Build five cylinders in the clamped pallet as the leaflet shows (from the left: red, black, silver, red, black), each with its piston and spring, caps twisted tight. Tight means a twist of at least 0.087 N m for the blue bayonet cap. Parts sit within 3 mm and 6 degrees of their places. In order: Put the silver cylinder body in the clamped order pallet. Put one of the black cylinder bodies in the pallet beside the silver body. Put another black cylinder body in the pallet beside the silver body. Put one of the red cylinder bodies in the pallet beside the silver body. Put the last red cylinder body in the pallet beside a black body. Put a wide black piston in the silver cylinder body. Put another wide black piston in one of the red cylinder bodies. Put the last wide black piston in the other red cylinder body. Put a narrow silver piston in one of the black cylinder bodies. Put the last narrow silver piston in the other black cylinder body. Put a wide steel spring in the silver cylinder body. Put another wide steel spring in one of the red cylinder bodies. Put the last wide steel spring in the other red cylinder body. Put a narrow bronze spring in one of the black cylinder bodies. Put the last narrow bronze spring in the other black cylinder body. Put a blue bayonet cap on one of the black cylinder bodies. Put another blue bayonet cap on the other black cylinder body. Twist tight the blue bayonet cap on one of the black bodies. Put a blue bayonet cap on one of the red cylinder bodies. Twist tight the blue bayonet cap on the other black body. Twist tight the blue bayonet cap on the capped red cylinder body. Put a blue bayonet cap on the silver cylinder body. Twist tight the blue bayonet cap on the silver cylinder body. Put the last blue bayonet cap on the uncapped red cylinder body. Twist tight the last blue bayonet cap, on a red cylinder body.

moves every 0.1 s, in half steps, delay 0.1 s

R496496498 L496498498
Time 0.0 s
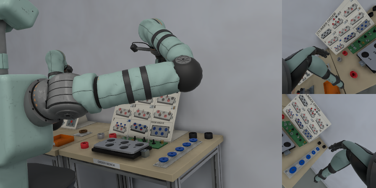C507 R521522510500600500549500587080t513490603i520589604m505590605e527511426 L420536579500600500451500413081t513510603i520411604m505411605e405553520

hold
Li501500500
Lm501500500
Li502500500m502500500
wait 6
Ri501500500
Rm501500500
Ri502500500m502500500
hold
hold
hold
hold
hold
B504498501
B515493505
B529486509
B540481513
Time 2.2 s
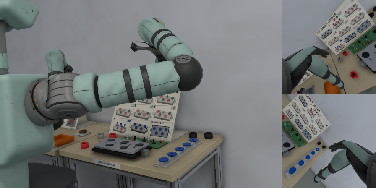C507 R522520513500600500548500588080t513490603i520589604m505590605e533512432 L421536580500600501452501412081t513510603i520411604m505411605e410553525

L514504512 B546478515
B548477515
R498496498 B544479514
B535483512
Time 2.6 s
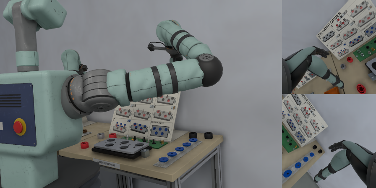C507 R541523534499600499544501590080t513490603i520589604m505590605e552512451 L436537597499600500456499410081t513510603i520411604m505411605e424553538

B523489508
hold
hold
hold
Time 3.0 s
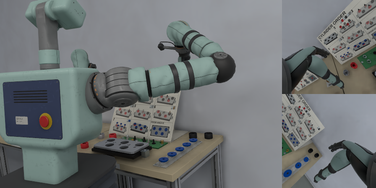C507 R545522541499600500542501591080t513490603i520589604m505590605e557511457 L439537603499600500458500409081t513510603i520411604m505411605e429552542

hold
hold
hold
hold
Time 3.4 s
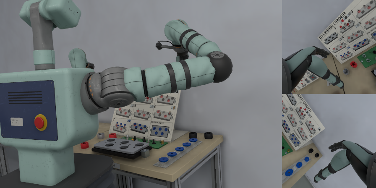C507 R545522541500600500542500591080t513490603i520589604m505590605e557512457 L439536602499600500458500409081t513510603i520411604m505411605e428553542

hold
hold
hold
R506512510500498500500t500503501i500494501m500497500 L496510506500504500500t500497501i500506501m500503500
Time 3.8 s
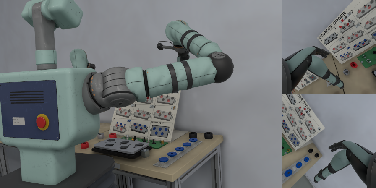C507 R544522541500600500542500591080t513490603i520589604m505590605e557511457 L439536602500600500458500409081t513510603i520411604m505411605e428552542

R517532523500494500500t500508501i500489501m500491500 L496526514500508500500t500492501i500512501m500509500e465530519
R523552537500492500500t500511501i500486501m500488500 L495542518500512500500t500489501i500514501m500512500e441546528
R529570543500490498500t500512500i500488500m500488500 L491556520500516498500t500488500i500511500m500512500e419556531
R534582547500488498500t500511500i500496500m500488500 L489566524500518498500t500489500i500504500m500512500e399558533
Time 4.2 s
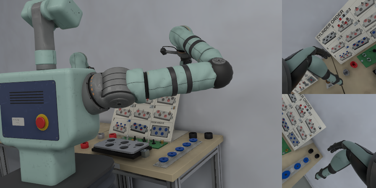C507 R548529546499600500539501592070t513497605i520578606m505582605e557517460 L439542604499600500453500412070t513503605i520422606m505419605e421558545

R536590551502486498500t500504500i500497500m500495500 L489574524500520498500t500496500i500504500m500505500e379554536
R538596553502486498500t500505500i500497500m500495500 L489578524500522498500t500495500i500503500m500505500e371542534
R540598553502486498500t500504500i500498500m500499500 L489578524500522498500t500496500i500501500m500501500e381528526
R540598553502486498500t500502500m500498500 L489578524498522496500t500498500i500501500m500502500e412520509
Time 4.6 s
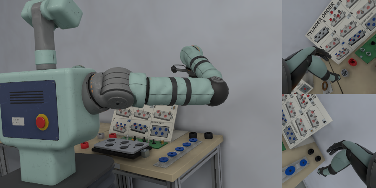C507 R558552559499600499528501596051t513507605i520571606m505571605e553536468 L437561611498600501439499421052t513493605i520429606m505429605e391571554

R538598553502488498500t500502500i500499500m500498500 L491578524498522496500t500498500i500501500
R540598553502488498500t500503500i500498500m500497500 L491576524500522498500t500497500i500503500m500503500
R538598551502486498500t500502500i500499500m500499500 L491576524502522498500t500499500i500500499m500501500
R534590547502486498500t500499500 L491570522502520498500i500500499
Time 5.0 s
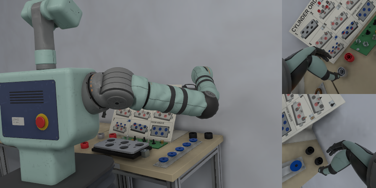C507 R567575571499600499517501598046t513510605i520569606m505569605e546545480 L435579617499600499426499432047t513490605i520431606m505431605e381574552

R529578541502490498500t500499500m500501500 L493562518502516498500i500499500
R521560531502492496500 L494548514500512498500
R515542520502494496500 L494532508500510498500
R506520508 L496514502
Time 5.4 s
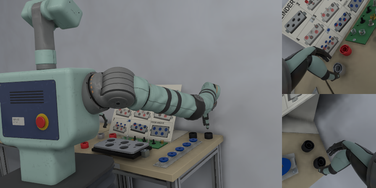C507 R574591579499600499509501600047t513509605i520569606m505569605e539546492 L435592621500600499419499441047t513490605i520430605m505431605e379575552

R500502502
hold
hold
hold
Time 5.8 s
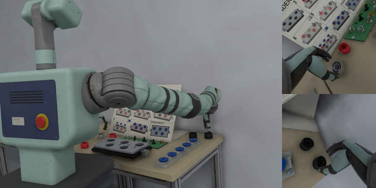C507 R574593580500600500509500600047t513509605i520569606m505569605e538546493 L434593621500600500418500443047t513490605i520430605m505431605e379575551

hold
R496494496
R494492496 L498494498
R496492496
hold
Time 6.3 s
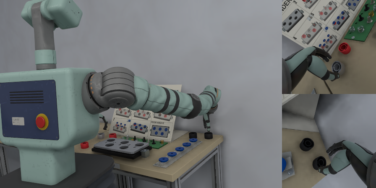C507 R574593580500600500509500600047t513509605i520569606m505569605e539546492 L434593621500600500418500443047t513490605i520430605m505431605e379575552

L498496498
hold
R498502496 L500502498
R498520496 L502518498
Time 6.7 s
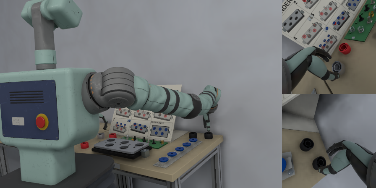C507 R574593580500600500509500600047t513509605i520569606m505569605e539546492 L434593621500600500418500443047t513490605i520430605m505431605e379575551

R500532496t500504500i500497500m500496500 L502530498t500496500i500504500m500504500
R498528498t500505500i500496500m500495500 L500530498t500495500i500505500m500505500
R498518498i500495500m500495500 L498520498502500500500i500505500m500505500
R498508496t500504500i500495500m500495500 L498508498t500496500i500505500m500505500
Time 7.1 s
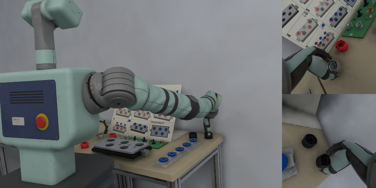C507 R575600580500600500509500600039t513513605i520566606m505565605e537547494 L435600621500600500418500443039t513487605i520435605m505435605e378577550

Rt500501500i500499500m500499500 Lt500499500i500501500m500501500
Rt500505499i500498499m500498499 Lt500495499i500502499m500502499
Rt500507499i500498499m500497499 Lt500494499i500501500m500502499
Rt500507499i500496499m500496499 Lt500494499i500503500m500504499
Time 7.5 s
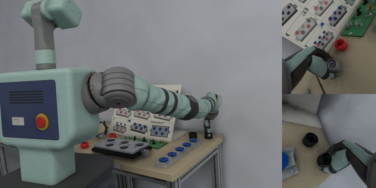C507 R575600580500600500509500600035t513515604i520564605m505563605e536548494 L435600621500600500418500443036t513485604i520436605m505437605e378577549

R496496498
R496490498 L498492498t500494499i500504499
R492474494500498500500 L498478498
R480462491500496500500 L504466490
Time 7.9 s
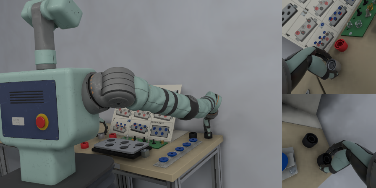C507 R574598580500600500508500600035t513515604i520563605m505563605e537548493 L435599621500600500418500443035t513485604i520437605m505437605e378577550

R451466480500496500500 L517464467
R423474469500496500500 L530468447i499503500
R403478461500494502500 L540472433e527518475
R393478459500494502500 L546474426e525516477
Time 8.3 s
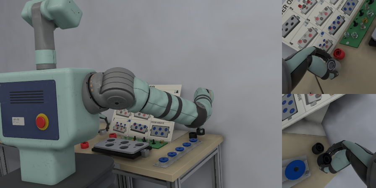C507 R559593574501600500505500600035t513515604i520563605m505563605e542554480 L441592611500600501418500442035t513485604i520437605m505437605e381580546

R391480460500494502500 L548476424e508508488
R389482460500492502500 L546480424e504504494
R389482462498492502500 L546480424e502500498
R391484460498494502500 L548480424e508498502
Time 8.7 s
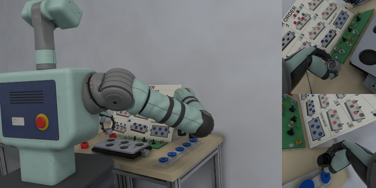C507 R535589566501600500500500600035t513515604i520563605m505563605e544558470 L452588594500600501418500442035t513485604i520437605m505437605e382581544

R389484460500494502500 L548480424e510496504
R389484460500492502500 L547482422e514496504
R389486460498492502500 L547484422e516492507
R393486461498494502500 L546486424e515486516
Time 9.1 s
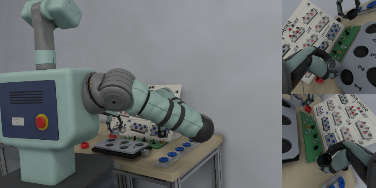C507 R511586557501600501495499600035t513515604i520563605m505563605e542561469 L463584577500600501418501442035t513485604i520437605m505437605e385581544

R401488465498494502500 L542490433e516486513
R413490471 L536496443e516486511
R433494478500496502500 L525504455e508488512
R455498483 L515506471e504496506
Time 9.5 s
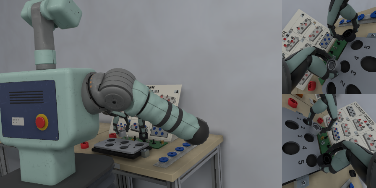C507 R492585550500600501492499600035t513515604i520563605m505563605e539564472 L471584564500600501418500442035t513485604i520437605m505437605e388578547

R478500491t501507499 L506502486
R492498496
hold
hold
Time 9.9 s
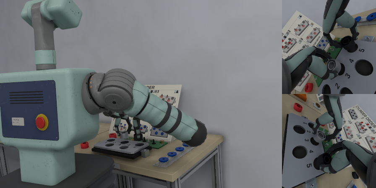C507 R489585549500600500492500600035t513515604i520563605m505563605e538565473 L472585563500600500418500442035t513485604i520437605m505437605e389578547

hold
hold
R500498500
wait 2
R498512496498500496500 L498514498
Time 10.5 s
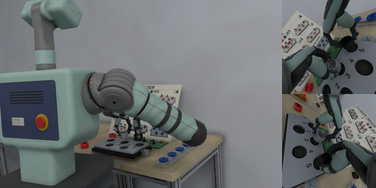C507 R490585549500600500492500600035t513515604i520563605m505563605e538565473 L472585563500600500418500442035t513485604i520437605m505437605e389578547

R500526496498500492500 L498528498
R500526498 L498526500
R498518498 L498520498
R498514498 L498516498
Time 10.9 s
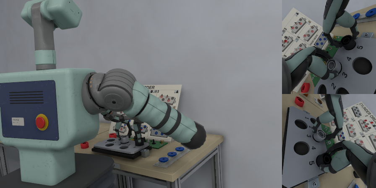C507 R490591549503600499492501600035t513515604i520563605m505563605e537567472 L472591562500600500418500443035t513485604i520437605m505437605e386580545

R498512498 L498510500
R498506498 L498504500
L498500498
Lt501493499
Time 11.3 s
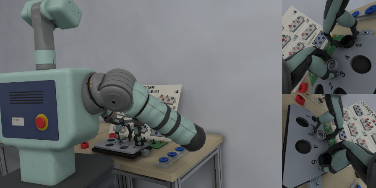C507 R490593549503600499492501600035t513515604i520563605m505563605e536568471 L472593563500600500418500442035t513485604i520437605m505437605e386580545

hold
Rt501505499i499498500 Lt501495500i500502500
Rt500502500i500499500m500499500 L498498498500502500500t500498500i500501500m500501500
Rt500499500i500501500m500501500 Lt500501500i500499500m500499500
Rt500499500i500501500m500502500 Lt500501500i500499500m500498500
Rt500498500i500502500m500502500 Lt500502500i500498500m500498500
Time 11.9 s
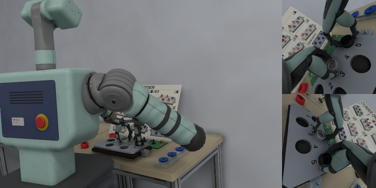C507 R490593549503600499492501600038t513514604i520564605m505564605e536568471 L472593563500600500418500443038t513486604i520436605m505435605e386580545

Rt500498500i500503500m500503500 Lt500503500i500497500m500498500
Rt500496500i500504500m500504500 Lt500504500i500496500m500497500
R498492498 L500492498m500497500
R500482500 L498486500
R508468504i500501500m500501500 L496476504
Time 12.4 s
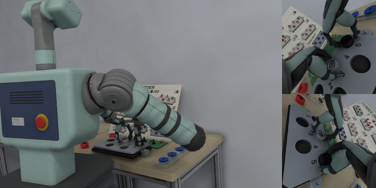C507 R490592549503600499492501600045t513510604i520568605m505568605e537567471 L472592562500600500418500443045t513490604i520432605m505432605e386580545

R522460507m500501500 L494468510500498500500t500501500i500499500m500499500
R553468520 L485476533m500499500
R581482531500500502500 L476490557500500500500
R597490537 L470498571
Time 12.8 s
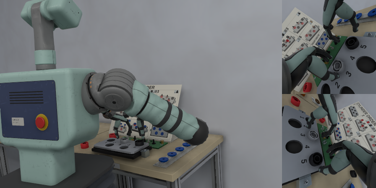C507 R497586552503600499492501600046t513510604i520569605m505569605e540563472 L471588566500600500418500443047t513490604i520431605m505431605e386578547

R601496541 L468500573
R601500543 L468502573
R599502543502500500500 L468504573
R600504545 L468504573
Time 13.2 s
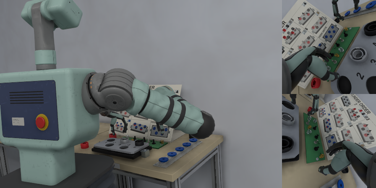C507 R522586562501600499491501600046t513510604i520569605m505569605e545556471 L464589585500600500418500443047t513491604i520431605m505431605e378573554

R600506547502500500500 L468504571
R596510549 L468506571
R592512553 L470506571
R580516555 L472506565
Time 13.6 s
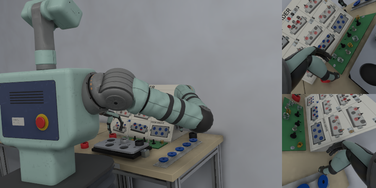C507 R544588573500600499491501600046t513510604i520569605m505569605e543553480 L457591601500600500418500443047t513491604i520431605m505431605e375569558

R564518554502500500500 L474508557
R538516547 L479508543
R511514536 L487506528
R499508520 L492502512
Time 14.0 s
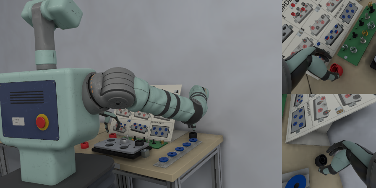C507 R557592584499600500491500600046t513510604i520569605m505569605e537549493 L453593613500600500418500443047t513491604i520431605m505431605e375567560

L496498502
hold
hold
hold
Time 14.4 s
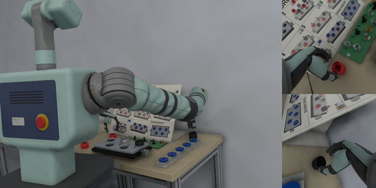C507 R556593586500600500491500600046t513510604i520569605m505569605e536549494 L452593614500600500418500443047t513491604i520431605m505431605e375567560

hold
hold
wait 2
R496512494 L500514496
R496528494t500503500i500497500m500497500 L500528496t500497500i500503500m500503500
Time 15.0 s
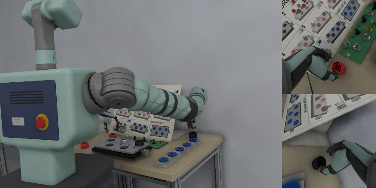C507 R556594586500600500491500600046t513510604i520569605m505569605e536550494 L452594614500600500418500443047t513491604i520431605m505431605e375567560

R496528496t500505500i500495500m500495500 L500528496t500495500i500505500m500505500
R498520498t500505500i500495500m500495500 L500522498t500495500i500505500m500505500
R498510498t499505500i500495500m500495500 L498512498t500495500i500505500m500505500
Rt499500500i500500501m500499500 Lt500499500i500501500m500501500
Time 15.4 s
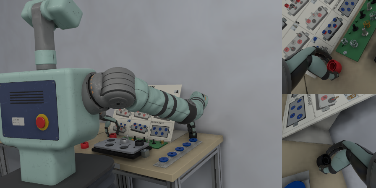C507 R556600586500600500491500600038t513514604i520564605m505565605e534551495 L452600614500600500418500443038t513486604i520436605m505436605e375569558

R498498496t500504500i500499500m500498500 Lt500496500i500502500m500502500
Rt501506499i499498499m500498499 Lt500494499i500502499m500502499
Rt501508499i499496499m500496499 Lm500503499
Lt500493499i500504500m500504499
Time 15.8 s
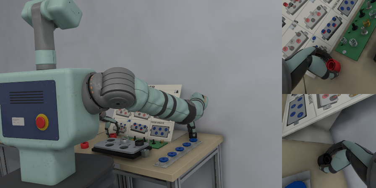C507 R556600586500600500491500600035t513515604i520563605m505564605e534551495 L452600614500600500418500443036t513485604i520437605m505437605e375569558

L498494498
Ri500497500 L498478496
L502460490
L511456464i499503499
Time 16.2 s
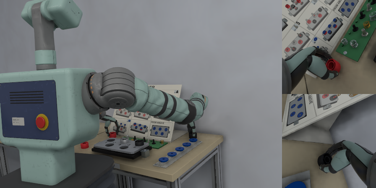C507 R556600586500600500491500600035t513516604i520563605m505564605e534551495 L452596613500600500418500443035t513485604i520438606m505437605e374568559

L518458435
L523464413
L529468399
L531474393e521522479
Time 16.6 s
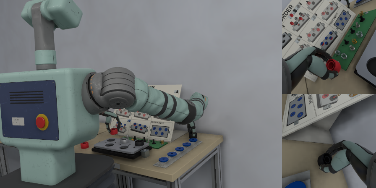C507 R556600586500600500491500600035t513516604i520563605m505564605e534551495 L458589596500600501418501443035t513485604i520438605m505437605e374571556

L531478393e527522477
L531480393e531518479
L530482391e537518477
L532484391
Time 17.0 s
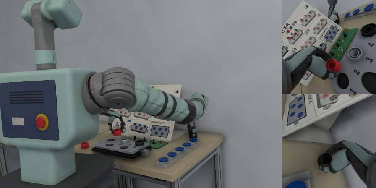C507 R556600586500600500491500600035t513516604i520563605m505564605e534551495 L464585572500600501418501442035t513485604i520437605m505437605e380576551

L533488393
L529492401
L523496413e532498493
L516504433e518490505
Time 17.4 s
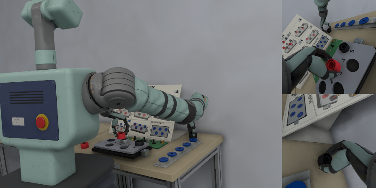C507 R556600586500600500491500600035t513516604i520563605m505564605e534551495 L471583551500600501418501442035t513485604i520437605m505437605e389578546

L511510456e510492506
L503506478e504494506
hold
hold
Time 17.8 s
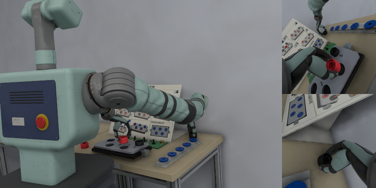C507 R556600586500600500491500600035t513516604i520563605m505564605e534551495 L473585545500600500418500443035t513485604i520438605m505437605e390577547

hold
hold
L498512498
L498528496
L498526498t502493499
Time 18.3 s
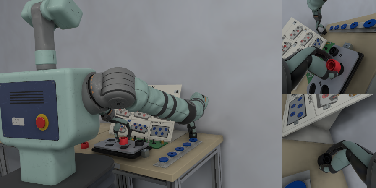C507 R556600586500600500491500600035t513516604i520563605m505564605e534551495 L473589544500600500418500443035t513485604i520438605m505437605e389578546

L496518500
L496516500
L498512498
L498506498
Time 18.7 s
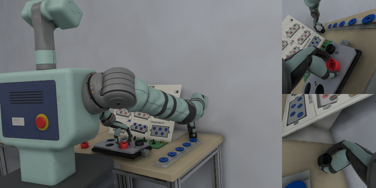C507 R556600586500600500491500600035t513516604i520563605m505564605e534551495 L473593545500600500418500443035t514485604i520437605m505437605e387579546

hold
Lt499493499
hold
R498494498 Lt499495500i500503500m500503500
R498480494 L498498498500502500500t500498500i500501500m500501500
R496464486 Lt501500500i500499500m500499500
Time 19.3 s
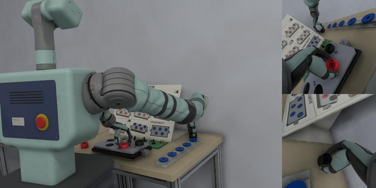C507 R556599585500600500491500600035t513516604i520563605m505564605e535551494 L473593544500600500418500443036t513485605i520437605m505437605e387579546

R487462460 Lt501501500i500498500
R472468435 Lt500502500i500498500m500498500
R442472430 L498496498t500503500i500497500m500497500
R414472439 Lt500504500i500496500m500496500
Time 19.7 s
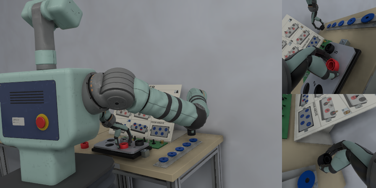C507 R550592574501600501491499600035t513516604i520563605m505564605e542555479 L473593544500600500418500443040t514487605i520435605m505435605e387579546

R398474451498500502500 L498490500
R393478461 L496482502500498500500t499502500
R391482470 L488470508i500499500m500498500
R389484476e488516504 L476462515t499501500i500499500m500499500
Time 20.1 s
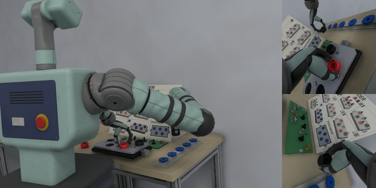C507 R527588565501600500492500600035t513516604i520563605m505564605e544557471 L472590545500600500418500443046t513490605i520432605m505431605e387579546

R385482478e483518517 L449470536
R385484480 L424486555
R383486484 L412498565
R386486488 L408504567
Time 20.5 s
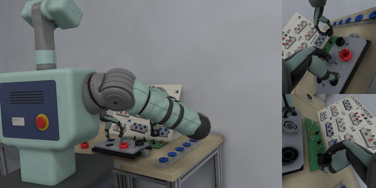C507 R502585561501600500492500600035t513516604i520563605m505564605e540561476 L458586556500600500418500443047t513491605i520431605m505431605e373577550

R388488488 L408506567
R388490488 L410508567
R388492490 L410512567
R390492492e438518556 L410514567e413482479
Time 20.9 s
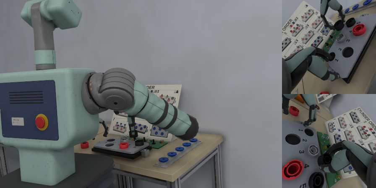C507 R480584559500600500492500600035t513516604i520563605m505564605e534563484 L440588570500600500418500443047t513491605i520431605m505431605e356574551

R398496491 L418514561e429484476
R410500493 L428514552e443486480
R432504494 L445514540
R456508495 L465512527
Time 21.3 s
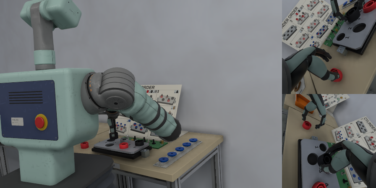C507 R457584558501600500491500600035t513516604i520563605m505564605e518567497 L421592584500600500418500443047t513491605i520431605m505431605e337570545

R480506497 L484506513
R496500496 L496500502
hold
hold
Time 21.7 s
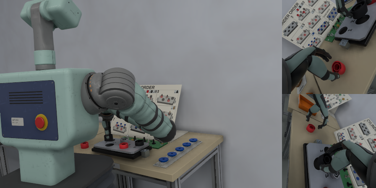C507 R454585558500600500491500600035t513516604i520563605m505564605e516568498 L419594586500600500418500443047t513491605i520431605m505431605e335569544

hold
hold
R502498498 L502496496
R504498498 L504496494
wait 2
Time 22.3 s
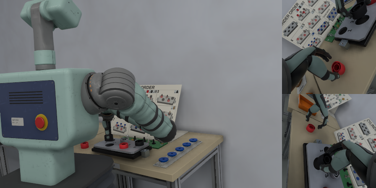C507 R455585558500600500491500600035t513516604i520563605m505564605e516568498 L419593586500600500418500443047t513491605i520431605m505431605e335569544

hold
R502512496 L502514498
R502526494 L504530496t500497500i500503500m500503500
R502524496 L502528496t500495500i500505500m500505500
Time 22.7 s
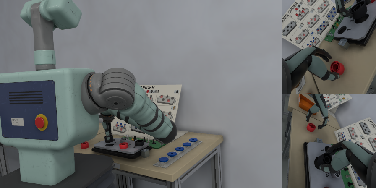C507 R455589558500600500491500600035t513516604i520563605m505564605e516569496 L420597586500600500418500443046t513490605i520432605m505431605e336571543

R500520496 L502520496t500495500i500505500m500505500
R500516496 L502510498t500496500i500505500m500505500
R502512498 L500502498t500499500i500501500m500501500
R502506498 L500498498t500496500i500501500m500502500
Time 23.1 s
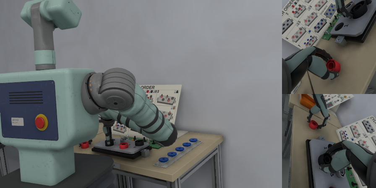C507 R455593558500600500491500600035t513516604i520563605m505564605e516571495 L420600585500600500418500443037t513486605i520437605m505436605e336572541

Lt500493499i500502500m500503499
Rt499506499
Lt500493499i500504500m500505499
Rt499505500i500498500m500497500
R500498498500502500500t500502500i500499500m500499500 L500488498i499504499
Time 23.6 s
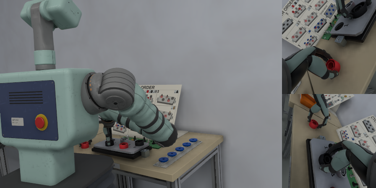C507 R455593558500600500491500600035t513516604i520563605m505564605e516571494 L420600585500600500418500443035t513485605i520438606m505437605e336572541

Rt501500500i500501500m500501500 L502480498t500493499
Rt501499500i500502500 L508472496
R502498496500498500500t500498500i500502500m500502500 L514468494
Rt500497500i500503500m500503500 L526470491
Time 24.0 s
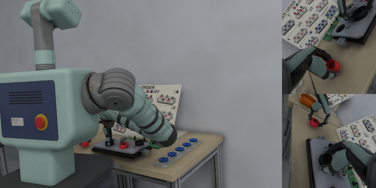C507 R455593558500600500492500600038t513514605i520564605m505565605e516571494 L421596585500600500418500443035t513485605i520438605m505437605e337570544

R500496498500502500500t500496500i500504500m500504500 L536472489
R500492498 L542476487e537504519
R502484498500498500500t500498500 L542478487e539506517
R510472504 L542478485
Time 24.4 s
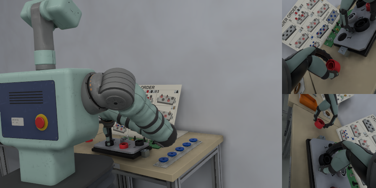C507 R455592558500600499492501600045t513511605i520568605m505569605e516570495 L428591583500600500418500443035t513485605i520438605m505437605e344571549

R520466511t499504500i500497500m500497500 L544478485
R545474527t499510500i500491500m500491500 L544480487
R567486542t500512500i500488500m500488500 L544482487
R580492551t500512500i500488500m500488500 L544482487
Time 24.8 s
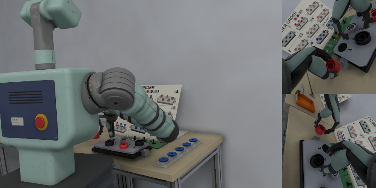C507 R462587562500600499491501600034t512516605i520563605m505563605e521566496 L438587581500600500418500443035t513485605i520438605m505437605e353570553

R584494553502500500500t500503499i500498499m500499499 L544482485
R584500553t500507498i499496499m500497499 L544484485500500498500
R582504551t500502500i500497500m500497500 L542488487
R576506548t500501500i500498500m500498500 L540490487
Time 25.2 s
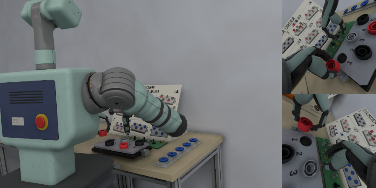C507 R481587575500600499491501600018t513525604i520555605m505557605e527561495 L448584578500600500418500443035t513485605i520438605m505437605e362570556

R565510542t500503499i500498499m500498499 L536494487
R549514530t500499500i500501500m500501500 L524502491
R529516519t500503500i500499500m500499500 L514506494
R512510508t500504499i500498500m500498500 L506504496
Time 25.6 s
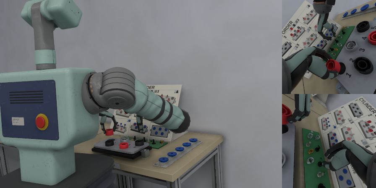C507 R494590583500600499491501600015t513526604i520553605m505555604e528559495 L455585576500600500418500443035t513485605i520438605m505437605e368570557

hold
Rt500498501i500502501m500501501
Rt500501500i500501500m500500501
Rt500496502i500501501
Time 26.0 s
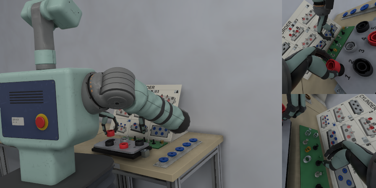C507 R495592584500600500491500600014t513527605i520553606m505553605e528559495 L455585576500600500418500443035t513485605i520438605m505437605e368570556

Rt500498501
R498498498 L498496498
Rt500499500 L496496498
R498496498
R498496498
L500498500
hold
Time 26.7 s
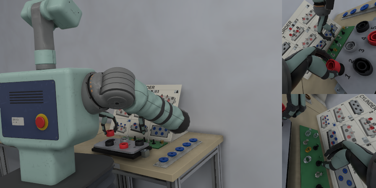C507 R495592584500600500491500600014t513526605i520553606m505553605e528559495 L455585576500600500418500443035t513485605i520438605m505437605e368570556

R500506498 L500504498t500494499i500502500
R502522496 L500520496m500504499
R502528496t500505500i500494500m500495500 L500526496e499518484
R500524498 L498522496t500495499m500503499
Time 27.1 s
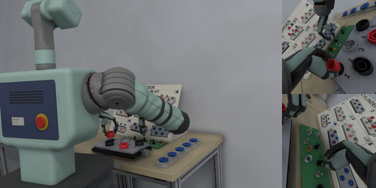C507 R495595584500600500491500600014t513526605i520553606m505553605e528561494 L455589576500600500418500443035t513485605i520438605m505437605e367573554

R500516498t500505500m500495500 L498518496
R500506498t500504499i499497499m500498499 L500514498i500502500
Rt500502500i500499500m500498500 L500510498
Rt500503499i500498499m500498499
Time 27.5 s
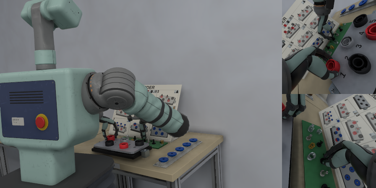C507 R495599584500600500491500600003t513531604i520547605m505548605e527562494 L455593576500600500418500443035t513485604i520438605m505437605e367574553

Rt500503499i500497499
Rt500504499
hold
R498492498 Lt500498500i500501500m500501500
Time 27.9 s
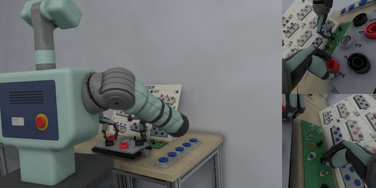C507 R495599584500600500491500600001t513532604i520545605m505547605e527562494 L455593576500600500418500443035t513485604i520438606m505437605e366574553

R498482498 L498498498500502500500t500499500i499500500m500501500
R494472492m500498499 Lt500501500i500499500m500499500
R485464484 Lt500502500i500498500m500498500
R475464475 Lt500503500i500497500m500497500
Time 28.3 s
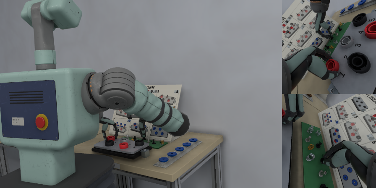C507 R494595583500600500491500600001t513533604i520545605m505547605e528561494 L455593576500600500418500443037t513486604i520437606m505436605e366574553

R463468465 L500496498t500503500i500497500m500497500
R459472457 L500492498t500503500i500495500m500497500
R457474457 L500486498
R457476457 L504474502m500498500
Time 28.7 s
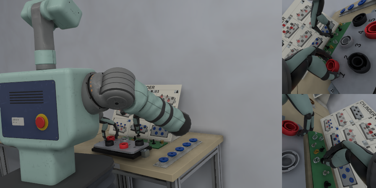C507 R486588575500600500491500600001t513533604i520545605m505547605e529561492 L455593576500600500418500443044t513489604i520433606m505433605e366574553

R457476457 L514458506500504500500
R459480459t500502499m500498500 L533450517500508500500t500493500i500506500m500506500
R461484461 L557450530500508500500t500487500i500512500m500512500
R469488467 L561466534500508500500i500512500m500512500
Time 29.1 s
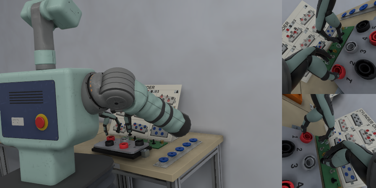C507 R477584567500600500491500600001t513532604i520545605m505547605e528562492 L460584579500600500415500447040t513487604i520434606m505435605e375567559

R477494477i500499500 L549488526502506500500t500490500i500506500
R483496485 L528500513502504500500t500497500i500506500m500505500
Rt500503499m500498499 L510500504t500497500m500504500
Li500503499m500501499
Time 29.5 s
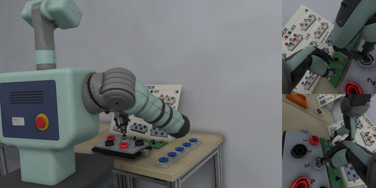C507 R472583562500600500491500600001t513532604i520545605m505547605e527563493 L470582584499600500413499450019t513477605i520445606m505445605e382565561

R498498498 Lt500496499i499503499m500502499
Rt500502500 Lt500499500i500501500m500501500
R500502498m500499499 Lt500497499i500502500m500502500
R500512498
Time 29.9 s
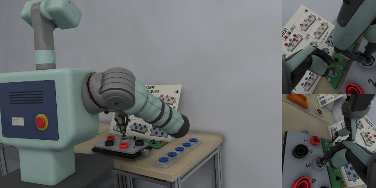C507 R472583562500600500491500600001t513532604i520545605m506546605e527563492 L470582584500600500413500450014t513474604i520448605m505447605e382565561

R498516498t501502499 Lt500500501i500499500m500499500
R498516498t501501499 Lt500501501
R498514498i500501500m500499500
R500512498i499500500
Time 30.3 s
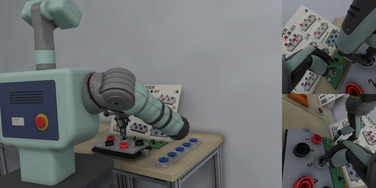C507 R472587562500600500491500600001t513532604i520545605m506547605e527565491 L470582584500600500413500450014t513474605i520447605m505447605e382565561

R500508498t500503500i500499500m500498500
R500504498t500504499m500498499
hold
Rt500502499
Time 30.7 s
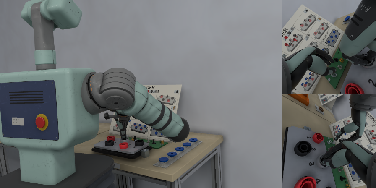C507 R472589562500600500491500600001t513532604i520545605m506546605e527566490 L470582584500600500413500450015t513474605i520447605m505447605e382565561

hold
Rt500501500m500499500
R498496498500502500500t500501500i500501500m500500501
Rt500499500m500501500
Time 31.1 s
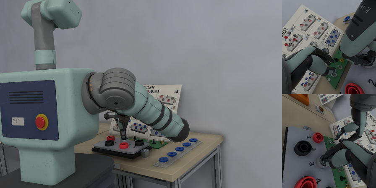C507 R472589562500600500491500600001t513532604i520545605m506547605e526566490 L470582584500600500413500450015t513474605i520447605m505447605e382565561

Rt500499500i500502500m500502500
R500494498t500498500i500503500m500503499
R500488498t500497500i500504500m500503500
R504480500t500495500i500506500m500504500
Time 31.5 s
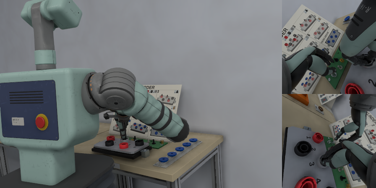C507 R472589562500600500492500600005t513530604i520548605m506549605e527565491 L470582584500600500413500450015t513474605i520447605m505447605e382565561

R512470502500504500500t500496500
R532476507500508500500
R563492516500510500500
R583506521500510500500
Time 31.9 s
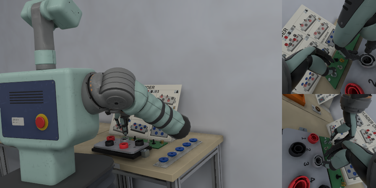C507 R478585564500600500496500600013t513526604i520553605m506552605e530562490 L469582584500600500413500450015t513474605i520447605m505447605e382565561

R591514525502512500500
R587516523502512500500
R579518519500510500500
R563516516500508498500
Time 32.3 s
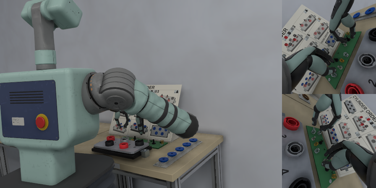C507 R497588569499600500505500600014t513526604i520553605m506553605e535561484 L470582584500600500413500450015t513474605i520447605m505447605e382565561

R542516513502506498500
R526510507502504500500
hold
R500498498
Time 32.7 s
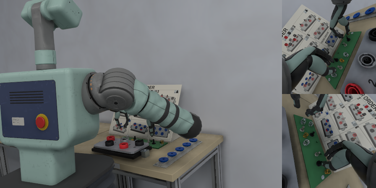C507 R506592572500600500508500600014t513526604i520553605m506553605e536561483 L470582584500600500413500450015t513474605i520447605m505447605e382565561

hold
hold
R498514498
R500528498500502498500t499502500i500497500m500497500
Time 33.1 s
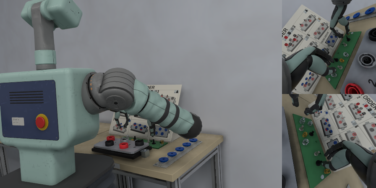C507 R506593572500600500508500600014t513526604i520553605m506553605e536562482 L470582584500600500413500450015t513474605i520447605m505447605e382565561

R500528498t499504500i500495500m500495500
R498520498500500500500t500504500i500495500m500495500
R498510498t500504500i500496500
R498502498t500503499i499498499m499498499
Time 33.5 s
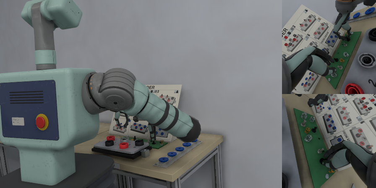C507 R506598572500600500509500600005t513530604i521548606m506548605e535564481 L470582584500600500413500450015t513474605i520447605m505447605e382565561

Rt500501500i499499500m500499500
Rt500501500i499498500m500498500
Rt500503499m500498499
Ri500497499
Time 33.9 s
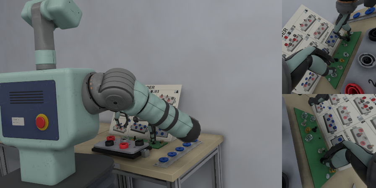C507 R506599572500600500509500600002t513531604i520546606m506546605e535564481 L470582584500600500413500450015t513474605i520447605m505447605e382565561

R498494498m500498499
R498480498500498500500 L504496502
R496462494500494500500 L508496506
R477452481500490500500 L514502510
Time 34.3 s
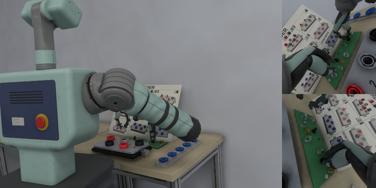C507 R506595571500600500507500600001t513532604i520546605m506545605e536562482 L471582585500600500413500450015t513474605i520447605m505447605e383564561

R455450463500488500500 L520508511
R436454448500488500500 L524512513
R426460438500486500500 L525514515
R422466437498484500500 L525516517
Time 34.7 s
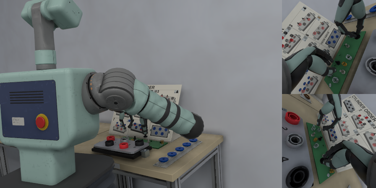C507 R493585561500600501497499600001t513532604i520546605m506545605e538561481 L476585588499600500413499450015t513474605i520447605m505447605e388563561

R420474435498484500500 L525518517
R424482438498486500500 L523518515
R432490446498486500500 L518516511
R449500460498490502500 L512514508
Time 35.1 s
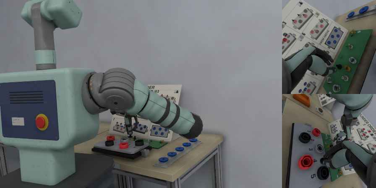C507 R477582548501600500486500599001t513532604i520546605m506545605e536561482 L481590592499600500413499450015t513474605i520447605m505447605e393562560

R465508471498494502500 L508510504
R481508485500496500500
R494502494500498500500
L498498498
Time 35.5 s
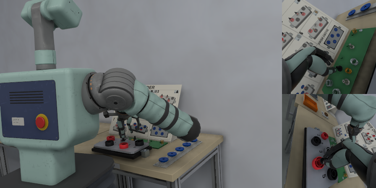C507 R473583545500600500483500599001t513532604i520546605m506545605e535563482 L483592593500600500413500450015t513474605i520447605m505447605e394563560

R498496498
R498498498 L498500498
R498506498 L498512498
R500514496e494516488 L500526496500500498500t500496500i500503500m500502501
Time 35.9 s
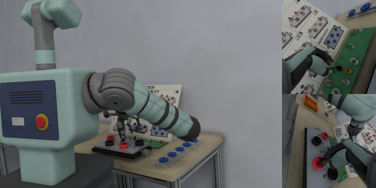C507 R473584544500600500483500599001t513532604i520546605m506545605e535564482 L483593593500600500413500450015t513474605i520447605m505447605e394563559

R500516496 L500528496t500494500i500505500m500504501
R498514498 L500522498i500505500m500505500
R498512498 L500512498t500498500i500501500m500501500
R498512498t501503500 Lt500495498i500502499m500503498
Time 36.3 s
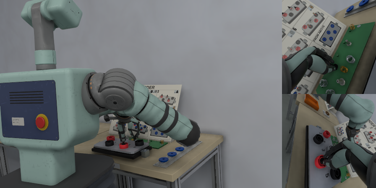C507 R473588544500600500483500599001t513532604i520546605m506545605e534567479 L483599592500600500413500450005t513469605i520451605m505451605e393565558

Lt500499500i500502500m500503500
Lt500497499i500502500m500502500
R498498498 Lt500497499
Rm500499500 Lt500495499i499502499m500502499
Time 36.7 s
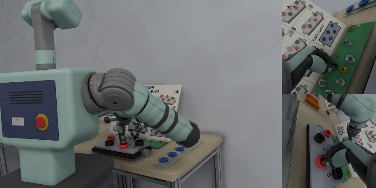C507 R473589544500600500483500599001t513532604i520546605m506545605e533567479 L483599592500600500413500450002t513467604i520453605m506452606e393565558

Rt500502499 L498494498t500496499
Rt500501500i500499500m500499500 L498486498t500497499
R500496498500502500500t500499500i500501500m500500499 L496474498500498500500i500501500
Rt500499500i500501500m500502500 L486466490
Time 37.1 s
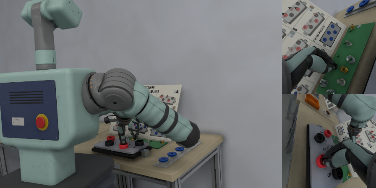C507 R473589544500600500484500599002t513531605i520546605m506546605e533567479 L483596592500600500414500449001t513466604i520453605m506452605e393565558

R498496498500498500500t500498500i500502500m500503500 L471464483500498500500
R498492500500500500500t500497500i500503500m500503500 L459468475500496500500
R498484500500504500500t500498500 L451470470500496500500
R504472502500510500500t500497500i500505500m500504500 L445474468500496502500
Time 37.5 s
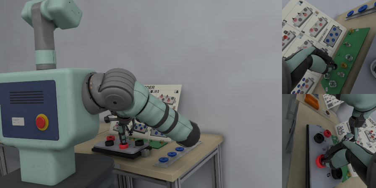C507 R473588544500600500485500599007t513528605i520549605m506549605e533567479 L475589588501600500415501447001t513466604i520453605m506452605e386567559

R514464508500516500500t500497500m500504500 L443476468498496502500
R537468525500522498500 L445478466498496500500
R559476538500526498500 L447478466498496500500
R567486542500528500500 L449482470498496502500e464510491
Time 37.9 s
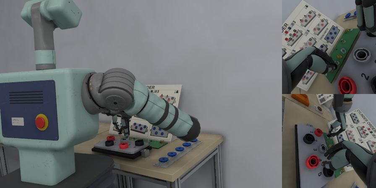C507 R481582550500600499500501600014t513526605i520553605m506552605e536562482 L463585581501600500417501445001t513466604i520453605m506452605e375569558

R563492538502526500500 L455486471500496502500
R549498528502520500500 L465492477
R533504519500514498500 L473496483
R516504509500508498500 L486498490
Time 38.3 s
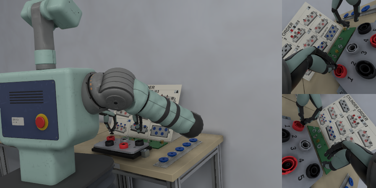C507 R492582557500600499516501599014t513526605i520553605m506553605e537560482 L455583576501600501418501443001t513466604i520453605m506452605e369571556

R504500502
hold
hold
L498506498
L496516498
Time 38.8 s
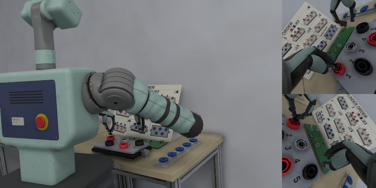C507 R493582557500600500518500598014t513526605i520553605m506553605e537560482 L454584576500600500418500443001t513466604i520453605m506452605e368571556

L496516498
L498514498
L500514498
L500510498
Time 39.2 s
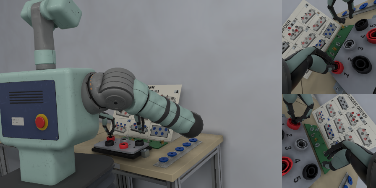C507 R493582557500600500517500598014t513526605i520553605m506553605e537560482 L454588576500600500418500443001t513466604i520453605m506452605e367573554

L498504498
Lm499503498
hold
hold
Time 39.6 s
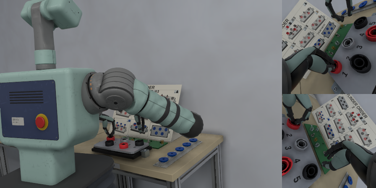C507 R493582557500600500517500598014t513526605i520553605m506553605e537560482 L454589576500600500418500443001t513466604i520453605m505452605e367573554

Lt500499500i500501500m500501500
Lt499500500i500499500m501499501
Lt500501500
L500496498t500502500i500498500m500498500
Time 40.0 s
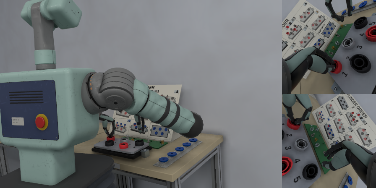C507 R493582557500600500517500598014t513526605i520553605m506553605e537560482 L454589576500600500418500443002t513467604i520453605m505452605e367573554

L500492498500498500500t500502500i500497500m500497500
L500486500500494500500t500499500i500501500m500500499
L506474504500490500500t500505500i500496500m500496500
L516470509500484500500m500497500
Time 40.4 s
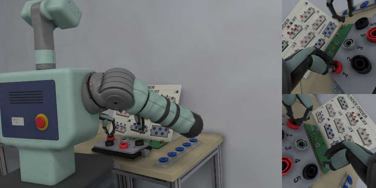C507 R493582557500600500517500598014t513526605i520553605m506553605e537560482 L454587576500600500420500441005t513468604i520452605m505450605e369572555

L539488523500478500500t500505500
L559508536500472500500t500503500
L565518540500472500500i500499500
L559522536502474500500
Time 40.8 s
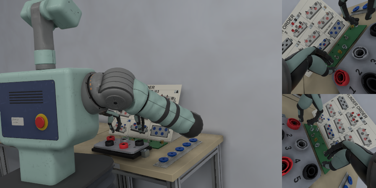C507 R493582557500600500517500598014t513526605i520553605m506553605e537560482 L464587582500600499432499427014t513473604i520448605m505447605e382570556

L543522527502478500500
L527518517502486498500
L512508508502492498500
L502500502
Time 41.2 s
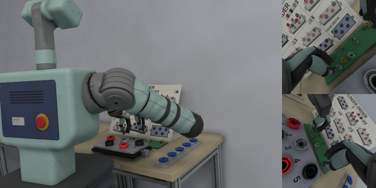C507 R493582557500600500517500598014t513526605i520553605m506553605e537560482 L473592588500600499442499418014t513474604i520447605m505447605e390569555

hold
hold
L498514498
L500530498t500498500i500503500m500503500
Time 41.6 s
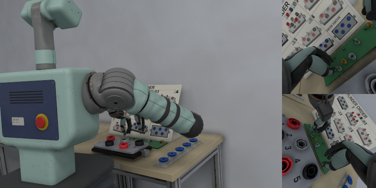C507 R493582557500600500517500598014t513526605i520553605m506553605e537560482 L473593588500600500443500418014t513474604i520447605m505447605e389570555

L500528500t500496500i500505500m500505500
L498520498t500496500i500505500m500505500
L498512498t500496500i500504500m500504500
Lt500498499i500502499m500501499
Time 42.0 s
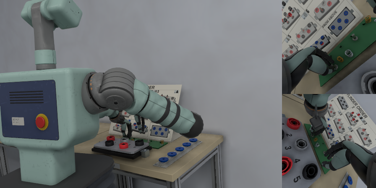C507 R493582557500600500517500598014t513526605i520553605m506553605e537560482 L473599588500600500443500418005t513470604i520452605m505452605e389571554

Lt500497499i500502499m500502499
Lt500501500m500501500
Lt500498500i500502500m500502500
hold
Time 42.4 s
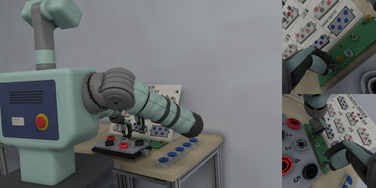C507 R493582557500600500517500598014t513526605i520553605m506553605e537560482 L473599588500600500443500418003t513469604i520454605m505453605e389571554

R500496500 L498494498500502500500
R502494508 L496478496500506500500t500497499
R505496518 L494460490500510500500
R507502532 L479454467500514500500
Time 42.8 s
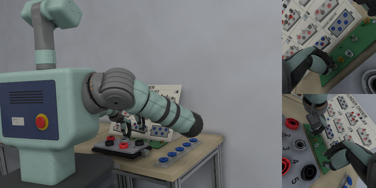C507 R494582559500600499517501598014t513526605i520553605m506553605e537560483 L473594587500600500439500420002t513468604i520454605m505454605e388570555

R511510542 L462454441500520500500i499502499m500502499
R514518548 L451454422500524500500
R516522552 L447458414500524500500
R514522548 L447466416498524502500m500501500e460508495
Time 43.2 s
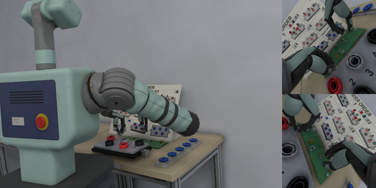C507 R497586570500600499517501598014t513526605i520553605m506553605e534560487 L463585572501600501427501432001t513468604i520454605m506455605e379574553

R513522542 L453476421498522502500e464506497
R509520530 L464492439498518502500
R507516518 L475504461498512502500
R502508508 L487504478498506502500
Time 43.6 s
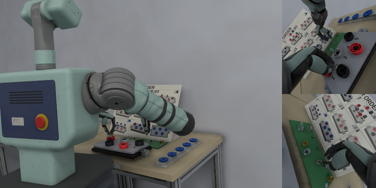C507 R500591577500600499517501598014t513526605i520553605m506553605e531560490 L455583559501600500419501442001t513468604i520454605m506454605e372576552

R500502500502500500500
hold
R500496498
hold
L498498498
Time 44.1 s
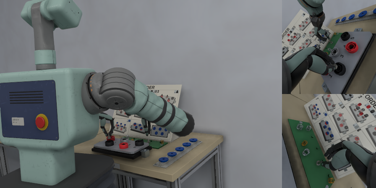C507 R500592578500600500517500598014t513526605i520553605m506553605e531561490 L455583558500600500418500443001t513468604i520454605m506454605e372576551

hold
L498498498
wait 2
R498514498 L498508498
R498530498t500503500i500497500m500498500 L498516498
R500528498t500505500i500495500m500496500 L498516498
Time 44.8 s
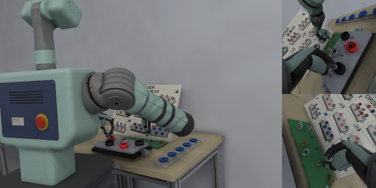C507 R500594578500600500517500598014t513526605i520553605m506553605e530562489 L455585558500600500418500443001t513468604i520454605m506454605e371577550

R500520498t500505500i500495500 L498514498
R498510498t500504500i500496500m500496500 L498512498
R498502498t500504499m499499500 L498510498
Rt500502500m500499500 L500504498
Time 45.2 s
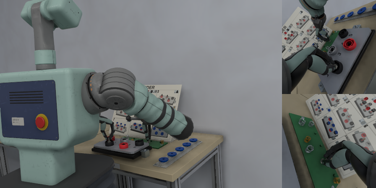C507 R500599578500600500517500598004t513531605i520547605m506548605e530564489 L454589558500600500418500443001t513468604i520454605m506454605e369578549

Rt500503499i499498499m500499500 L500500498
Rt500503499
Ri499498499m500498499
Rt500503499
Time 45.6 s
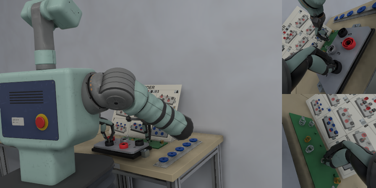C507 R500599578500600500517500598001t513533604i520546605m506548605e530564489 L455589558500600500418500443001t513468604i520454605m506454605e369578549

hold
Ri500499500 L500496498
hold
L500496498
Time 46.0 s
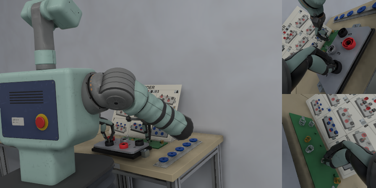C507 R500599578500600500517500598001t513533604i520546605m506548605e530564489 L455589558500600500418500443001t513468604i520454605m506454605e369578549

hold
hold
R500488498500498500500 L498496498500502500500t500498500i500501500
R500478496500496500500 Lt500499500
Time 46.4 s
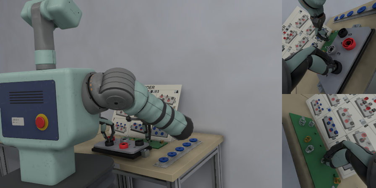C507 R500598578500600500517500599001t513533604i520546605m506548605e530563489 L455589558500600500418500443001t513468604i520454605m506454605e369578549

R496470490500494500500 Lt500501500i500499500m500499500
R493466482500492500500 Lt500501500m500498500
R489468470500490500500 L500492498t500502500i500498500m500497500
R487472458500490500500 L500484500500504500500t500499500i500501500m500501500
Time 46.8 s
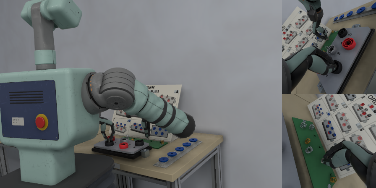C507 R499593576500600500513500599001t513533604i520546605m506548605e532562488 L455589558500600500418500443003t512469604i520453605m506454605e369578549

R484476454500490500500 L502474510500514500500t500502500i500497500m500498500
R482478453500490500500 L509470526500524500500t500509500i500491500m500490500
R483480455498490500500 L518482557500534500500i500489500m500489500
R483480455498490500500 L525496587500540498500
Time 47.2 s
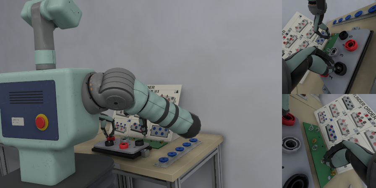C507 R495587565500600501504499600001t513533604i520546605m506548605e537561482 L456584562499600500411499455014t512474604i520448605m506447605e370572555

R482480453498490500500 L529506601500544498500e523474525
R482482453498490500500 L531514603502546498500e539474523
R485484456500490500500 L529520593502544498500t500501500e545472521
R487486460500490502500 L525522579502538498500e551472516
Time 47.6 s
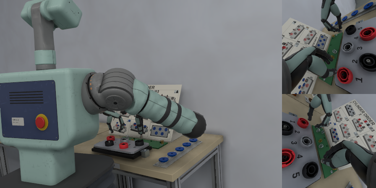C507 R492584555501600500496500600001t513533604i520546605m506548605e540560477 L463587585499600499401499488024t512479604i520442605m506442605e377566561

R489494466498492502500 L518524557502530498500
R491498476 L511524536502520498500
R494498488500498500500 L505514516502510498500
hold
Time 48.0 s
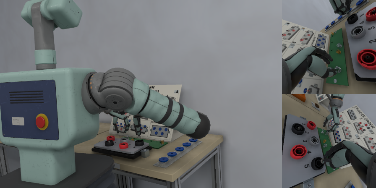C507 R490583549500600500492500600001t513533604i520546605m506548605e541559474 L467592596500600499400500508025t512479604i520442605m506442605e384562562

L498498498502500500500
hold
R500498498 L498500498
R500508496 L498514498
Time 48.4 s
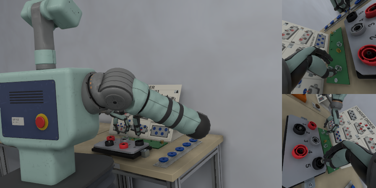C507 R490583549500600500491500600001t513533604i520546605m506548605e541559474 L467593596500600500400500509025t512479604i520442605m506442605e384563562

R498516494 L498528496t500498500i500502500m500502500
R498516496 L498528496t500496500i500504500m500505500
R498514498 L498520498
R498512498 L500510498t500496500i500504500m500505500
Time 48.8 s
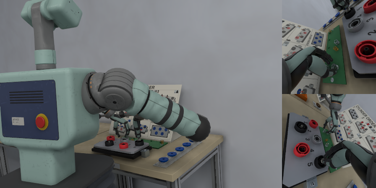C507 R490587549500600500491500600001t513533604i520546605m506548605e541562472 L467599596500600500400500509020t512477604i520445605m506445605e384565560

R498512498 L498502498t500497500i500503500
L498498498i500501500
Lt500497499m500501499
Lt500496499i500502499m500502499
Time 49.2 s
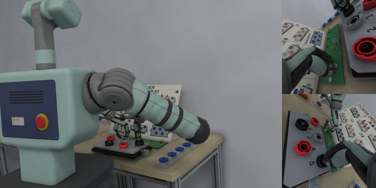C507 R490589549500600500492500600001t513533604i520546605m506548605e540563471 L467600596500600500400500509014t513474604i520447605m506448605e384565560

hold
Rt500502500 L498494498t500498500
Rt500501500i500499500m500499500 L498482498500494500500i499502500
R498498498500502500500t500499500i500501500m500501500 L500470496500486500500
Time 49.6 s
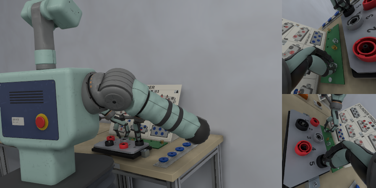C507 R490589549500600500492500600001t513533604i520546605m506548605e540563471 L467599596500600500400500508013t512474604i520448605m506449605e384565560

Rt500499500i500502500m500502500 L501464476500476500500t501497499
R500496498t500498500i500503500m500502500 L504462454500470500500
R500490498t500497500i500503500m500503500 L508464436500464500500
R500484500500506500500t500498500i500503500m500502500 L512468426500460500500
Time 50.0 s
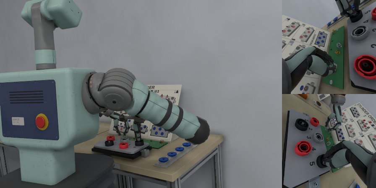C507 R490589549500600500492500600005t513531604i520548605m506550605e540562472 L468592589500600501401500488013t513474604i520448605m506449605e380567559

R502472508500518500500t500492500i500508500m500507500 L511472422498460500500e507522482
R509462520500528498500t500491500i500509500m500507500 L512472424498460500500e519522481
R521466541500538498500 L510476428498462500500e525518481
R532478561500544500500i500503500 L508480436498468500500
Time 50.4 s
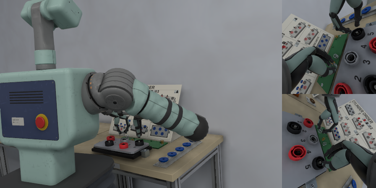C507 R492583552500600500509500600020t513523604i520556605m506556605e539560479 L471586573500600501409500458013t513474604i520448605m506449605e383572555

R528490555500538500500 L506488450500474500500
R519498537500528498500 L505496464500482500500
R511500518502516498500 L501496478
R502498504 L500496492500498502500
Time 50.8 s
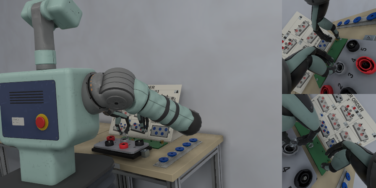C507 R497582563500600499534501594024t513521604i520558605m506558605e536559486 L472584563501600500418501443013t513474604i520448605m506449605e386574552

hold
hold
L496508500
L496518500
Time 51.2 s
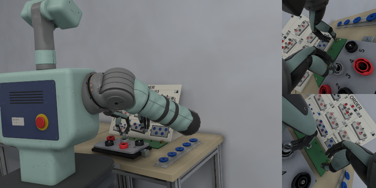C507 R498582563500600500534500594024t513521604i520558605m506558605e536559486 L472584563500600500418500443013t513474604i520448605m506449605e386574552

L496516498
L498512498
L498508498t499497499m500501500
L498504498
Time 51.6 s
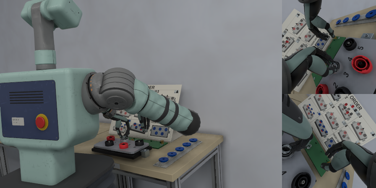C507 R497582563500600500534500594024t513521604i520558605m506558605e536559486 L472588563500600500418500443013t513474604i520448605m506449605e385575551

hold
hold
L498498500
hold
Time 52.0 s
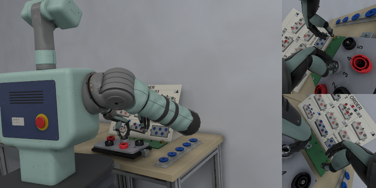C507 R498582563500600500534500594024t513521604i520558605m506558605e536559486 L472589563500600500418500443013t512474604i520448605m506449605e385575551

hold
Lt500499500i500501500m500501500
L500496498500502500500t500501500i500499500m500499500
Lt500502500i500498500m500498500
L498496498500498498500t500502500i500498500m500497500
L498492498500500498500t500503500i500497500m500497500
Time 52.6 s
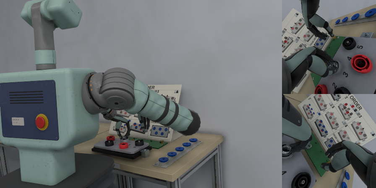C507 R498582563500600500534500594024t513521604i520558605m506558605e536559486 L472589563500600500418500443016t512475604i520446605m506447605e385575551

L498484500500504500500m500496500
L498476512500508500500t501503500i500497500m500496500
R498498502 L499472528500514500500
R490498510 L500484558500520500500
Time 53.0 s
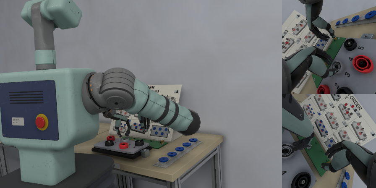C507 R498582563500600500534500594024t513521604i520558605m506558605e536559486 L472586565500600500415500447023t512478604i520443605m506443605e385572554

R481500523 L499504588500526500500
R469512537 L499514602500528500500
R461524545500500500500 L499516606500528498500
R460530547 L499520598500528498500
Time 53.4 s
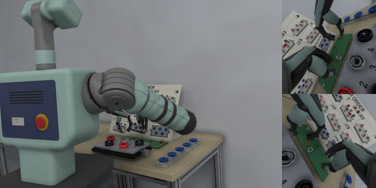C507 R493584570500600500534500594024t513521604i520558605m506558605e530560493 L472587584499600499406499465024t512479604i520442605m506442605e384565560

R463532545 L499520584502524498500
R473530533 L498518562502518498500
R481522519 L499514542502512500500
R490510508 L501506520502506500500
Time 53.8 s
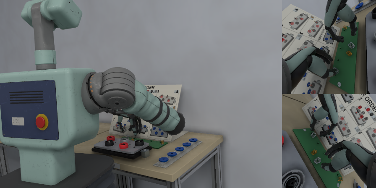C507 R486592579500600499534501594024t513521604i520558605m506558605e522562498 L472592602500600499402500481024t512479604i520442605m506442605e388560563

L500500504
hold
hold
R500514496 L500514496
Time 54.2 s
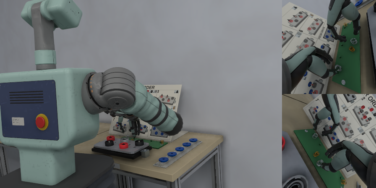C507 R485593579500600500534500594024t513521604i520558605m506558605e522562499 L472593603500600500402500483024t512479604i520442605m506442605e388560563

R502528496t500503500i500498500m500498500 L500530496t500498501i500503500m500503500
R502528496t500505500i500496500m500496500 L500530496t500496501i500505500m500505500
R500522496i500496500m500496500 L500520496t500496500i500505500m500505500
R500512498t500504500i500496500m500496500 L498510498t500498500i500501500m500501500
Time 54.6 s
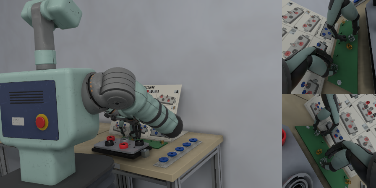C507 R486599579500600500534500594017t513525604i520555605m506555605e522564497 L473599603500600500402500483017t513476605i520446605m506446605e389562561

Ri500499500m500499500 Lt500495498i500502499m500502499
Rt500503499i500498499m500499499 Lt500498500i500502500m500502500
Rt500504499m500498499 Lt500498500
Ri500498500 Lt500498500i500502500m500502500
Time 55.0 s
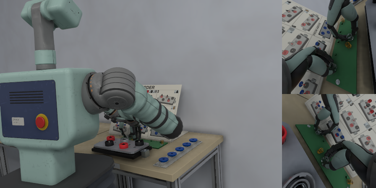C507 R486600579500600500534500594013t513527604i520553605m506553604e522564497 L473600603500600500402500483014t513474604i520448605m506447605e389562561

Lt501496499i500502499m500502499
R498494498500498500500 L500494498t501495499i500502499m500502499
R498480498500494500500 L500484498500496500500
R498464492500490500500 L496470494500492500500t500496499
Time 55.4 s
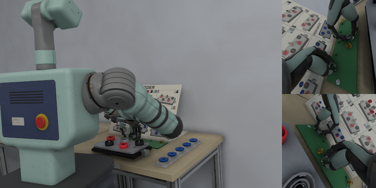C507 R486598579500600500532500595013t513527604i520553605m506553604e522564497 L473599603500600500402500481013t513473604i520448605m506448605e389562562

R491456472500482500500 L485462478502486500500
R482454451500478500500 L475462463502480500500e466518493
R474452431500474500500 L466464447500478500500
R469454421500470500500 L460466437498476500500
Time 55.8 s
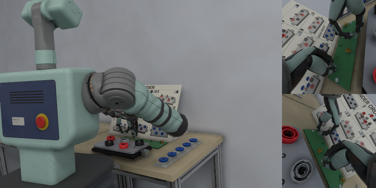C507 R482589570500600501517499599013t513527604i520553605m506553604e528562493 L468591596500600501405500468013t513473604i520448605m506448605e381565560

R467460417498468500500 L458472435498474500500
R467466417498470500500 L458474437498476500500
R469476421498472500500 L462478441498478502500
R474490429498474502500 L466484445498480502500
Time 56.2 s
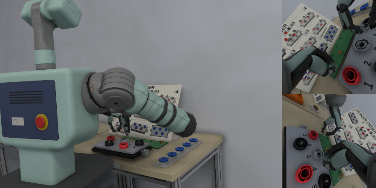C507 R475582552501600501494499600013t513527604i520553605m506553604e534561486 L459585583501600501413501451013t513473604i520448605m506448605e371569558

R482506449498480502500 L473490457498484500500
R489518470498486500500 L481494471498488502500
R494514486 L489498484500494502500e500510492
R498504496498498500500
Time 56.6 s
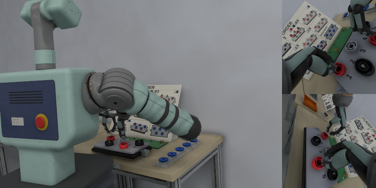C507 R473584544500600501483499599013t513527604i520553605m506553604e535563481 L455584576500600501418501443013t513473604i520448605m506448605e368571556

R498498498 L498498498
hold
R498498498
R500506496 L498506498
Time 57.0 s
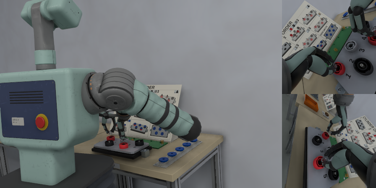C507 R472585545500600500483500598013t513527604i520553605m506553604e535563482 L454585576500600500418500443013t513473604i520448605m506448605e368572555

R500514496 L498516498
R500516496 L498516498
R500514498 L498514498
R500510498 L500508498
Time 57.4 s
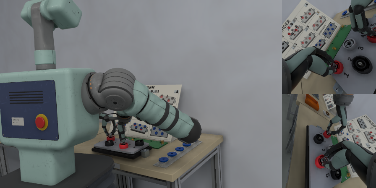C507 R473588544500600500483500598013t513527604i520553605m506553604e535565480 L454588576500600500418500443013t513473604i520448605m506448605e367573554

L500502498
hold
hold
hold
Rt500501500m500500501 Lt500498500i500501500m500501500
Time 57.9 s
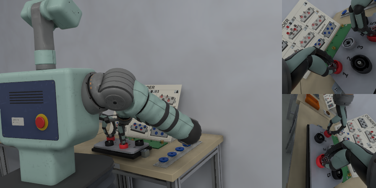C507 R473589544500600500483500598013t513527604i520553605m506553604e535565479 L454589576500600500418500443013t513473604i520448605m506448605e367574554

R498498498500502500500t499500500i500499500m500499500 L500498498500502500500t501500500i500501500m500501500
Rt500499500i500501500m500501500 Lt500501500i500499500m500499500
R500496498500498500500t500498500i500502500m500502499 L498496498500498500500t500502500i500498500m500498500
R500492498t500498500i500503500m500503500 L498492498t500502500i500497500m500497500
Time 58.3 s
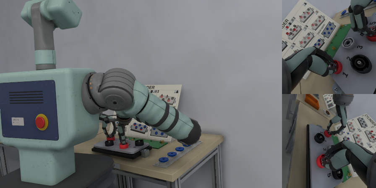C507 R473589544500600500483500599015t512526604i520554605m506554605e535565479 L454589576500600500418500443015t513475605i520447605m506447605e367573554

R500486500500500500500t500497500i500504500m500503500 L500488498t500503500i500497500m500497500
R510476506500502500500t500497500 L500478498t500503500i500497500m500497500
R522470513t501499500i500501500 L504472500t500501500m500499500
R547482528500504500500t501499500 L522480507
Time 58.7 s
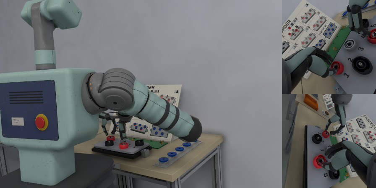C507 R475585546500600500483500599021t512523604i520557605m506556605e537562480 L455585576500600500418500443022t513478605i520444605m506444605e368572555

R573498542 L543494515
R588508549500504500500 L555504516
R590512551502506500500 L557510518
R588514551502506500500 L557514518
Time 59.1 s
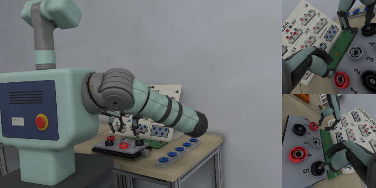C507 R493586557499600499487501599022t513522604i520557605m506557605e541558477 L466586580500600500418500443021t513477605i520444605m506444605e379570557

R586516551502504498500 L555516516
R580516547502504498500 L549516516
R569516542502504500500 L541516515
R553514532502504500500m500500501 L530516509
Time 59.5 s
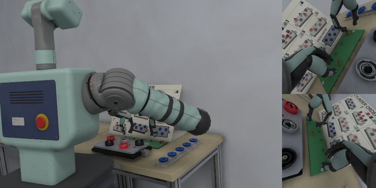C507 R511591567499600500490500599022t513522604i520557605m506557605e542556477 L477591584499600500418499443021t513477605i520444605m506444605e388568557

R535514521 L520512505
R514508510 L508506502
hold
R498496498
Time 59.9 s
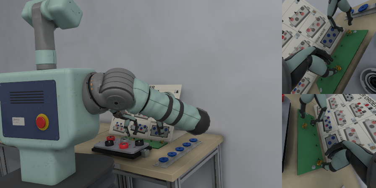C507 R517593570499600500491500600022t513522604i520557605m506557606e542557477 L480593585500600500418500443021t513477605i520444605m506444605e391568557

hold
R498500498 L498500500
R496514498 L500514500
R496526498500502498500t500502500i500497500m500496500 L500526498t500496500i500502500m500503500
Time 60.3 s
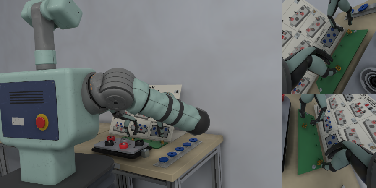C507 R516595570500600500491500600022t513522604i520557605m506557606e542557477 L480595585500600500418500443021t513477605i520444605m506444605e391568556

R496526498t500504500i500494500m500494500 L498526496t500494500i500504500m500505500
R498520498t500504500m500494500 L498522496i500504500m500505500
R498512498t500504500i500495499 L498510498i500505500m500504500
Rt499500500i500499500 Lt500497499i499501500m499502499
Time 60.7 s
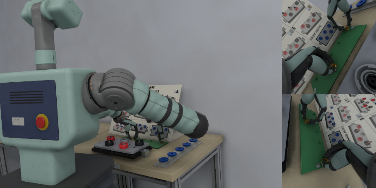C507 R516600570500600500492500600012t513526604i520551605m506551606e540560477 L480600585500600500418500443011t513472605i520448605m506449605e390570555

Rt500503499i499497499m499497498 L498498500t500496499i499501500m499502499
Rm499497499 Lt500495498i499501499m500502499
Lt500496499i500502499
Li500503499
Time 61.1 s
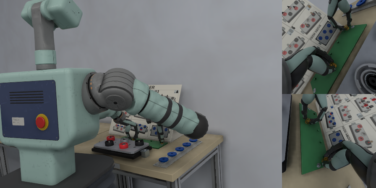C507 R516600570500600500492500600009t513527604i520549605m505549605e540560477 L480600585500600500418500443009t513470604i520448605m505450605e390570555

R498494498 L498494498
R498478498 L496478496
R492462494 L490460490
R469458477 L471452469498500500500
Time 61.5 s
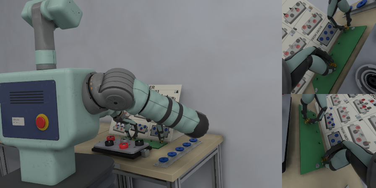C507 R516596570500600500492500600009t513527604i520549605m505549605e541558477 L479596584500600500418500443009t513471604i520448605m506450605e390569555

R447458458 L450452446
R432460444 L434454430
R422462439 L427458422
R424468440e498506498 L429466424
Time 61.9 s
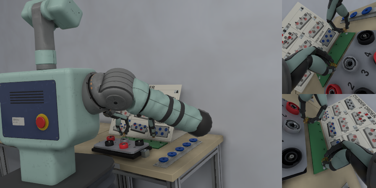C507 R504589561501600501492499600009t513527604i520549605m505549605e543557474 L468587572501600500418501443009t513471604i520448605m506450605e382572555

R432476448e494508502 L436476432
R447486460 L450492450
R463492471 L467504465
R479496485t499503499i500499500 L483506481
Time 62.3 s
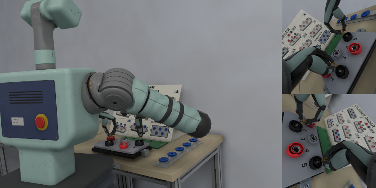C507 R490584550501600501492499600009t513527604i520549605m505549605e542559474 L455584559501600500418500443009t513471604i520448605m506450605e372576551

R492498494
hold
hold
R500506496 L496506498
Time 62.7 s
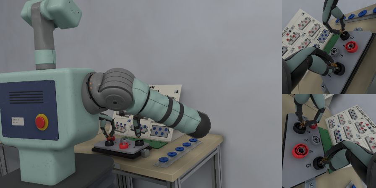C507 R490585549500600500492500600009t512527604i520549605m505549605e542559474 L455584558500600499418500443009t513471604i520448605m506450605e371577550

R500516494 L492516498
R498516496 L492516498
R498512498 L496514498
R498508500 L498508498
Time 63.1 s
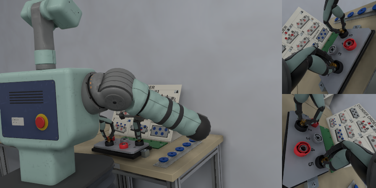C507 R490588549500600500492500600009t512527604i520549605m505549605e541561473 L454588558500600499418500443009t513471604i520448605m506450605e369578549

R498504498 L500502500
R500500498 L500500500
R500498498
hold
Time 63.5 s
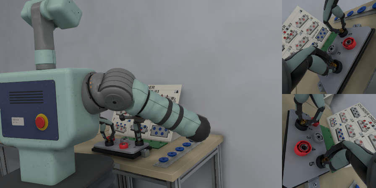C507 R490589549500600500492500600009t512527604i520549605m505549605e541561472 L454589558500600499418500443009t513471604i520448605m506450605e369578548

hold
Rt500501500m500499500 L498498498500502500500t500498500i500501500m500501500
R498498498500502500500t500499500i500499500m500499500 Lt500499500i500501500m500501500
R498496498500500500500i500501500m500501500 Lt500501500i500499500m500499500
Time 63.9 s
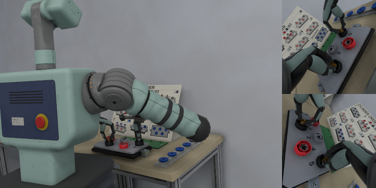C507 R490589549500600500492500600010t512527604i520549605m505549606e541561472 L454589558500600499418499443010t513471605i520448605m506450605e369578548

Rt500498500i500502500m500502500 L498496498t500502500i500498500m500498500
R500492498t500498500i500503500m500503500 L498490498t500503500i500497500m500497500
R500486500t500501500i500501500m500500499 L500484496t500499500i500501500m500501500
R506476502t500495500i500506500m500507500 L510476492502502500500t500505500i500495500m500495500
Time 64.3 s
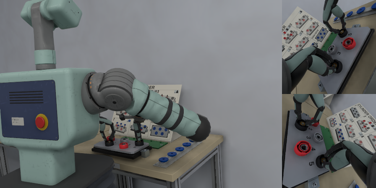C507 R490588549500600500492500600014t512525604i520552605m505551605e541560473 L454588558500600499418499443014t512473605i520446605m506448605e369578549

R518470503t500489500i500512500m500513500 L521470481500504500500t500511500i500490500m500489500
R544480509t501484500i500516500m500517500 L545482463500506500500t500516500i500484500m500484500
R573496516t501489500 L568496444500508500500t500513500i500489500m500487500
R587504519 L580502435500510500500
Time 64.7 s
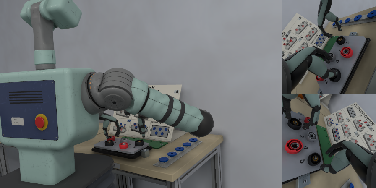C507 R500585551500600500492500600042t513512604i520566605m505567605e545556470 L464585550499600500415499447041t512487605i520433605m506434605e381577550

R589506519 L584504433500510498500
R587506519i500501500 L584506433500510498500e574478500
R587508519 L582508433500510498500e573456520
R587510521 L580510435500510498500e572462506
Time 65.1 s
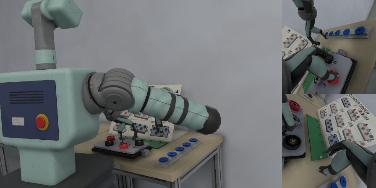C507 R520587556500600500492500600046t513510604i520568605m505569605e548552465 L483587536499600500411499454046t512490605i520431605m506431605e399572549

R585510521 L580510435500510498500
R585510519e498500504 L580510433498512498500
R585512519e496504510 L580510433498512498500e572458484
R577512517 L572510440500510498500e572432502
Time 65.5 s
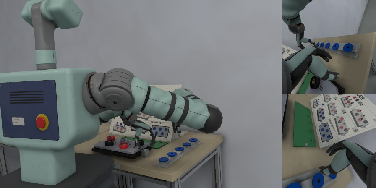C507 R540590561499600500492500600046t513510604i520569605m505569605e549552465 L502590521499600500408499461046t512490605i520431605m506431605e416565544

R567512516500500498500 L562512448500508498500e564428500
R550510514 L549510460498506496500e550442494
R534508509 L533508473498504496500e534460493
R514504504 L516502487e518480495
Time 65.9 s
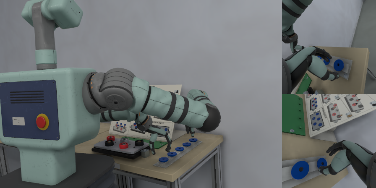C507 R552593564500600500491500600046t513510604i520569605m505569605e548552468 L513593512499600500406500466046t512490605i520431605m506431605e427552543

L502498496
R496496498
R498496498500500500500
R498496498
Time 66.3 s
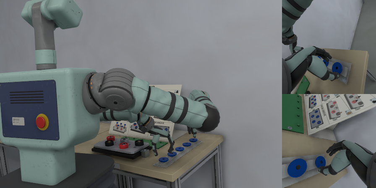C507 R553594564500600500491500600046t513510604i520569605m505569605e548552468 L514593512500600500406500466046t512490605i520431605m506431605e428552543

hold
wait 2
R496496500
R496494500 L496496500
hold
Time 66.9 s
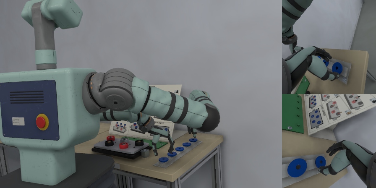C507 R553594564500600500491500600046t513510604i520569605m505569605e548552469 L514593512500600500406500466046t512490605i520431605m506431605e428552543

hold
hold
R496512498 L496514498e504492502
R496528498t500504500i500497500m500497500 L496530498t500497500i500503500m500503500e506486504
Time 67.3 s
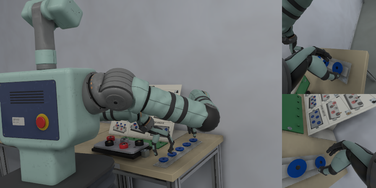C507 R553595564500600500491500600046t513510604i520569605m505569605e547552469 L514595512500600500406500466046t512490605i520431605m506431605e428551543

R498530498t500506500i500495500m500495500 L498528500t500494500i500505500m500505500e506488504
R498522498i500495500 L498520500i500505500e506492502
R496510500t500504500i500495500m500495500 L496510500t500495500i500505500m500505500e506490502
Rt500504500i500496500m501496500 Lt500499500i500501500m500501500e506486502
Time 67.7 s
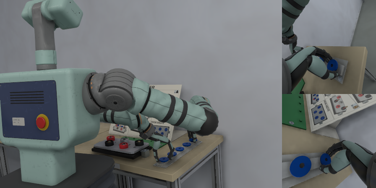C507 R553600564500600500491500600036t513515604i520563605m505564605e546555469 L514600512500600500406500466036t512485605i520436605m506436605e429549544

R498500498t500501500i500499500m501500500 Lt501495500i499502500m500502500
Rt500505500i500499500m500499500 Lt501492498i499504499m500504499
Rt500509498i500497499m500497499 Lt501490498i499505499
Rt501510498i499496499
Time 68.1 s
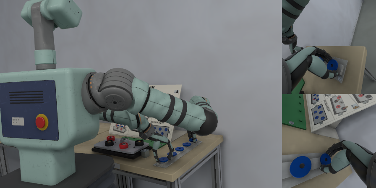C507 R552600564500600500491500600034t513516604i520563605m505563605e546555469 L514600512500600500406500466034t513484604i520437605m506437605e429547545

R498496498t501511498i499494499m500494499 L498498500t501489498i500506499m499506499
R498482498 L496482502e506478508
R492468496 L490466506502496500500e507454520
R464464491m500495499 L465462523500494500500e487452538
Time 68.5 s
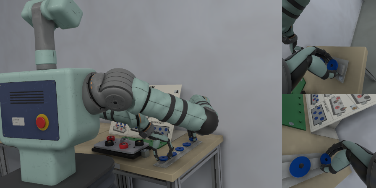C507 R552597564500600500491500600033t513516604i520562605m505563605e547554468 L513597513500600500406500465033t513483604i521438605m505437605e430542547

R435468484 L437468544500492500500e460468557
R415472481 L420470559500490500500
R405478479 L412474565500490502500
R405480477 L410476567500490502500
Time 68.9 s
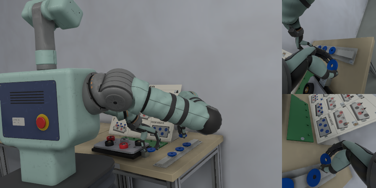C507 R535592560501600500492500600033t513516604i520562605m505563605e548553464 L497591525501600500409501458033t513483604i521438605m505437605e417537561

R405482477 L410478569500490502500
R403482477 L410480569500488502500
R403482475 L410480567500488502500e407474541
R403482475 L408482567500490502500
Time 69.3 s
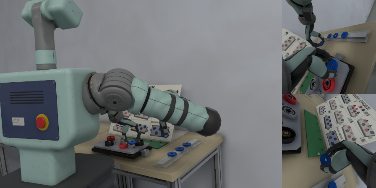C507 R515588555500600500492500600033t513516604i520562605m505563605e547555465 L478586540501600500413501451033t513483604i521438605m505437605e397533572

R403484477 L410486567500490502500t500489498
R411488479e479522531 L416490563500490502500
R421490483 L424494557500492502500
R440494486 L443502544500492502500
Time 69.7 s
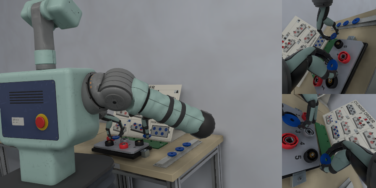C507 R495586551500600500492500600033t513516604i520562605m505563605e543559471 L460584554501600500416501445033t512483604i521438605m505437605e375529576

R458498489 L463508527500494502500
R480500493 L480506513
hold
R500498498
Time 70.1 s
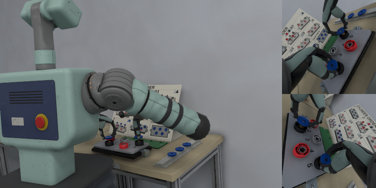C507 R489586549500600500491500600033t513516604i520562605m505563605e541560474 L455586558500600500418500443033t512483604i521438605m505437605e368529576

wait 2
R498496498
hold
L500498498
Rt502510499
hold
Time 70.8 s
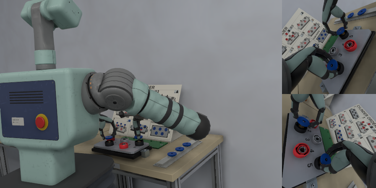C507 R489586549500600500491500600033t513516604i520562605m505563605e541560474 L455586558500600500418500443033t512483604i521438605m505437605e369529576

hold
R500506496 L498506496
R500514496 L498514496
R500514496 L500514498
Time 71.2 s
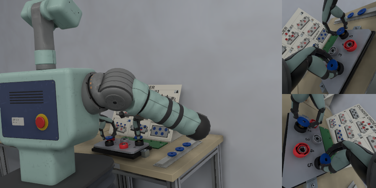C507 R490588549500600500491500600033t514516605i520562605m505562605e541561473 L455588558500600500418500443033t512483604i521438605m505437605e369531576

R500510498 L500510498
R498508498 L498506498t499490498i499505499m501505498
R498506498 L498504500
L498502500
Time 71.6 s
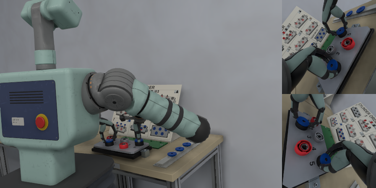C507 R490590549500600500491500600033t514516605i520562605m505562605e541562472 L455590558500600500418500443033t512483604i520438605m505437605e369532575

hold
hold
Rt500505499i500498500m500498500 Lt501495500i499503500m500503500
R498498498500502500500t500499500i500499500m500499500 L498498498500502500500t501500500i500501500m500501500
Ri500501500m500501500 Lt500501500i500499500m500499500
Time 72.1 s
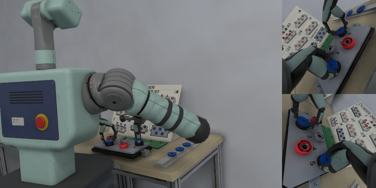C507 R490590549500600500492500600034t514516604i520563605m505563605e540562472 L455590558500600500417500443035t511484604i520437605m506437605e369532575

Rt500498500i500502500m500502500 L500498498500498500500t500501500i500498500m500498500
Rt500498500i500502500m500502500 L500498498500498500500t500502500i500498500m500498500
Rt500497500i500503500m500503500 L498498498500502500500t500503500i500497500m500497500
R500492498t500496500i500504500m500504500 L498496498500498500500t500503500i500497500m500497500
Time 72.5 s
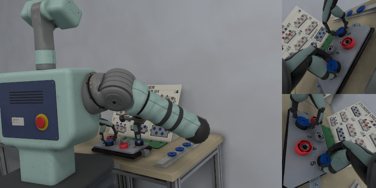C507 R490591549500600500492500600039t514513605i520565605m505565605e540562472 L455591558500600500417500444039t511487604i520435605m506434605e369533575

R502484498500496500500t500498500i500502500m500502500 L498494498500492500500t500503500
R510474492500494500500t500497500i500502500m500502500 L500492498500486500500t501502500i500498500
R523468479500494500500t499498500 L500488498500480500500
R551480460500492500500t499499500 L500484498502472500500
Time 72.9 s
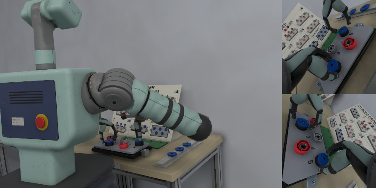C507 R492586547500600500489500599045t514510605i520568605m505568605e544558470 L455589558500600499424499435044t512489604i520433605m506432605e371533575

R574496446500490500500i500501500 L500482498502464500500
R586506437500488500500 L500482496500460500500
R590512435500488500500e524458387 L500480496500460500500t500497500i500503500m499502500e540484503
R582516439500490500500 L500482498502462500500t500491500i500509500m499508500
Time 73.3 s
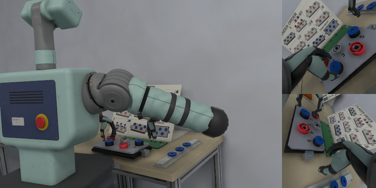C507 R511587534500600500480500598046t513510605i520569605m505569605e551550447 L455586557500600500446500416044t512489604i520433605m506433605e378531576

R570520448500490498500 L500484500502466500500t501497500i500501500m500501500
R551524462500492498500 L498486500500474502500t501496500i499501500m500501500
R529524477 L496490500500482502500t500497500i500503500m500503500
R514514490500498500500 L496494502500490500500t500496500
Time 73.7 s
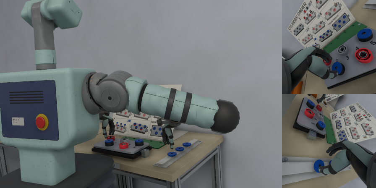C507 R523593525500600501475499597046t513510605i520569605m505569605e552543433 L455583558500600500464500407034t513483604i520437605m505436605e384527576

L498496500t500496500i500504500m500504500
Lt500500499i499500500m500499500
Lt500496499i500501500m500501500
R496500498 L498500498t500498500i500502500m500502500
R496514498 L498516498t500499500i500501500m500501500
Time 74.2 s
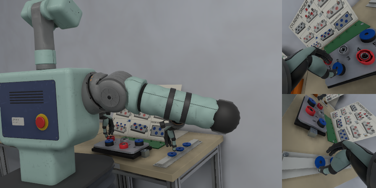C507 R524593525500600501474499597046t513510605i520569605m505569605e552543433 L455583558500600500466500406027t513479604i520441605m505439605e385527576

R496526498498500500500t500503500i500497500m500497500 L496532498t500495499i500503499m500503499
R496526500t500505500i500495500m500495500 L496532498t500501500i500499500m501500500
R498520500t500505500i500495500m500495500 L498522498500508500500t500497500i500501500m500502500
R498512498t500505500i500495500m500495500 L496514498500544500500t500494499i500503500m500503500
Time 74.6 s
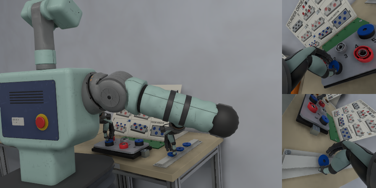C507 R523599525500600500474500597040t513513605i520565605m505565605e550547433 L455589558500600500465500406022t513477603i520443604m505442604e384532575

Rt500504500i500496500m500496500 L496514498498584500500t501492499
Rt500501500i500499500m500499500 L496514500498604500500i500504499m500504499e412490503
Rt500505499i500498500m500497499 L496514500498608500500t502493498i500505499
Rt500507499m500497499 L496514500498608500500t501495499i500504500
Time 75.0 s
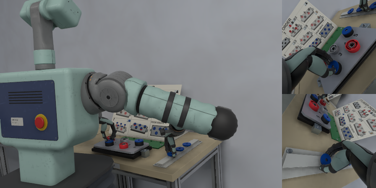C507 R523600525500600500474500597035t513515605i520562605m505563606e550548433 L455589557499600500416500445016t513474603i520444604m505446604e368528576

L496514500500600500500t499498500i500502501m500500501
Rt500508499i499496499m500495499 L496512502500560498500t499501501i500500501m500499501
L496510502t498503501i501498501m500498501
Rt501509499i499495499m500494499 L496512500500504500500t497505501i501497501
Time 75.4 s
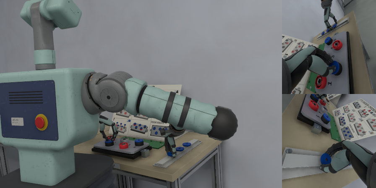C507 R523600525500600500474500597034t513516604i520562605m506563605e550548433 L455589558501600500400501499010t516470602i519448604m505447604e364522576

Rt501507499i500496500 Lm500497501
Lt497506502i501496502
Lt497507502
Ri499496499
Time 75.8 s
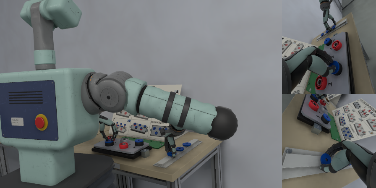C507 R523600525500600500474500597034t513516605i520562606m506563606e550548433 L455589558501600500400501500011t516470602i519448604m505446604e364522576

L494510500500494502500t497507502i501495501m500497501
L494508500500486502500t497508502i501494501m500496501
L496506500500474502500t498510502i501493501m500496501
L496502500500462502500t498510502m500496501
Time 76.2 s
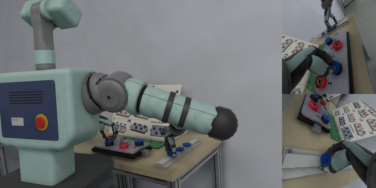C507 R523600525500600500474500597034t513516605i520562605m506563606e550548433 L455589558500600500400500492013t514471603i520447604m505444604e364523576

L496496500500452500500t499511502i500493501m500496501
L496492498500446500500t499510501i500494501m500497501
L498488498500442500500t499508501i500497501m500498501e530512501
L500484498502440500500t500501500i500500501m500500501e540502503
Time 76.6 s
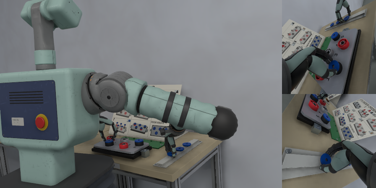C507 R523600525500600500474500597034t513516605i520562605m506562605e550548433 L455588558500600499410500456030t513482604i520439605m505440605e367527576

L500484498502440500500t500497500i500501500m500501500e546500502
L498484498502440500500t501492499i500502499m500502499
L498484498500444500500t500497500i500503500m500502500
L500486498500450502500t500498500i500502500m500502500
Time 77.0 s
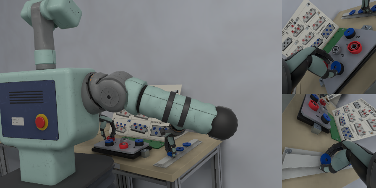C507 R523600525500600500474500597034t513516605i520562605m506563606e550548433 L455585558501600500438500421026t513479604i520441605m505441605e377527576

L500488498502458502500t500498500i500503500m500502500
L498490498502466500500t500500501i500501500m500501500
L498492500502478500500t500501500
Rt501509498m499495498 Lt500501500
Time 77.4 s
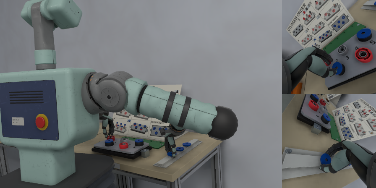C507 R523600525500600500474500597034t513516605i520562605m506563606e550548433 L455583558501600500464500407023t513478605i520443605m505443605e385524576

Rt501510498i500496499m499494498
Rt501511498i500495499
Rm499493498
L498508498
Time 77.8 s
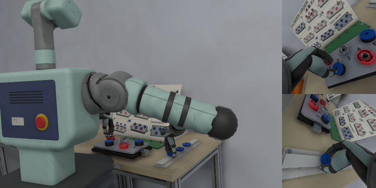C507 R523600525500600500474500597033t513516604i521562605m505563605e550548433 L455583558500600500465501406023t513479605i520443605m505443605e386524576

L496526496
L496532498
L498528498
L498518498498524500500
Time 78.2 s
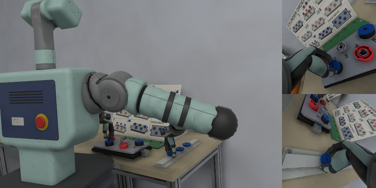C507 R523600525500600500474500597033t513516604i521562605m505563605e550548433 L455589558500600501465501406023t513479605i520444605m505443605e386528575

L496516496496566502500e432512506
L496516496498596500500m500498501e414500505
L498516496498608500500
Rt501509499m500494499 L498514496498584502500t498500500
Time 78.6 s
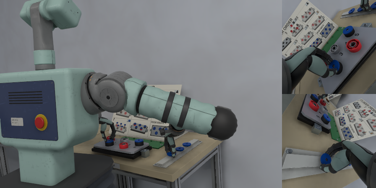C507 R523600525500600500474500597033t513516604i521562605m505563605e550548433 L455589558501600501416501445022t514478604i519443605m505444605e370526576

Rt501507499i499496500m500495499 L498514496498540500500t498501500i502499501m501497501
L498514496
Rt500507499 Lt498500500i502498501m501496501
Lt497500500i502498501
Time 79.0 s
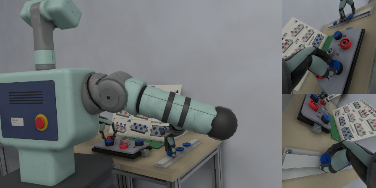C507 R523600525500600500474500597034t514516604i520562606m505563605e550548433 L455589558502600501408502460022t514479604i519444605m506444605e367525576

Rt500509499i499495499m500494499 L498504494498496504500t497503500i502495501m500494501
Rt500507499i499496499m500495499 L498486494498486504500m500493501
L518474491498472502500t498502500i502498501m500497501
Rt500509498 L552470484500460500500t501499500i500501500m500502500
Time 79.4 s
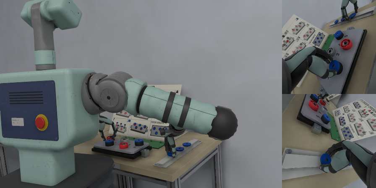C507 R523600525500600500474500597034t513516605i520562605m505562605e550548433 L456586557500600500414500449029t511481604i522440606m506438605e371524577

Rt500508499 L581476477500450502500i499503500m500504500
L597480473500442502500
L599486473502442500500m500502500e649484463
Rt500509498m500494498 L591490475502446500500
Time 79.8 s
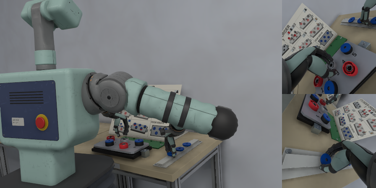C507 R523600525500600500474500597034t513516605i520562605m505563606e550548433 L477583553499600499442499419025t512479604i521442606m506442605e400522572

Rt500510498i500495499 L573496478502456500500
Rt501511498m499493498 L551502482502468498500
L532502491502480498500
hold
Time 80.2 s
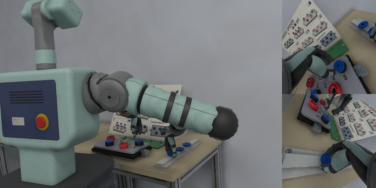C507 R523600525500600500474500597033t513517604i520562605m505563605e550548433 L489583549499600500465499406024t512479604i521443606m506442605e418521563

L500498498500498498500
hold
hold
L498514500
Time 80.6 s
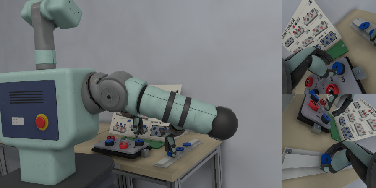C507 R523600525500600500474500597033t513517604i520562605m505563605e550548433 L490583549500600500466500406024t512479604i521443606m506442605e418521563

L498532500
L498532500
L498524498500508500500
L498514496500544500500
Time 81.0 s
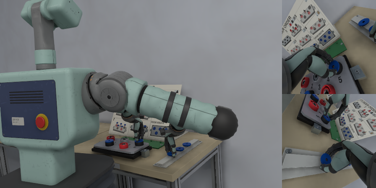C507 R523600525500600500474500597033t513517604i520562605m505563606e550548433 L490589550500600500463500407024t512479604i520443606m505443604e418525563

L496514496498584502500i499499500m500499501
L496514498498604502500
L496514498498608500500t501499501e431506532
L494514498498608500500t501499500m500498501
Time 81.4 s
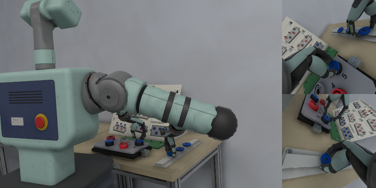C507 R523600525500600500474500597033t513517604i520562605m505563605e550548433 L490589549500600501411500454024t513479604i519443605m505444604e404527570

Rt500506499i499496499m500494498 L494514498498600502500t500495499i500503499m500500501
L498512498498562500500t499492498i500505499m500502500
Rt501508499i499495499 L498512500t498492498i501506499
Rm500493498 L496512500498504500500t498490498
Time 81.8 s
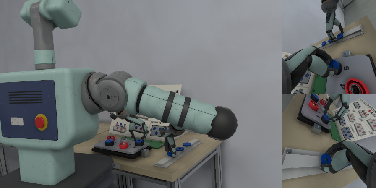C507 R523600525500600500474500597034t513516604i520562605m505563605e550548433 L490589549500600500400500499022t516479604i519443605m505445604e400524572

Rt501511498i499494499
Li500505499
R500494500 L498510500500500502500t498491498
R498480500t500508499i500495500 L498500500500490502500t497494499i500503500m500499501
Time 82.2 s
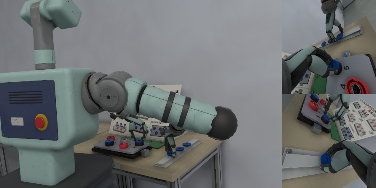C507 R523600525500600500474500597033t513517604i520562605m505563605e550548433 L490589549500600500400500500022t516478604i520443605m505445604e400524572

R494464502500502498500t500509498 L496488502500480500500t497499500i500501500m500497501
R470456511t500507499i500496500m500495499 L488474510500468500500t498502500i500498500m500496501
R443454520500504500500 L479464519500456500500t499501500i499500500m500498501
R421460529t501508499e496532558 L467464531502450500500
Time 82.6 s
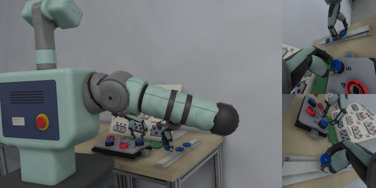C507 R517592527500600500476500597033t513516604i520561606m505562605e552546438 L488585552499600500403499476024t513479604i520442605m505442605e398521573

R407466533500504500500t501510499i499496499m500495499e490544576 L461468541502444500500i500501500
R403472535500504500500i499495499m500494499e483544591 L459474545500442500500
R405478537500504500500t501511498 L460476549500442500500
R403482535500504502500m500494498 L458478549500442500500
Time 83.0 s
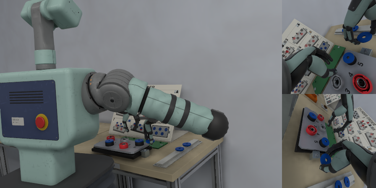C507 R497586535501600499479501598033t513516605i520561605m505562605e548555457 L480579562500600500423500437024t513479604i520443605m505442605e394516574

R403484535502504502500 L457480545500442502500
R409490531t500511498 L461482543502446502500
R421496527500502500500 L465486539502452502500
R441504520500502500500 L473492531500462502500
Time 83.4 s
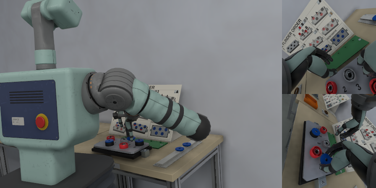C507 R477585543500600500481500598033t513516605i520561605m505562605e539561477 L471576572500600500454500411024t512479604i520443605m505442605e392511575

R462510513500502500500t500509498i499496499m500495499 L481498521500474500500
R480508505t500508499m500496499 L488498508502486500500
Ri500497499 L496498500
L500498498500500502500
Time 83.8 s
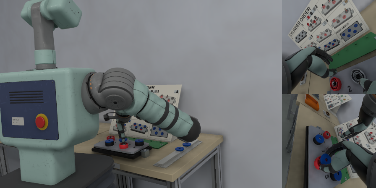C507 R472587545500600499482501598033t513515605i520561605m505562605e535564481 L469576575500600500466500406024t512479604i520443605m505442605e392510574

hold
hold
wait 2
R500498498
hold
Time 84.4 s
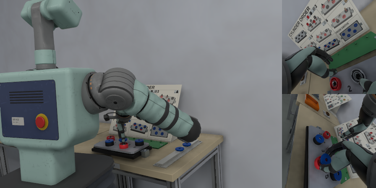C507 R472587545500600500482500598033t513515605i520561605m505562605e535564481 L469576575500600500466500406024t512479604i520443605m505442605e392510574

hold
hold
R500506498
R500514496
R498514496
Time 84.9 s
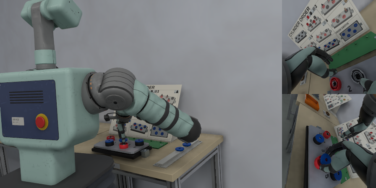C507 R473588545500600499482501598033t513515605i520561605m505562605e535565480 L469576575500600500466500406024t512479604i520443605m505442605e392510574

R498508498
R498506498
R498506498
hold
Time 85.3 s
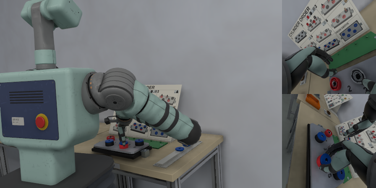C507 R473590544500600500482500598033t513516605i520561605m505562605e534566479 L469576575500600500466500406024t512479604i520443605m505442605e392510574

hold
R498498498t500510498i499496500
hold
Rm500495499
hold
R498496498
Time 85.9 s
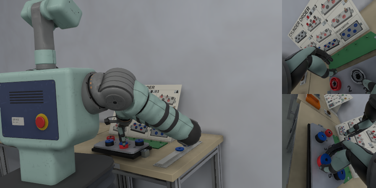C507 R472591544500600500482500598033t513516604i520562605m505562605e534566479 L469576575500600500466500406024t512479604i520443605m505442605e392510574

hold
hold
hold
Rt500509499
R500500498500502500500t500504500i500498500m500498500
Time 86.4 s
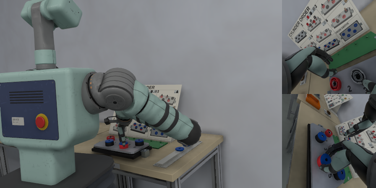C507 R472591544500600500482500598033t513516604i520562605m505562605e534566479 L469576575500600500466500406024t512479604i520443605m505442605e392510574

R500502500t500499500i500501500m500501500
hold
Rt500499500i500502500m500502500
Rt500498500i500502500m500502500
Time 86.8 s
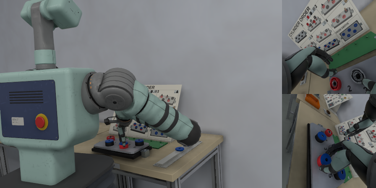C507 R473591545500600500483500599037t513514605i520563606m505564605e534566479 L469576575500600500466500406024t512479604i520443605m505442605e392510574

Rt500497500i500503500m500503500
R498492498t500496500i500505500m500504500
R500484496t500498500i500503500m500502500 L498496496
R508470496t500498500i500503500m500502500 L500494490
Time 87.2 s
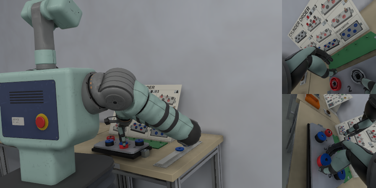C507 R473590544500600499483501599044t513511605i520568606m505568605e535565479 L469576575500600500466500406024t512479604i520443605m505442605e392510574

R520462497t500499500 L501494482
R552472494500502500500 L501496470
R582486489500504500500 L503500458
R598498487502504500500 L506504450
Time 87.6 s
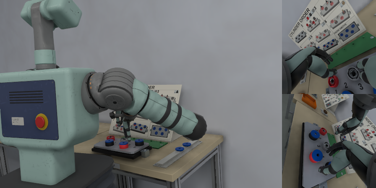C507 R484585543500600500485500599046t513510605i520569606m505568605e542559473 L469575569500600500466500406024t512479604i520443605m505442605e395509574

R602506487500504500500 L506508446
R602510487500504498500 L504510446
R600512489500504498500e522478429 L502510448
R600514489500504498500 L502510450
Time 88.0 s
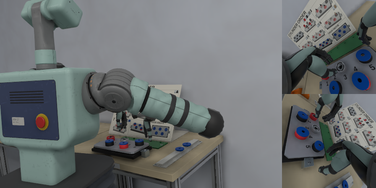C507 R507587541500600500487500599046t513510605i520569606m505568605e549553456 L471578557500600500466500406024t512479604i520443605m505442605e403508571

R598516489500506498500 L502512450
R590518489 L502514452
R580518489500504500500 L503512460
R560516492 L501512470
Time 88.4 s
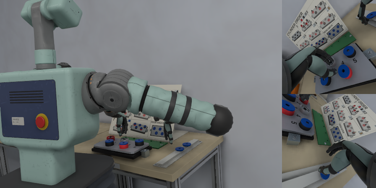C507 R528591538500600500490500600046t513510605i520569606m505568605e552548445 L472581547500600500466500406024t512479604i520443605m505442605e410509568

R538512495 L499510480
R518504497 L498504490
hold
R498498500
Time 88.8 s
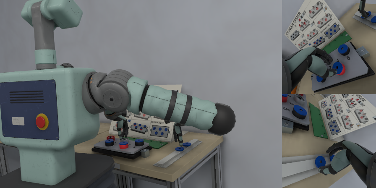C507 R533593538500600500491500600046t513510605i520569606m505568605e552547443 L473583544500600500466500406024t512479604i520443605m505442605e412510567

hold
R496500498 L498500500
R496512498 L498516500
R496526498502502500500t500503500i500497500m500497500 L498532500
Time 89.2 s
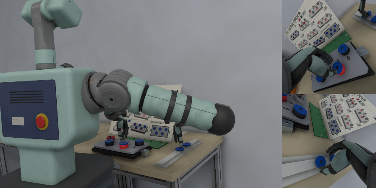C507 R533594538500600500491500600046t513510605i520569606m505568605e552547443 L473584545500600500466500406024t512479604i520443605m505442605e412510567

R496528498t500505500i500495500m500495500 L498532500
R496522500t500505500i500495500m500495500 L498524498500508498500
R498510500t500505500i500495500m500495500 L496514496498544500500
Rt500504500i500495500m500496500 L496514498498584502500m501499501
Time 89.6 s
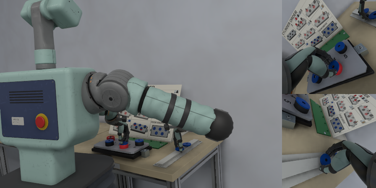C507 R533600538500600501492499600037t513514605i520564606m505564605e550551443 L473589545500600501452501412023t512479604i520443605m505443604e409516569

Rt500502500i500498500m500499500 L496514498498602500500t501498500i500501500e411526537
Rt500506499i499498499m500497499 L496514498498606500500t501493499i500503500m500501500e419506529
Rt501510498i499496499m500496499 L496514498498608500500t501489498i499504500m500503500e437486518
R500500498t501511498 L496514498498600500500i499505499
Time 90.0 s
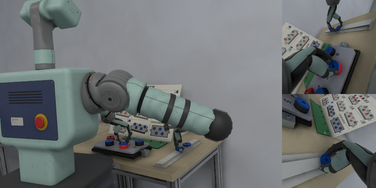C507 R533600538500600501492499600034t513516605i520562605m505563605e550552443 L473589545500600501404500472022t514478604i519442605m505445604e393515575

Rt501511498i500494499m500494499 L496514500498562500500i500505499
L498514500498522500500t498492498i501505499m500499500
Lt498494499i501504500
R500500500 Lt497495499i501503500m500498501
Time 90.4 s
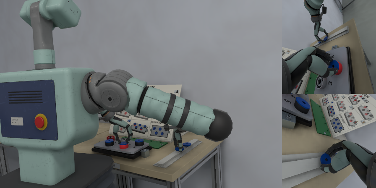C507 R533600538500600501492499600033t513516604i521562605m505563605e550552443 L473589545500600500400500499022t516478604i519442605m505446604e391511575

R500496500 L498512498t497496499m500498501
R498480500 L498504498500492500500t497497499i501501500m500497501
R490460504 L496492500500480500500t497500500i501500500m500496501
R460452515 L488478502500468500500t498502500i500498500m500496501
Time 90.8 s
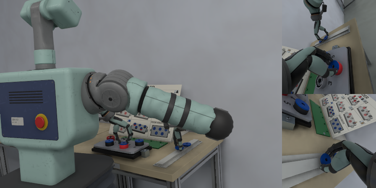C507 R532596538500600501492499600033t513516604i521562605m505562605e551550443 L473588545500600500400500492023t514478604i520442605m505443604e391512575

R427456526 L478466505500458500500t499500500i500501500m500499501
R403462535e488526570 L464464509500450500500i500501500
R391466542e479532587 L454468514502444500500i500501500
R387472544e471530597 L448474514500442500500
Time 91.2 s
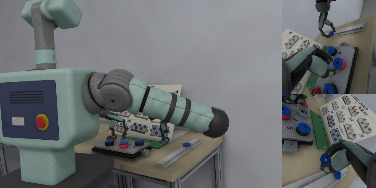C507 R513588546500600500492500600033t513516604i521562605m505562605e549554457 L466582547500600500410500456024t513479604i520443605m505442605e387510576

R387478544e463526601 L448474516500440502500e496470496
R387482544e453524602 L449476518500440502500e502464494
R389484544 L448478516502442502500e502464496
R397490539 L450482514502446502500e506468494
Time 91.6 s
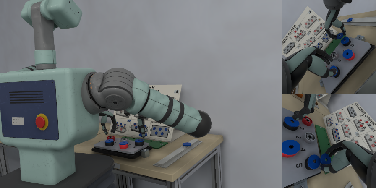C507 R489585556500600500492500600033t513516604i521562605m505562605e539559480 L455577551501600500439500421023t513478604i520443605m505442605e386503575

R409496535 L456486513500452502500e506472494
R429504524 L464492511500464502500e508476492
R452512516 L474498507500474502500e508484494
R478506507 L488498502500486502500e504494498
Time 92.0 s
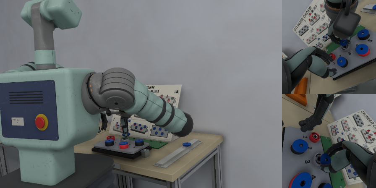C507 R473586563500600500492500600033t513516604i521562605m505562605e529562492 L447575554501600500464500407023t513478604i520443605m505442605e387498574

R494500500
L500498496
hold
R500500498
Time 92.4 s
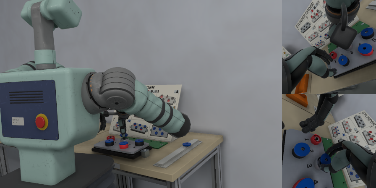C507 R472587563500600500492500600033t513516604i521562605m505562605e528562492 L447576554500600500465500406023t513478604i520443605m505442605e387498573

R500506496
R500512494
R500512496
R500510498
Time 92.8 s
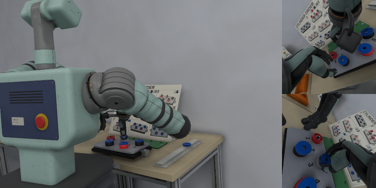C507 R472589563500600501492499600033t513516604i521562605m505562605e528563491 L447576554500600500465500406023t513478604i520443605m505442605e387498573

R500508498
R500506498
hold
hold
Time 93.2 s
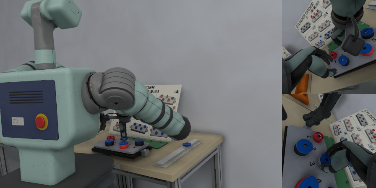C507 R472591562500600501492499600033t513516604i521562605m505562605e528564490 L447576554500600500465500406023t513478604i520443605m505442605e387498573

Rt500508499i499496500m500496499
R498500500500502500500t500503500i500499500m500498500
Rt500499500i500501500m500501500
R500500498t500499500m500502500
Rt500499500i500502500m500502500
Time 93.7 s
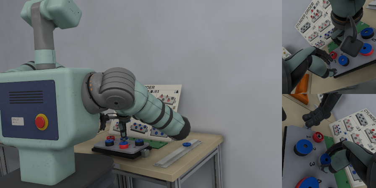C507 R472591563500600501493499600035t513515605i521562605m505563605e528564490 L447576554500600500465500406023t513478604i520443605m505442605e387498573

Rt500498500i500503500m500503500
R498490498t500496500i500505500m500504500
R500482498500498500500t500498500i500503500m500502500 L500496498
R514474496t500497500i500503500m500503500 L506494500
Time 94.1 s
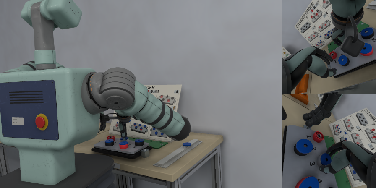C507 R472590563500600500492500600042t513512605i521567605m505567605e528564491 L447576554500600500465500406023t513478604i520443605m505442605e387498573

R536470493 L514494504
R568478488 L524496507
R597492483i499501500 L532500509
R611500478 L538504511
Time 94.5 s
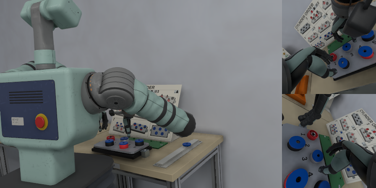C507 R483586561500600500492500600046t513510605i521568605m505569605e537559483 L451575556500600499466499406023t513478604i520443605m505442605e390498573

R617502478 L540506513
R617504480 L540510513
R615506480 L540512513
R615508480 L540512513
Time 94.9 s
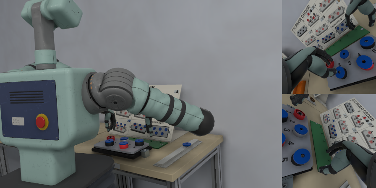C507 R510587556500600500492499600046t513510605i520569605m505569605e547554466 L461578559499600499466499406023t513478604i520443605m505442605e396502572

R613510480 L538512513
R605514481e513488458 L534512513
R591516483e505496470 L530512511
R568516488 L520510507502500498500
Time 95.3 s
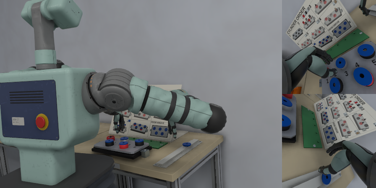C507 R535590552499600500492499600046t513510605i520569605m505569605e551550456 L469581562499600499466499406023t513478604i520443605m505442605e402506571

R542516493500500498500 L512508504
R518510495 L504504502
hold
L496498498
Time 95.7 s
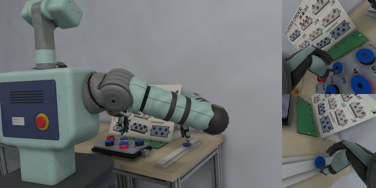C507 R543593551500600500491500600046t513510605i520569605m505569605e551550454 L472583563500600500466500406023t513478604i520443605m505442605e403508571

R498496498
hold
hold
R496496500
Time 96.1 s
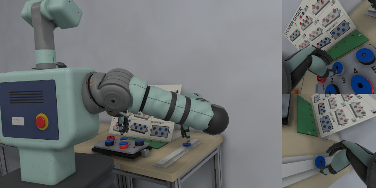C507 R543593551500600500492500600046t513510605i520569605m505569605e551550454 L472583563500600500466500406023t513478604i520443605m505442605e403508571

hold
hold
R496496498
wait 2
R498514498 L498516498
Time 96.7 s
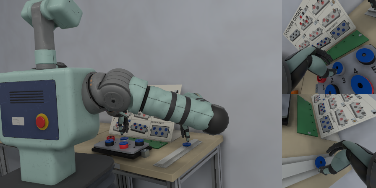C507 R543593551500600500492500600046t513510605i520569605m505569605e551550454 L472583563500600500466500406023t513478604i520443605m505442605e403508571

R496528498t500503500i500497500m500497500 L498532500
R496528500t500505500i500495500m500495500 L498532500
R498522498t500505500m500495500 L496524498500506500500
R498512498t500505500i500495500m500495500 L496516498498544500500
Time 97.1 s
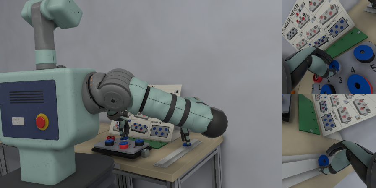C507 R543599551500600500491500600040t513513605i520565605m505566605e549553454 L473588563500600501465501406023t512479604i520443605m505443605e404512571

Rt500504500i500496500m500496500 L496514498498586500500
R496500502498500500500t500501500i500499500m500499500 L494514498498604502500t501497499e423512523
R498500502t500505499i500498499m500498499 L494514498498606502500t501493499i500502500m500502500e440494514
Rt501510498i500497499m500497499 L496516498496602502500t501489498i500504500m500504499e466478505
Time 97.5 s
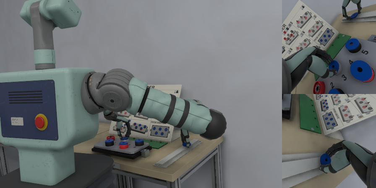C507 R543600551500600500492500600036t513514605i520563605m505563605e549554455 L473589563500600501416501445023t513479604i520443605m505443605e389513575

Rt501511498i500496499 L496516496496598502500e506446494
Rt501511498i500495499m500495499 L496514498498564500500t500490498e524448489
L498514502500524500500t498493498i501502500m501500500
Lt497495499i501501500m500498501
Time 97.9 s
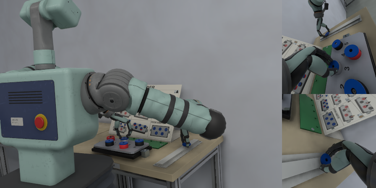C507 R543600551500600500491500600033t513516604i520562605m505563604e549554455 L472589563501600500400501499021t516478604i519444605m505447604e390503574

Lt497496499i501500500
Lm500498501
R496484500 L496504500500500502500t497498500i501499501m500498501
R490466502 L496490500500498502500t496500500i501498501m500496501
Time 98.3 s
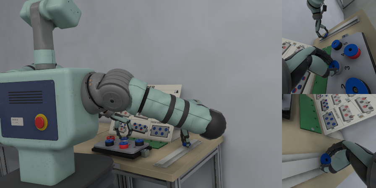C507 R543600551500600500491500600033t513516604i520562605m505563604e549554455 L472589563501600500400501499021t516479604i519444604m505446604e390502574

R462462511t500507499i499497500m500496500 L486476504500494500500t497507500i500492501m500490501
R429468518 L472462511500492500500t498514500i500486500m500486500
R401472523i499496500 L455460519500490500500t499518500i500483500m500483500
R387474528t501509499m500495499 L443464524500488500500t500518500i500483500m500483500
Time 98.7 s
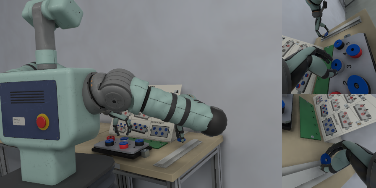C507 R532593554500600500492500600034t513516604i520563605m505563605e549553460 L469583565500600500400500494041t513487605i520433605m505433605e383497574

R385476532t501510498i499495499 L439468528500488500500m500489500
R387480532m500494498e466524571 L441470530500488500500
R387482532e458524573 L441470530500488500500
R387482530e455518578 L441470530500488502500
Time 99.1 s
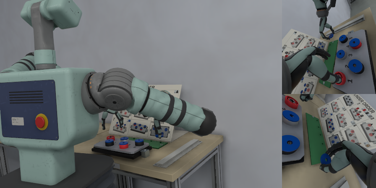C507 R507589561500600500492500600033t513516604i520562605m505563605e542557476 L456577572501600500401501485069t513502605i520420606m505420605e369491572

R387482530m500495499 L441470528500488502500
R387484530 L439472528500488502500
R387484530 L441474530500488500500
R387486530 L441474528500488500500e453480478
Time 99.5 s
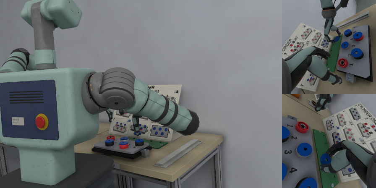C507 R482586568500600499492501600033t513516604i520562605m505562605e530559493 L442570579501600500403501476070t513502604i520420605m505420605e356486568

R395490527 L445476526500488502500
R405494523 L451480524500490502500
R427502518 L461486519500492502500
R450508512 L472492513500494502500
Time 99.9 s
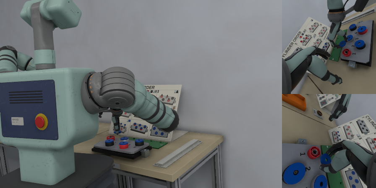C507 R459585575501600499492501600033t513516604i520562605m505563605e515559505 L430566585501600500405501468070t513502604i520420605m505420605e347484563

R474506505 L486496504
Rt499507499i500497500m500496499
L502496498
hold
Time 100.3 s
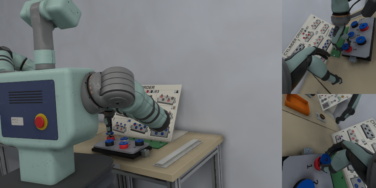C507 R454586576500600499492501600034t513516604i520562605m505563605e512560507 L427566587500600500406500466070t513502604i520420605m505420605e345484563

Rt500507499
hold
hold
L502498496
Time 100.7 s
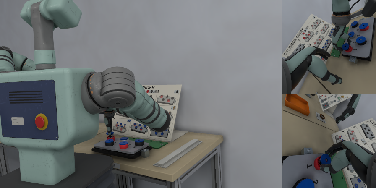C507 R454586576500600500492500600034t512516604i520562605m505563605e512560507 L427566587500600500406500466070t513502604i520420605m505420605e345484563

R504498496 L504498496
hold
L502496496
hold
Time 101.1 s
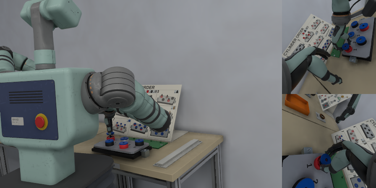C507 R454587576500600500492500600034t512516604i520562605m505563605e512560506 L428566587500600500406500466070t513502604i520420605m505420605e345484563

hold
R500504496
R500512494
R502514494
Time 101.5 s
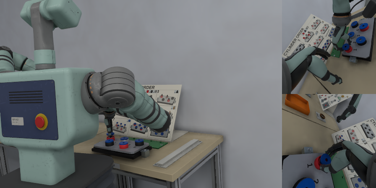C507 R454588576500600500492500600034t512516604i520562605m505563605e512561506 L428566587500600500406500466070t513502604i520420605m505420605e345484563

R502510496
R500506498
R500504498
hold
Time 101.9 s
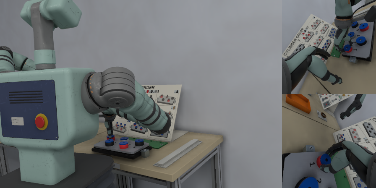C507 R454591576500600500491500600034t512516604i520562605m505563605e512562505 L428566587500600500406500466070t513502604i520420605m505420605e345484563

R502500498
Rt502509499i499496499
hold
Rt501507499i500497499
Rt500502500i500499500m500499500
R500498498500502500500t499499500i500501500m500501500
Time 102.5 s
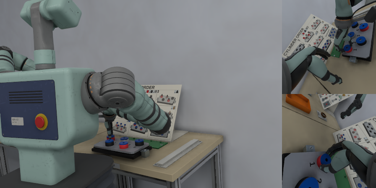C507 R454591576500600500491500600034t513515604i520562605m505562605e512562505 L428566587500600500406500466070t513502604i520420605m505420605e345484563

Ri500502500m500502500
R502500496500500500500t500498500i500502500m500502500
R502498496t500498500i500503500m500503500
Rt500496500i500504500m500504500
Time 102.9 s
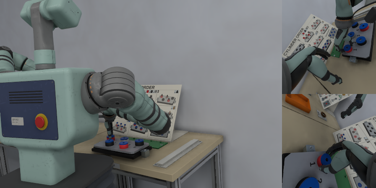C507 R454591576500600500492501600039t512513604i520564605m505565605e512562505 L428566587500600500406500466070t513502604i520420605m505420605e345484563

R500494498500496500500t500497500i500504500
R500490498500492500500
R502480498502482500500
R502472494502472500500t501504500i500497500m500497500
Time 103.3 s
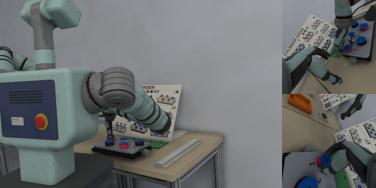C507 R454589576501600500485500599045t512510604i520568605m505568605e513561505 L428566587500600500406500466070t513502604i520420605m505420605e345484563

R505472480500460500500t501506500i500491500m500492500
R511478470500452500500i500490500m500490500
R505480484500452502500t500505500i500495500m500495500
R500484506498456502500t500504500i500497500m500496500
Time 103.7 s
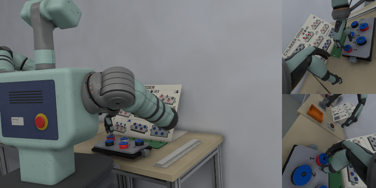C507 R455584572500600501453500588030t513516605i520559605m505559605e520557504 L428566587500600500406500466070t513502604i520420605m505420605e345484563

R497490516498464500500t500504500
R495494516500474500500t499500500i500500501m500499500
R496496510500486500500t500504500i500498500m500498500
Rt500502500i500499500m500499500
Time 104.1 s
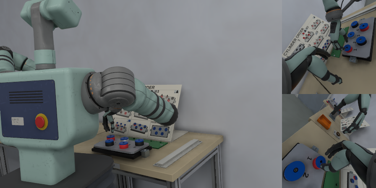C507 R455583576500600500436500577026t513519605i520558606m505558605e519554506 L428566587500600500406500466070t513502604i520420605m505420605e345484563

Rt500504499i500497499m500498499
Rt500501500i500500499m500501500
R502500496i500501500m500501500
R502516496
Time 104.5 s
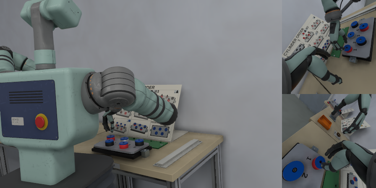C507 R455583576500600500436500577023t513522604i520557605m505557605e519554506 L428566587500600500406500466070t513502604i520420605m505420605e345484563

R502530496
R500530496
R500524496500508500500
R502514496500546500500i500499500e488524490
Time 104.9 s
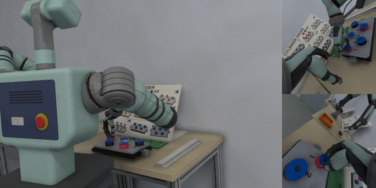C507 R455589576500600500438500578023t513521605i520557605m505557604e518557505 L428565587500600500406500466070t513502604i520420605m505420605e345484563

R502512496500584500500m500501501e472534493
R502512498498602500500
R502512498498606500500m500500502
R502512498500608500500
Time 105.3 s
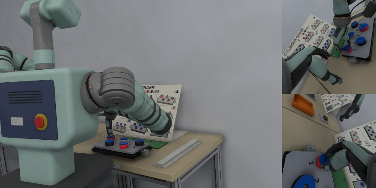C507 R455589576499600500504500600023t512521604i520558605m505557604e509564505 L428566587500600500406500466070t513502604i520420605m505420605e345484563

R502512496500600498500
R502512496498562498500t502500500m500501502
R502512496498522498500
R502512494500506500500t503500500
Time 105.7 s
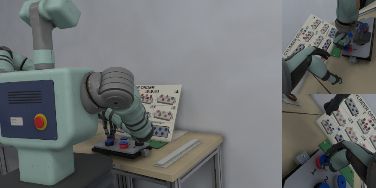C507 R454589576500600500549500587023t511521604i520557605m506557604e496569506 L427566587500600500406500466070t513502604i520420605m505420605e345484563

Rt504500500
Rm500501503
R502508496t504497501i499503501m500504503
R504492496498496500500t504497501
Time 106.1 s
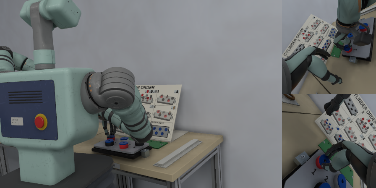C507 R455589576501600501550499587023t512521604i520558605m506557605e495569506 L428566587500600500406500466070t513502604i520420605m505420605e345484563

R508476492498488502500t503495500i500503500m499506502e526484507
R529464473498480502500t500492500i500507500m499511501e568474502
R554460448500474500500t498488500i500512500m500512499e589482481
R570460434500470500500t498485500i500516500m500514498
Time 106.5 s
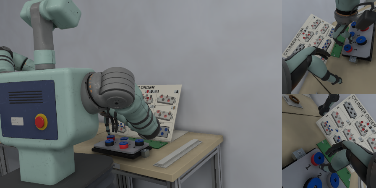C507 R461583570500600501537499593041t514513605i520566606m505568607e507566504 L428566587500600500406500466070t513502604i520420605m505420605e345484563

R578460427498466500500t498485499i500515499m500513498
R580464425498464500500
R580466425498466500500t500495500m500504500
R582466425498466500500
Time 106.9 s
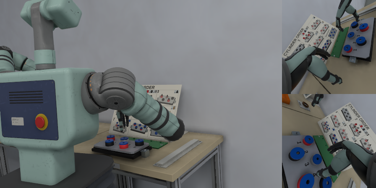C507 R478575554500600501511499599069t513499604i520580605m505580605e528565490 L428566587500600500406500466070t513502604i520420605m505420605e345484563

R584468425498464500500
R582470425498464498500e567482398
R580470425500466498500e553482394
R576472429498468500500e543480397
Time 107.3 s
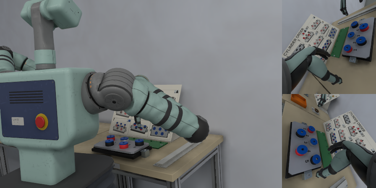C507 R496569538500600501484499599069t513498605i520580605m505580605e543561467 L428566587500600500406500466070t513502604i520420605m505420605e345484563

R568478438498472500500e529482409
R552484452500478500500e516488429
R537492467498484498500e508494452
R519496481498492498500
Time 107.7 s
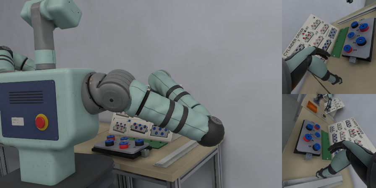C507 R508566527500600501467499594069t513499605i520580605m505580605e547558450 L428565587500600500406500466070t513502604i520420605m505420605e345484563

hold
hold
R498496498500500500500
hold
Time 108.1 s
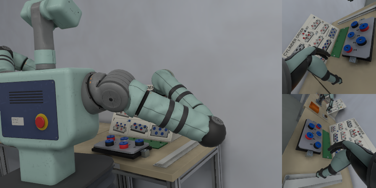C507 R508566527500600500466500594069t513499605i520580605m505580605e547558449 L428566587500600500406500466070t513502604i520420605m505420605e345484563

R500498498
hold
hold
hold
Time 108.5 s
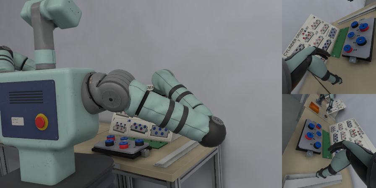C507 R508566527500600500466500594069t513499605i520580605m505580605e547558449 L428566587500600500406500466070t513502604i520420605m505420605e345484563

hold
hold
hold
hold
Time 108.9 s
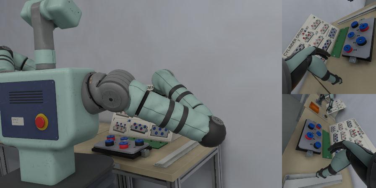C507 R508566527500600500466500594069t513499605i520580605m505580605e547558449 L428566587500600500406500466070t513502604i520420605m505420605e345484563

done
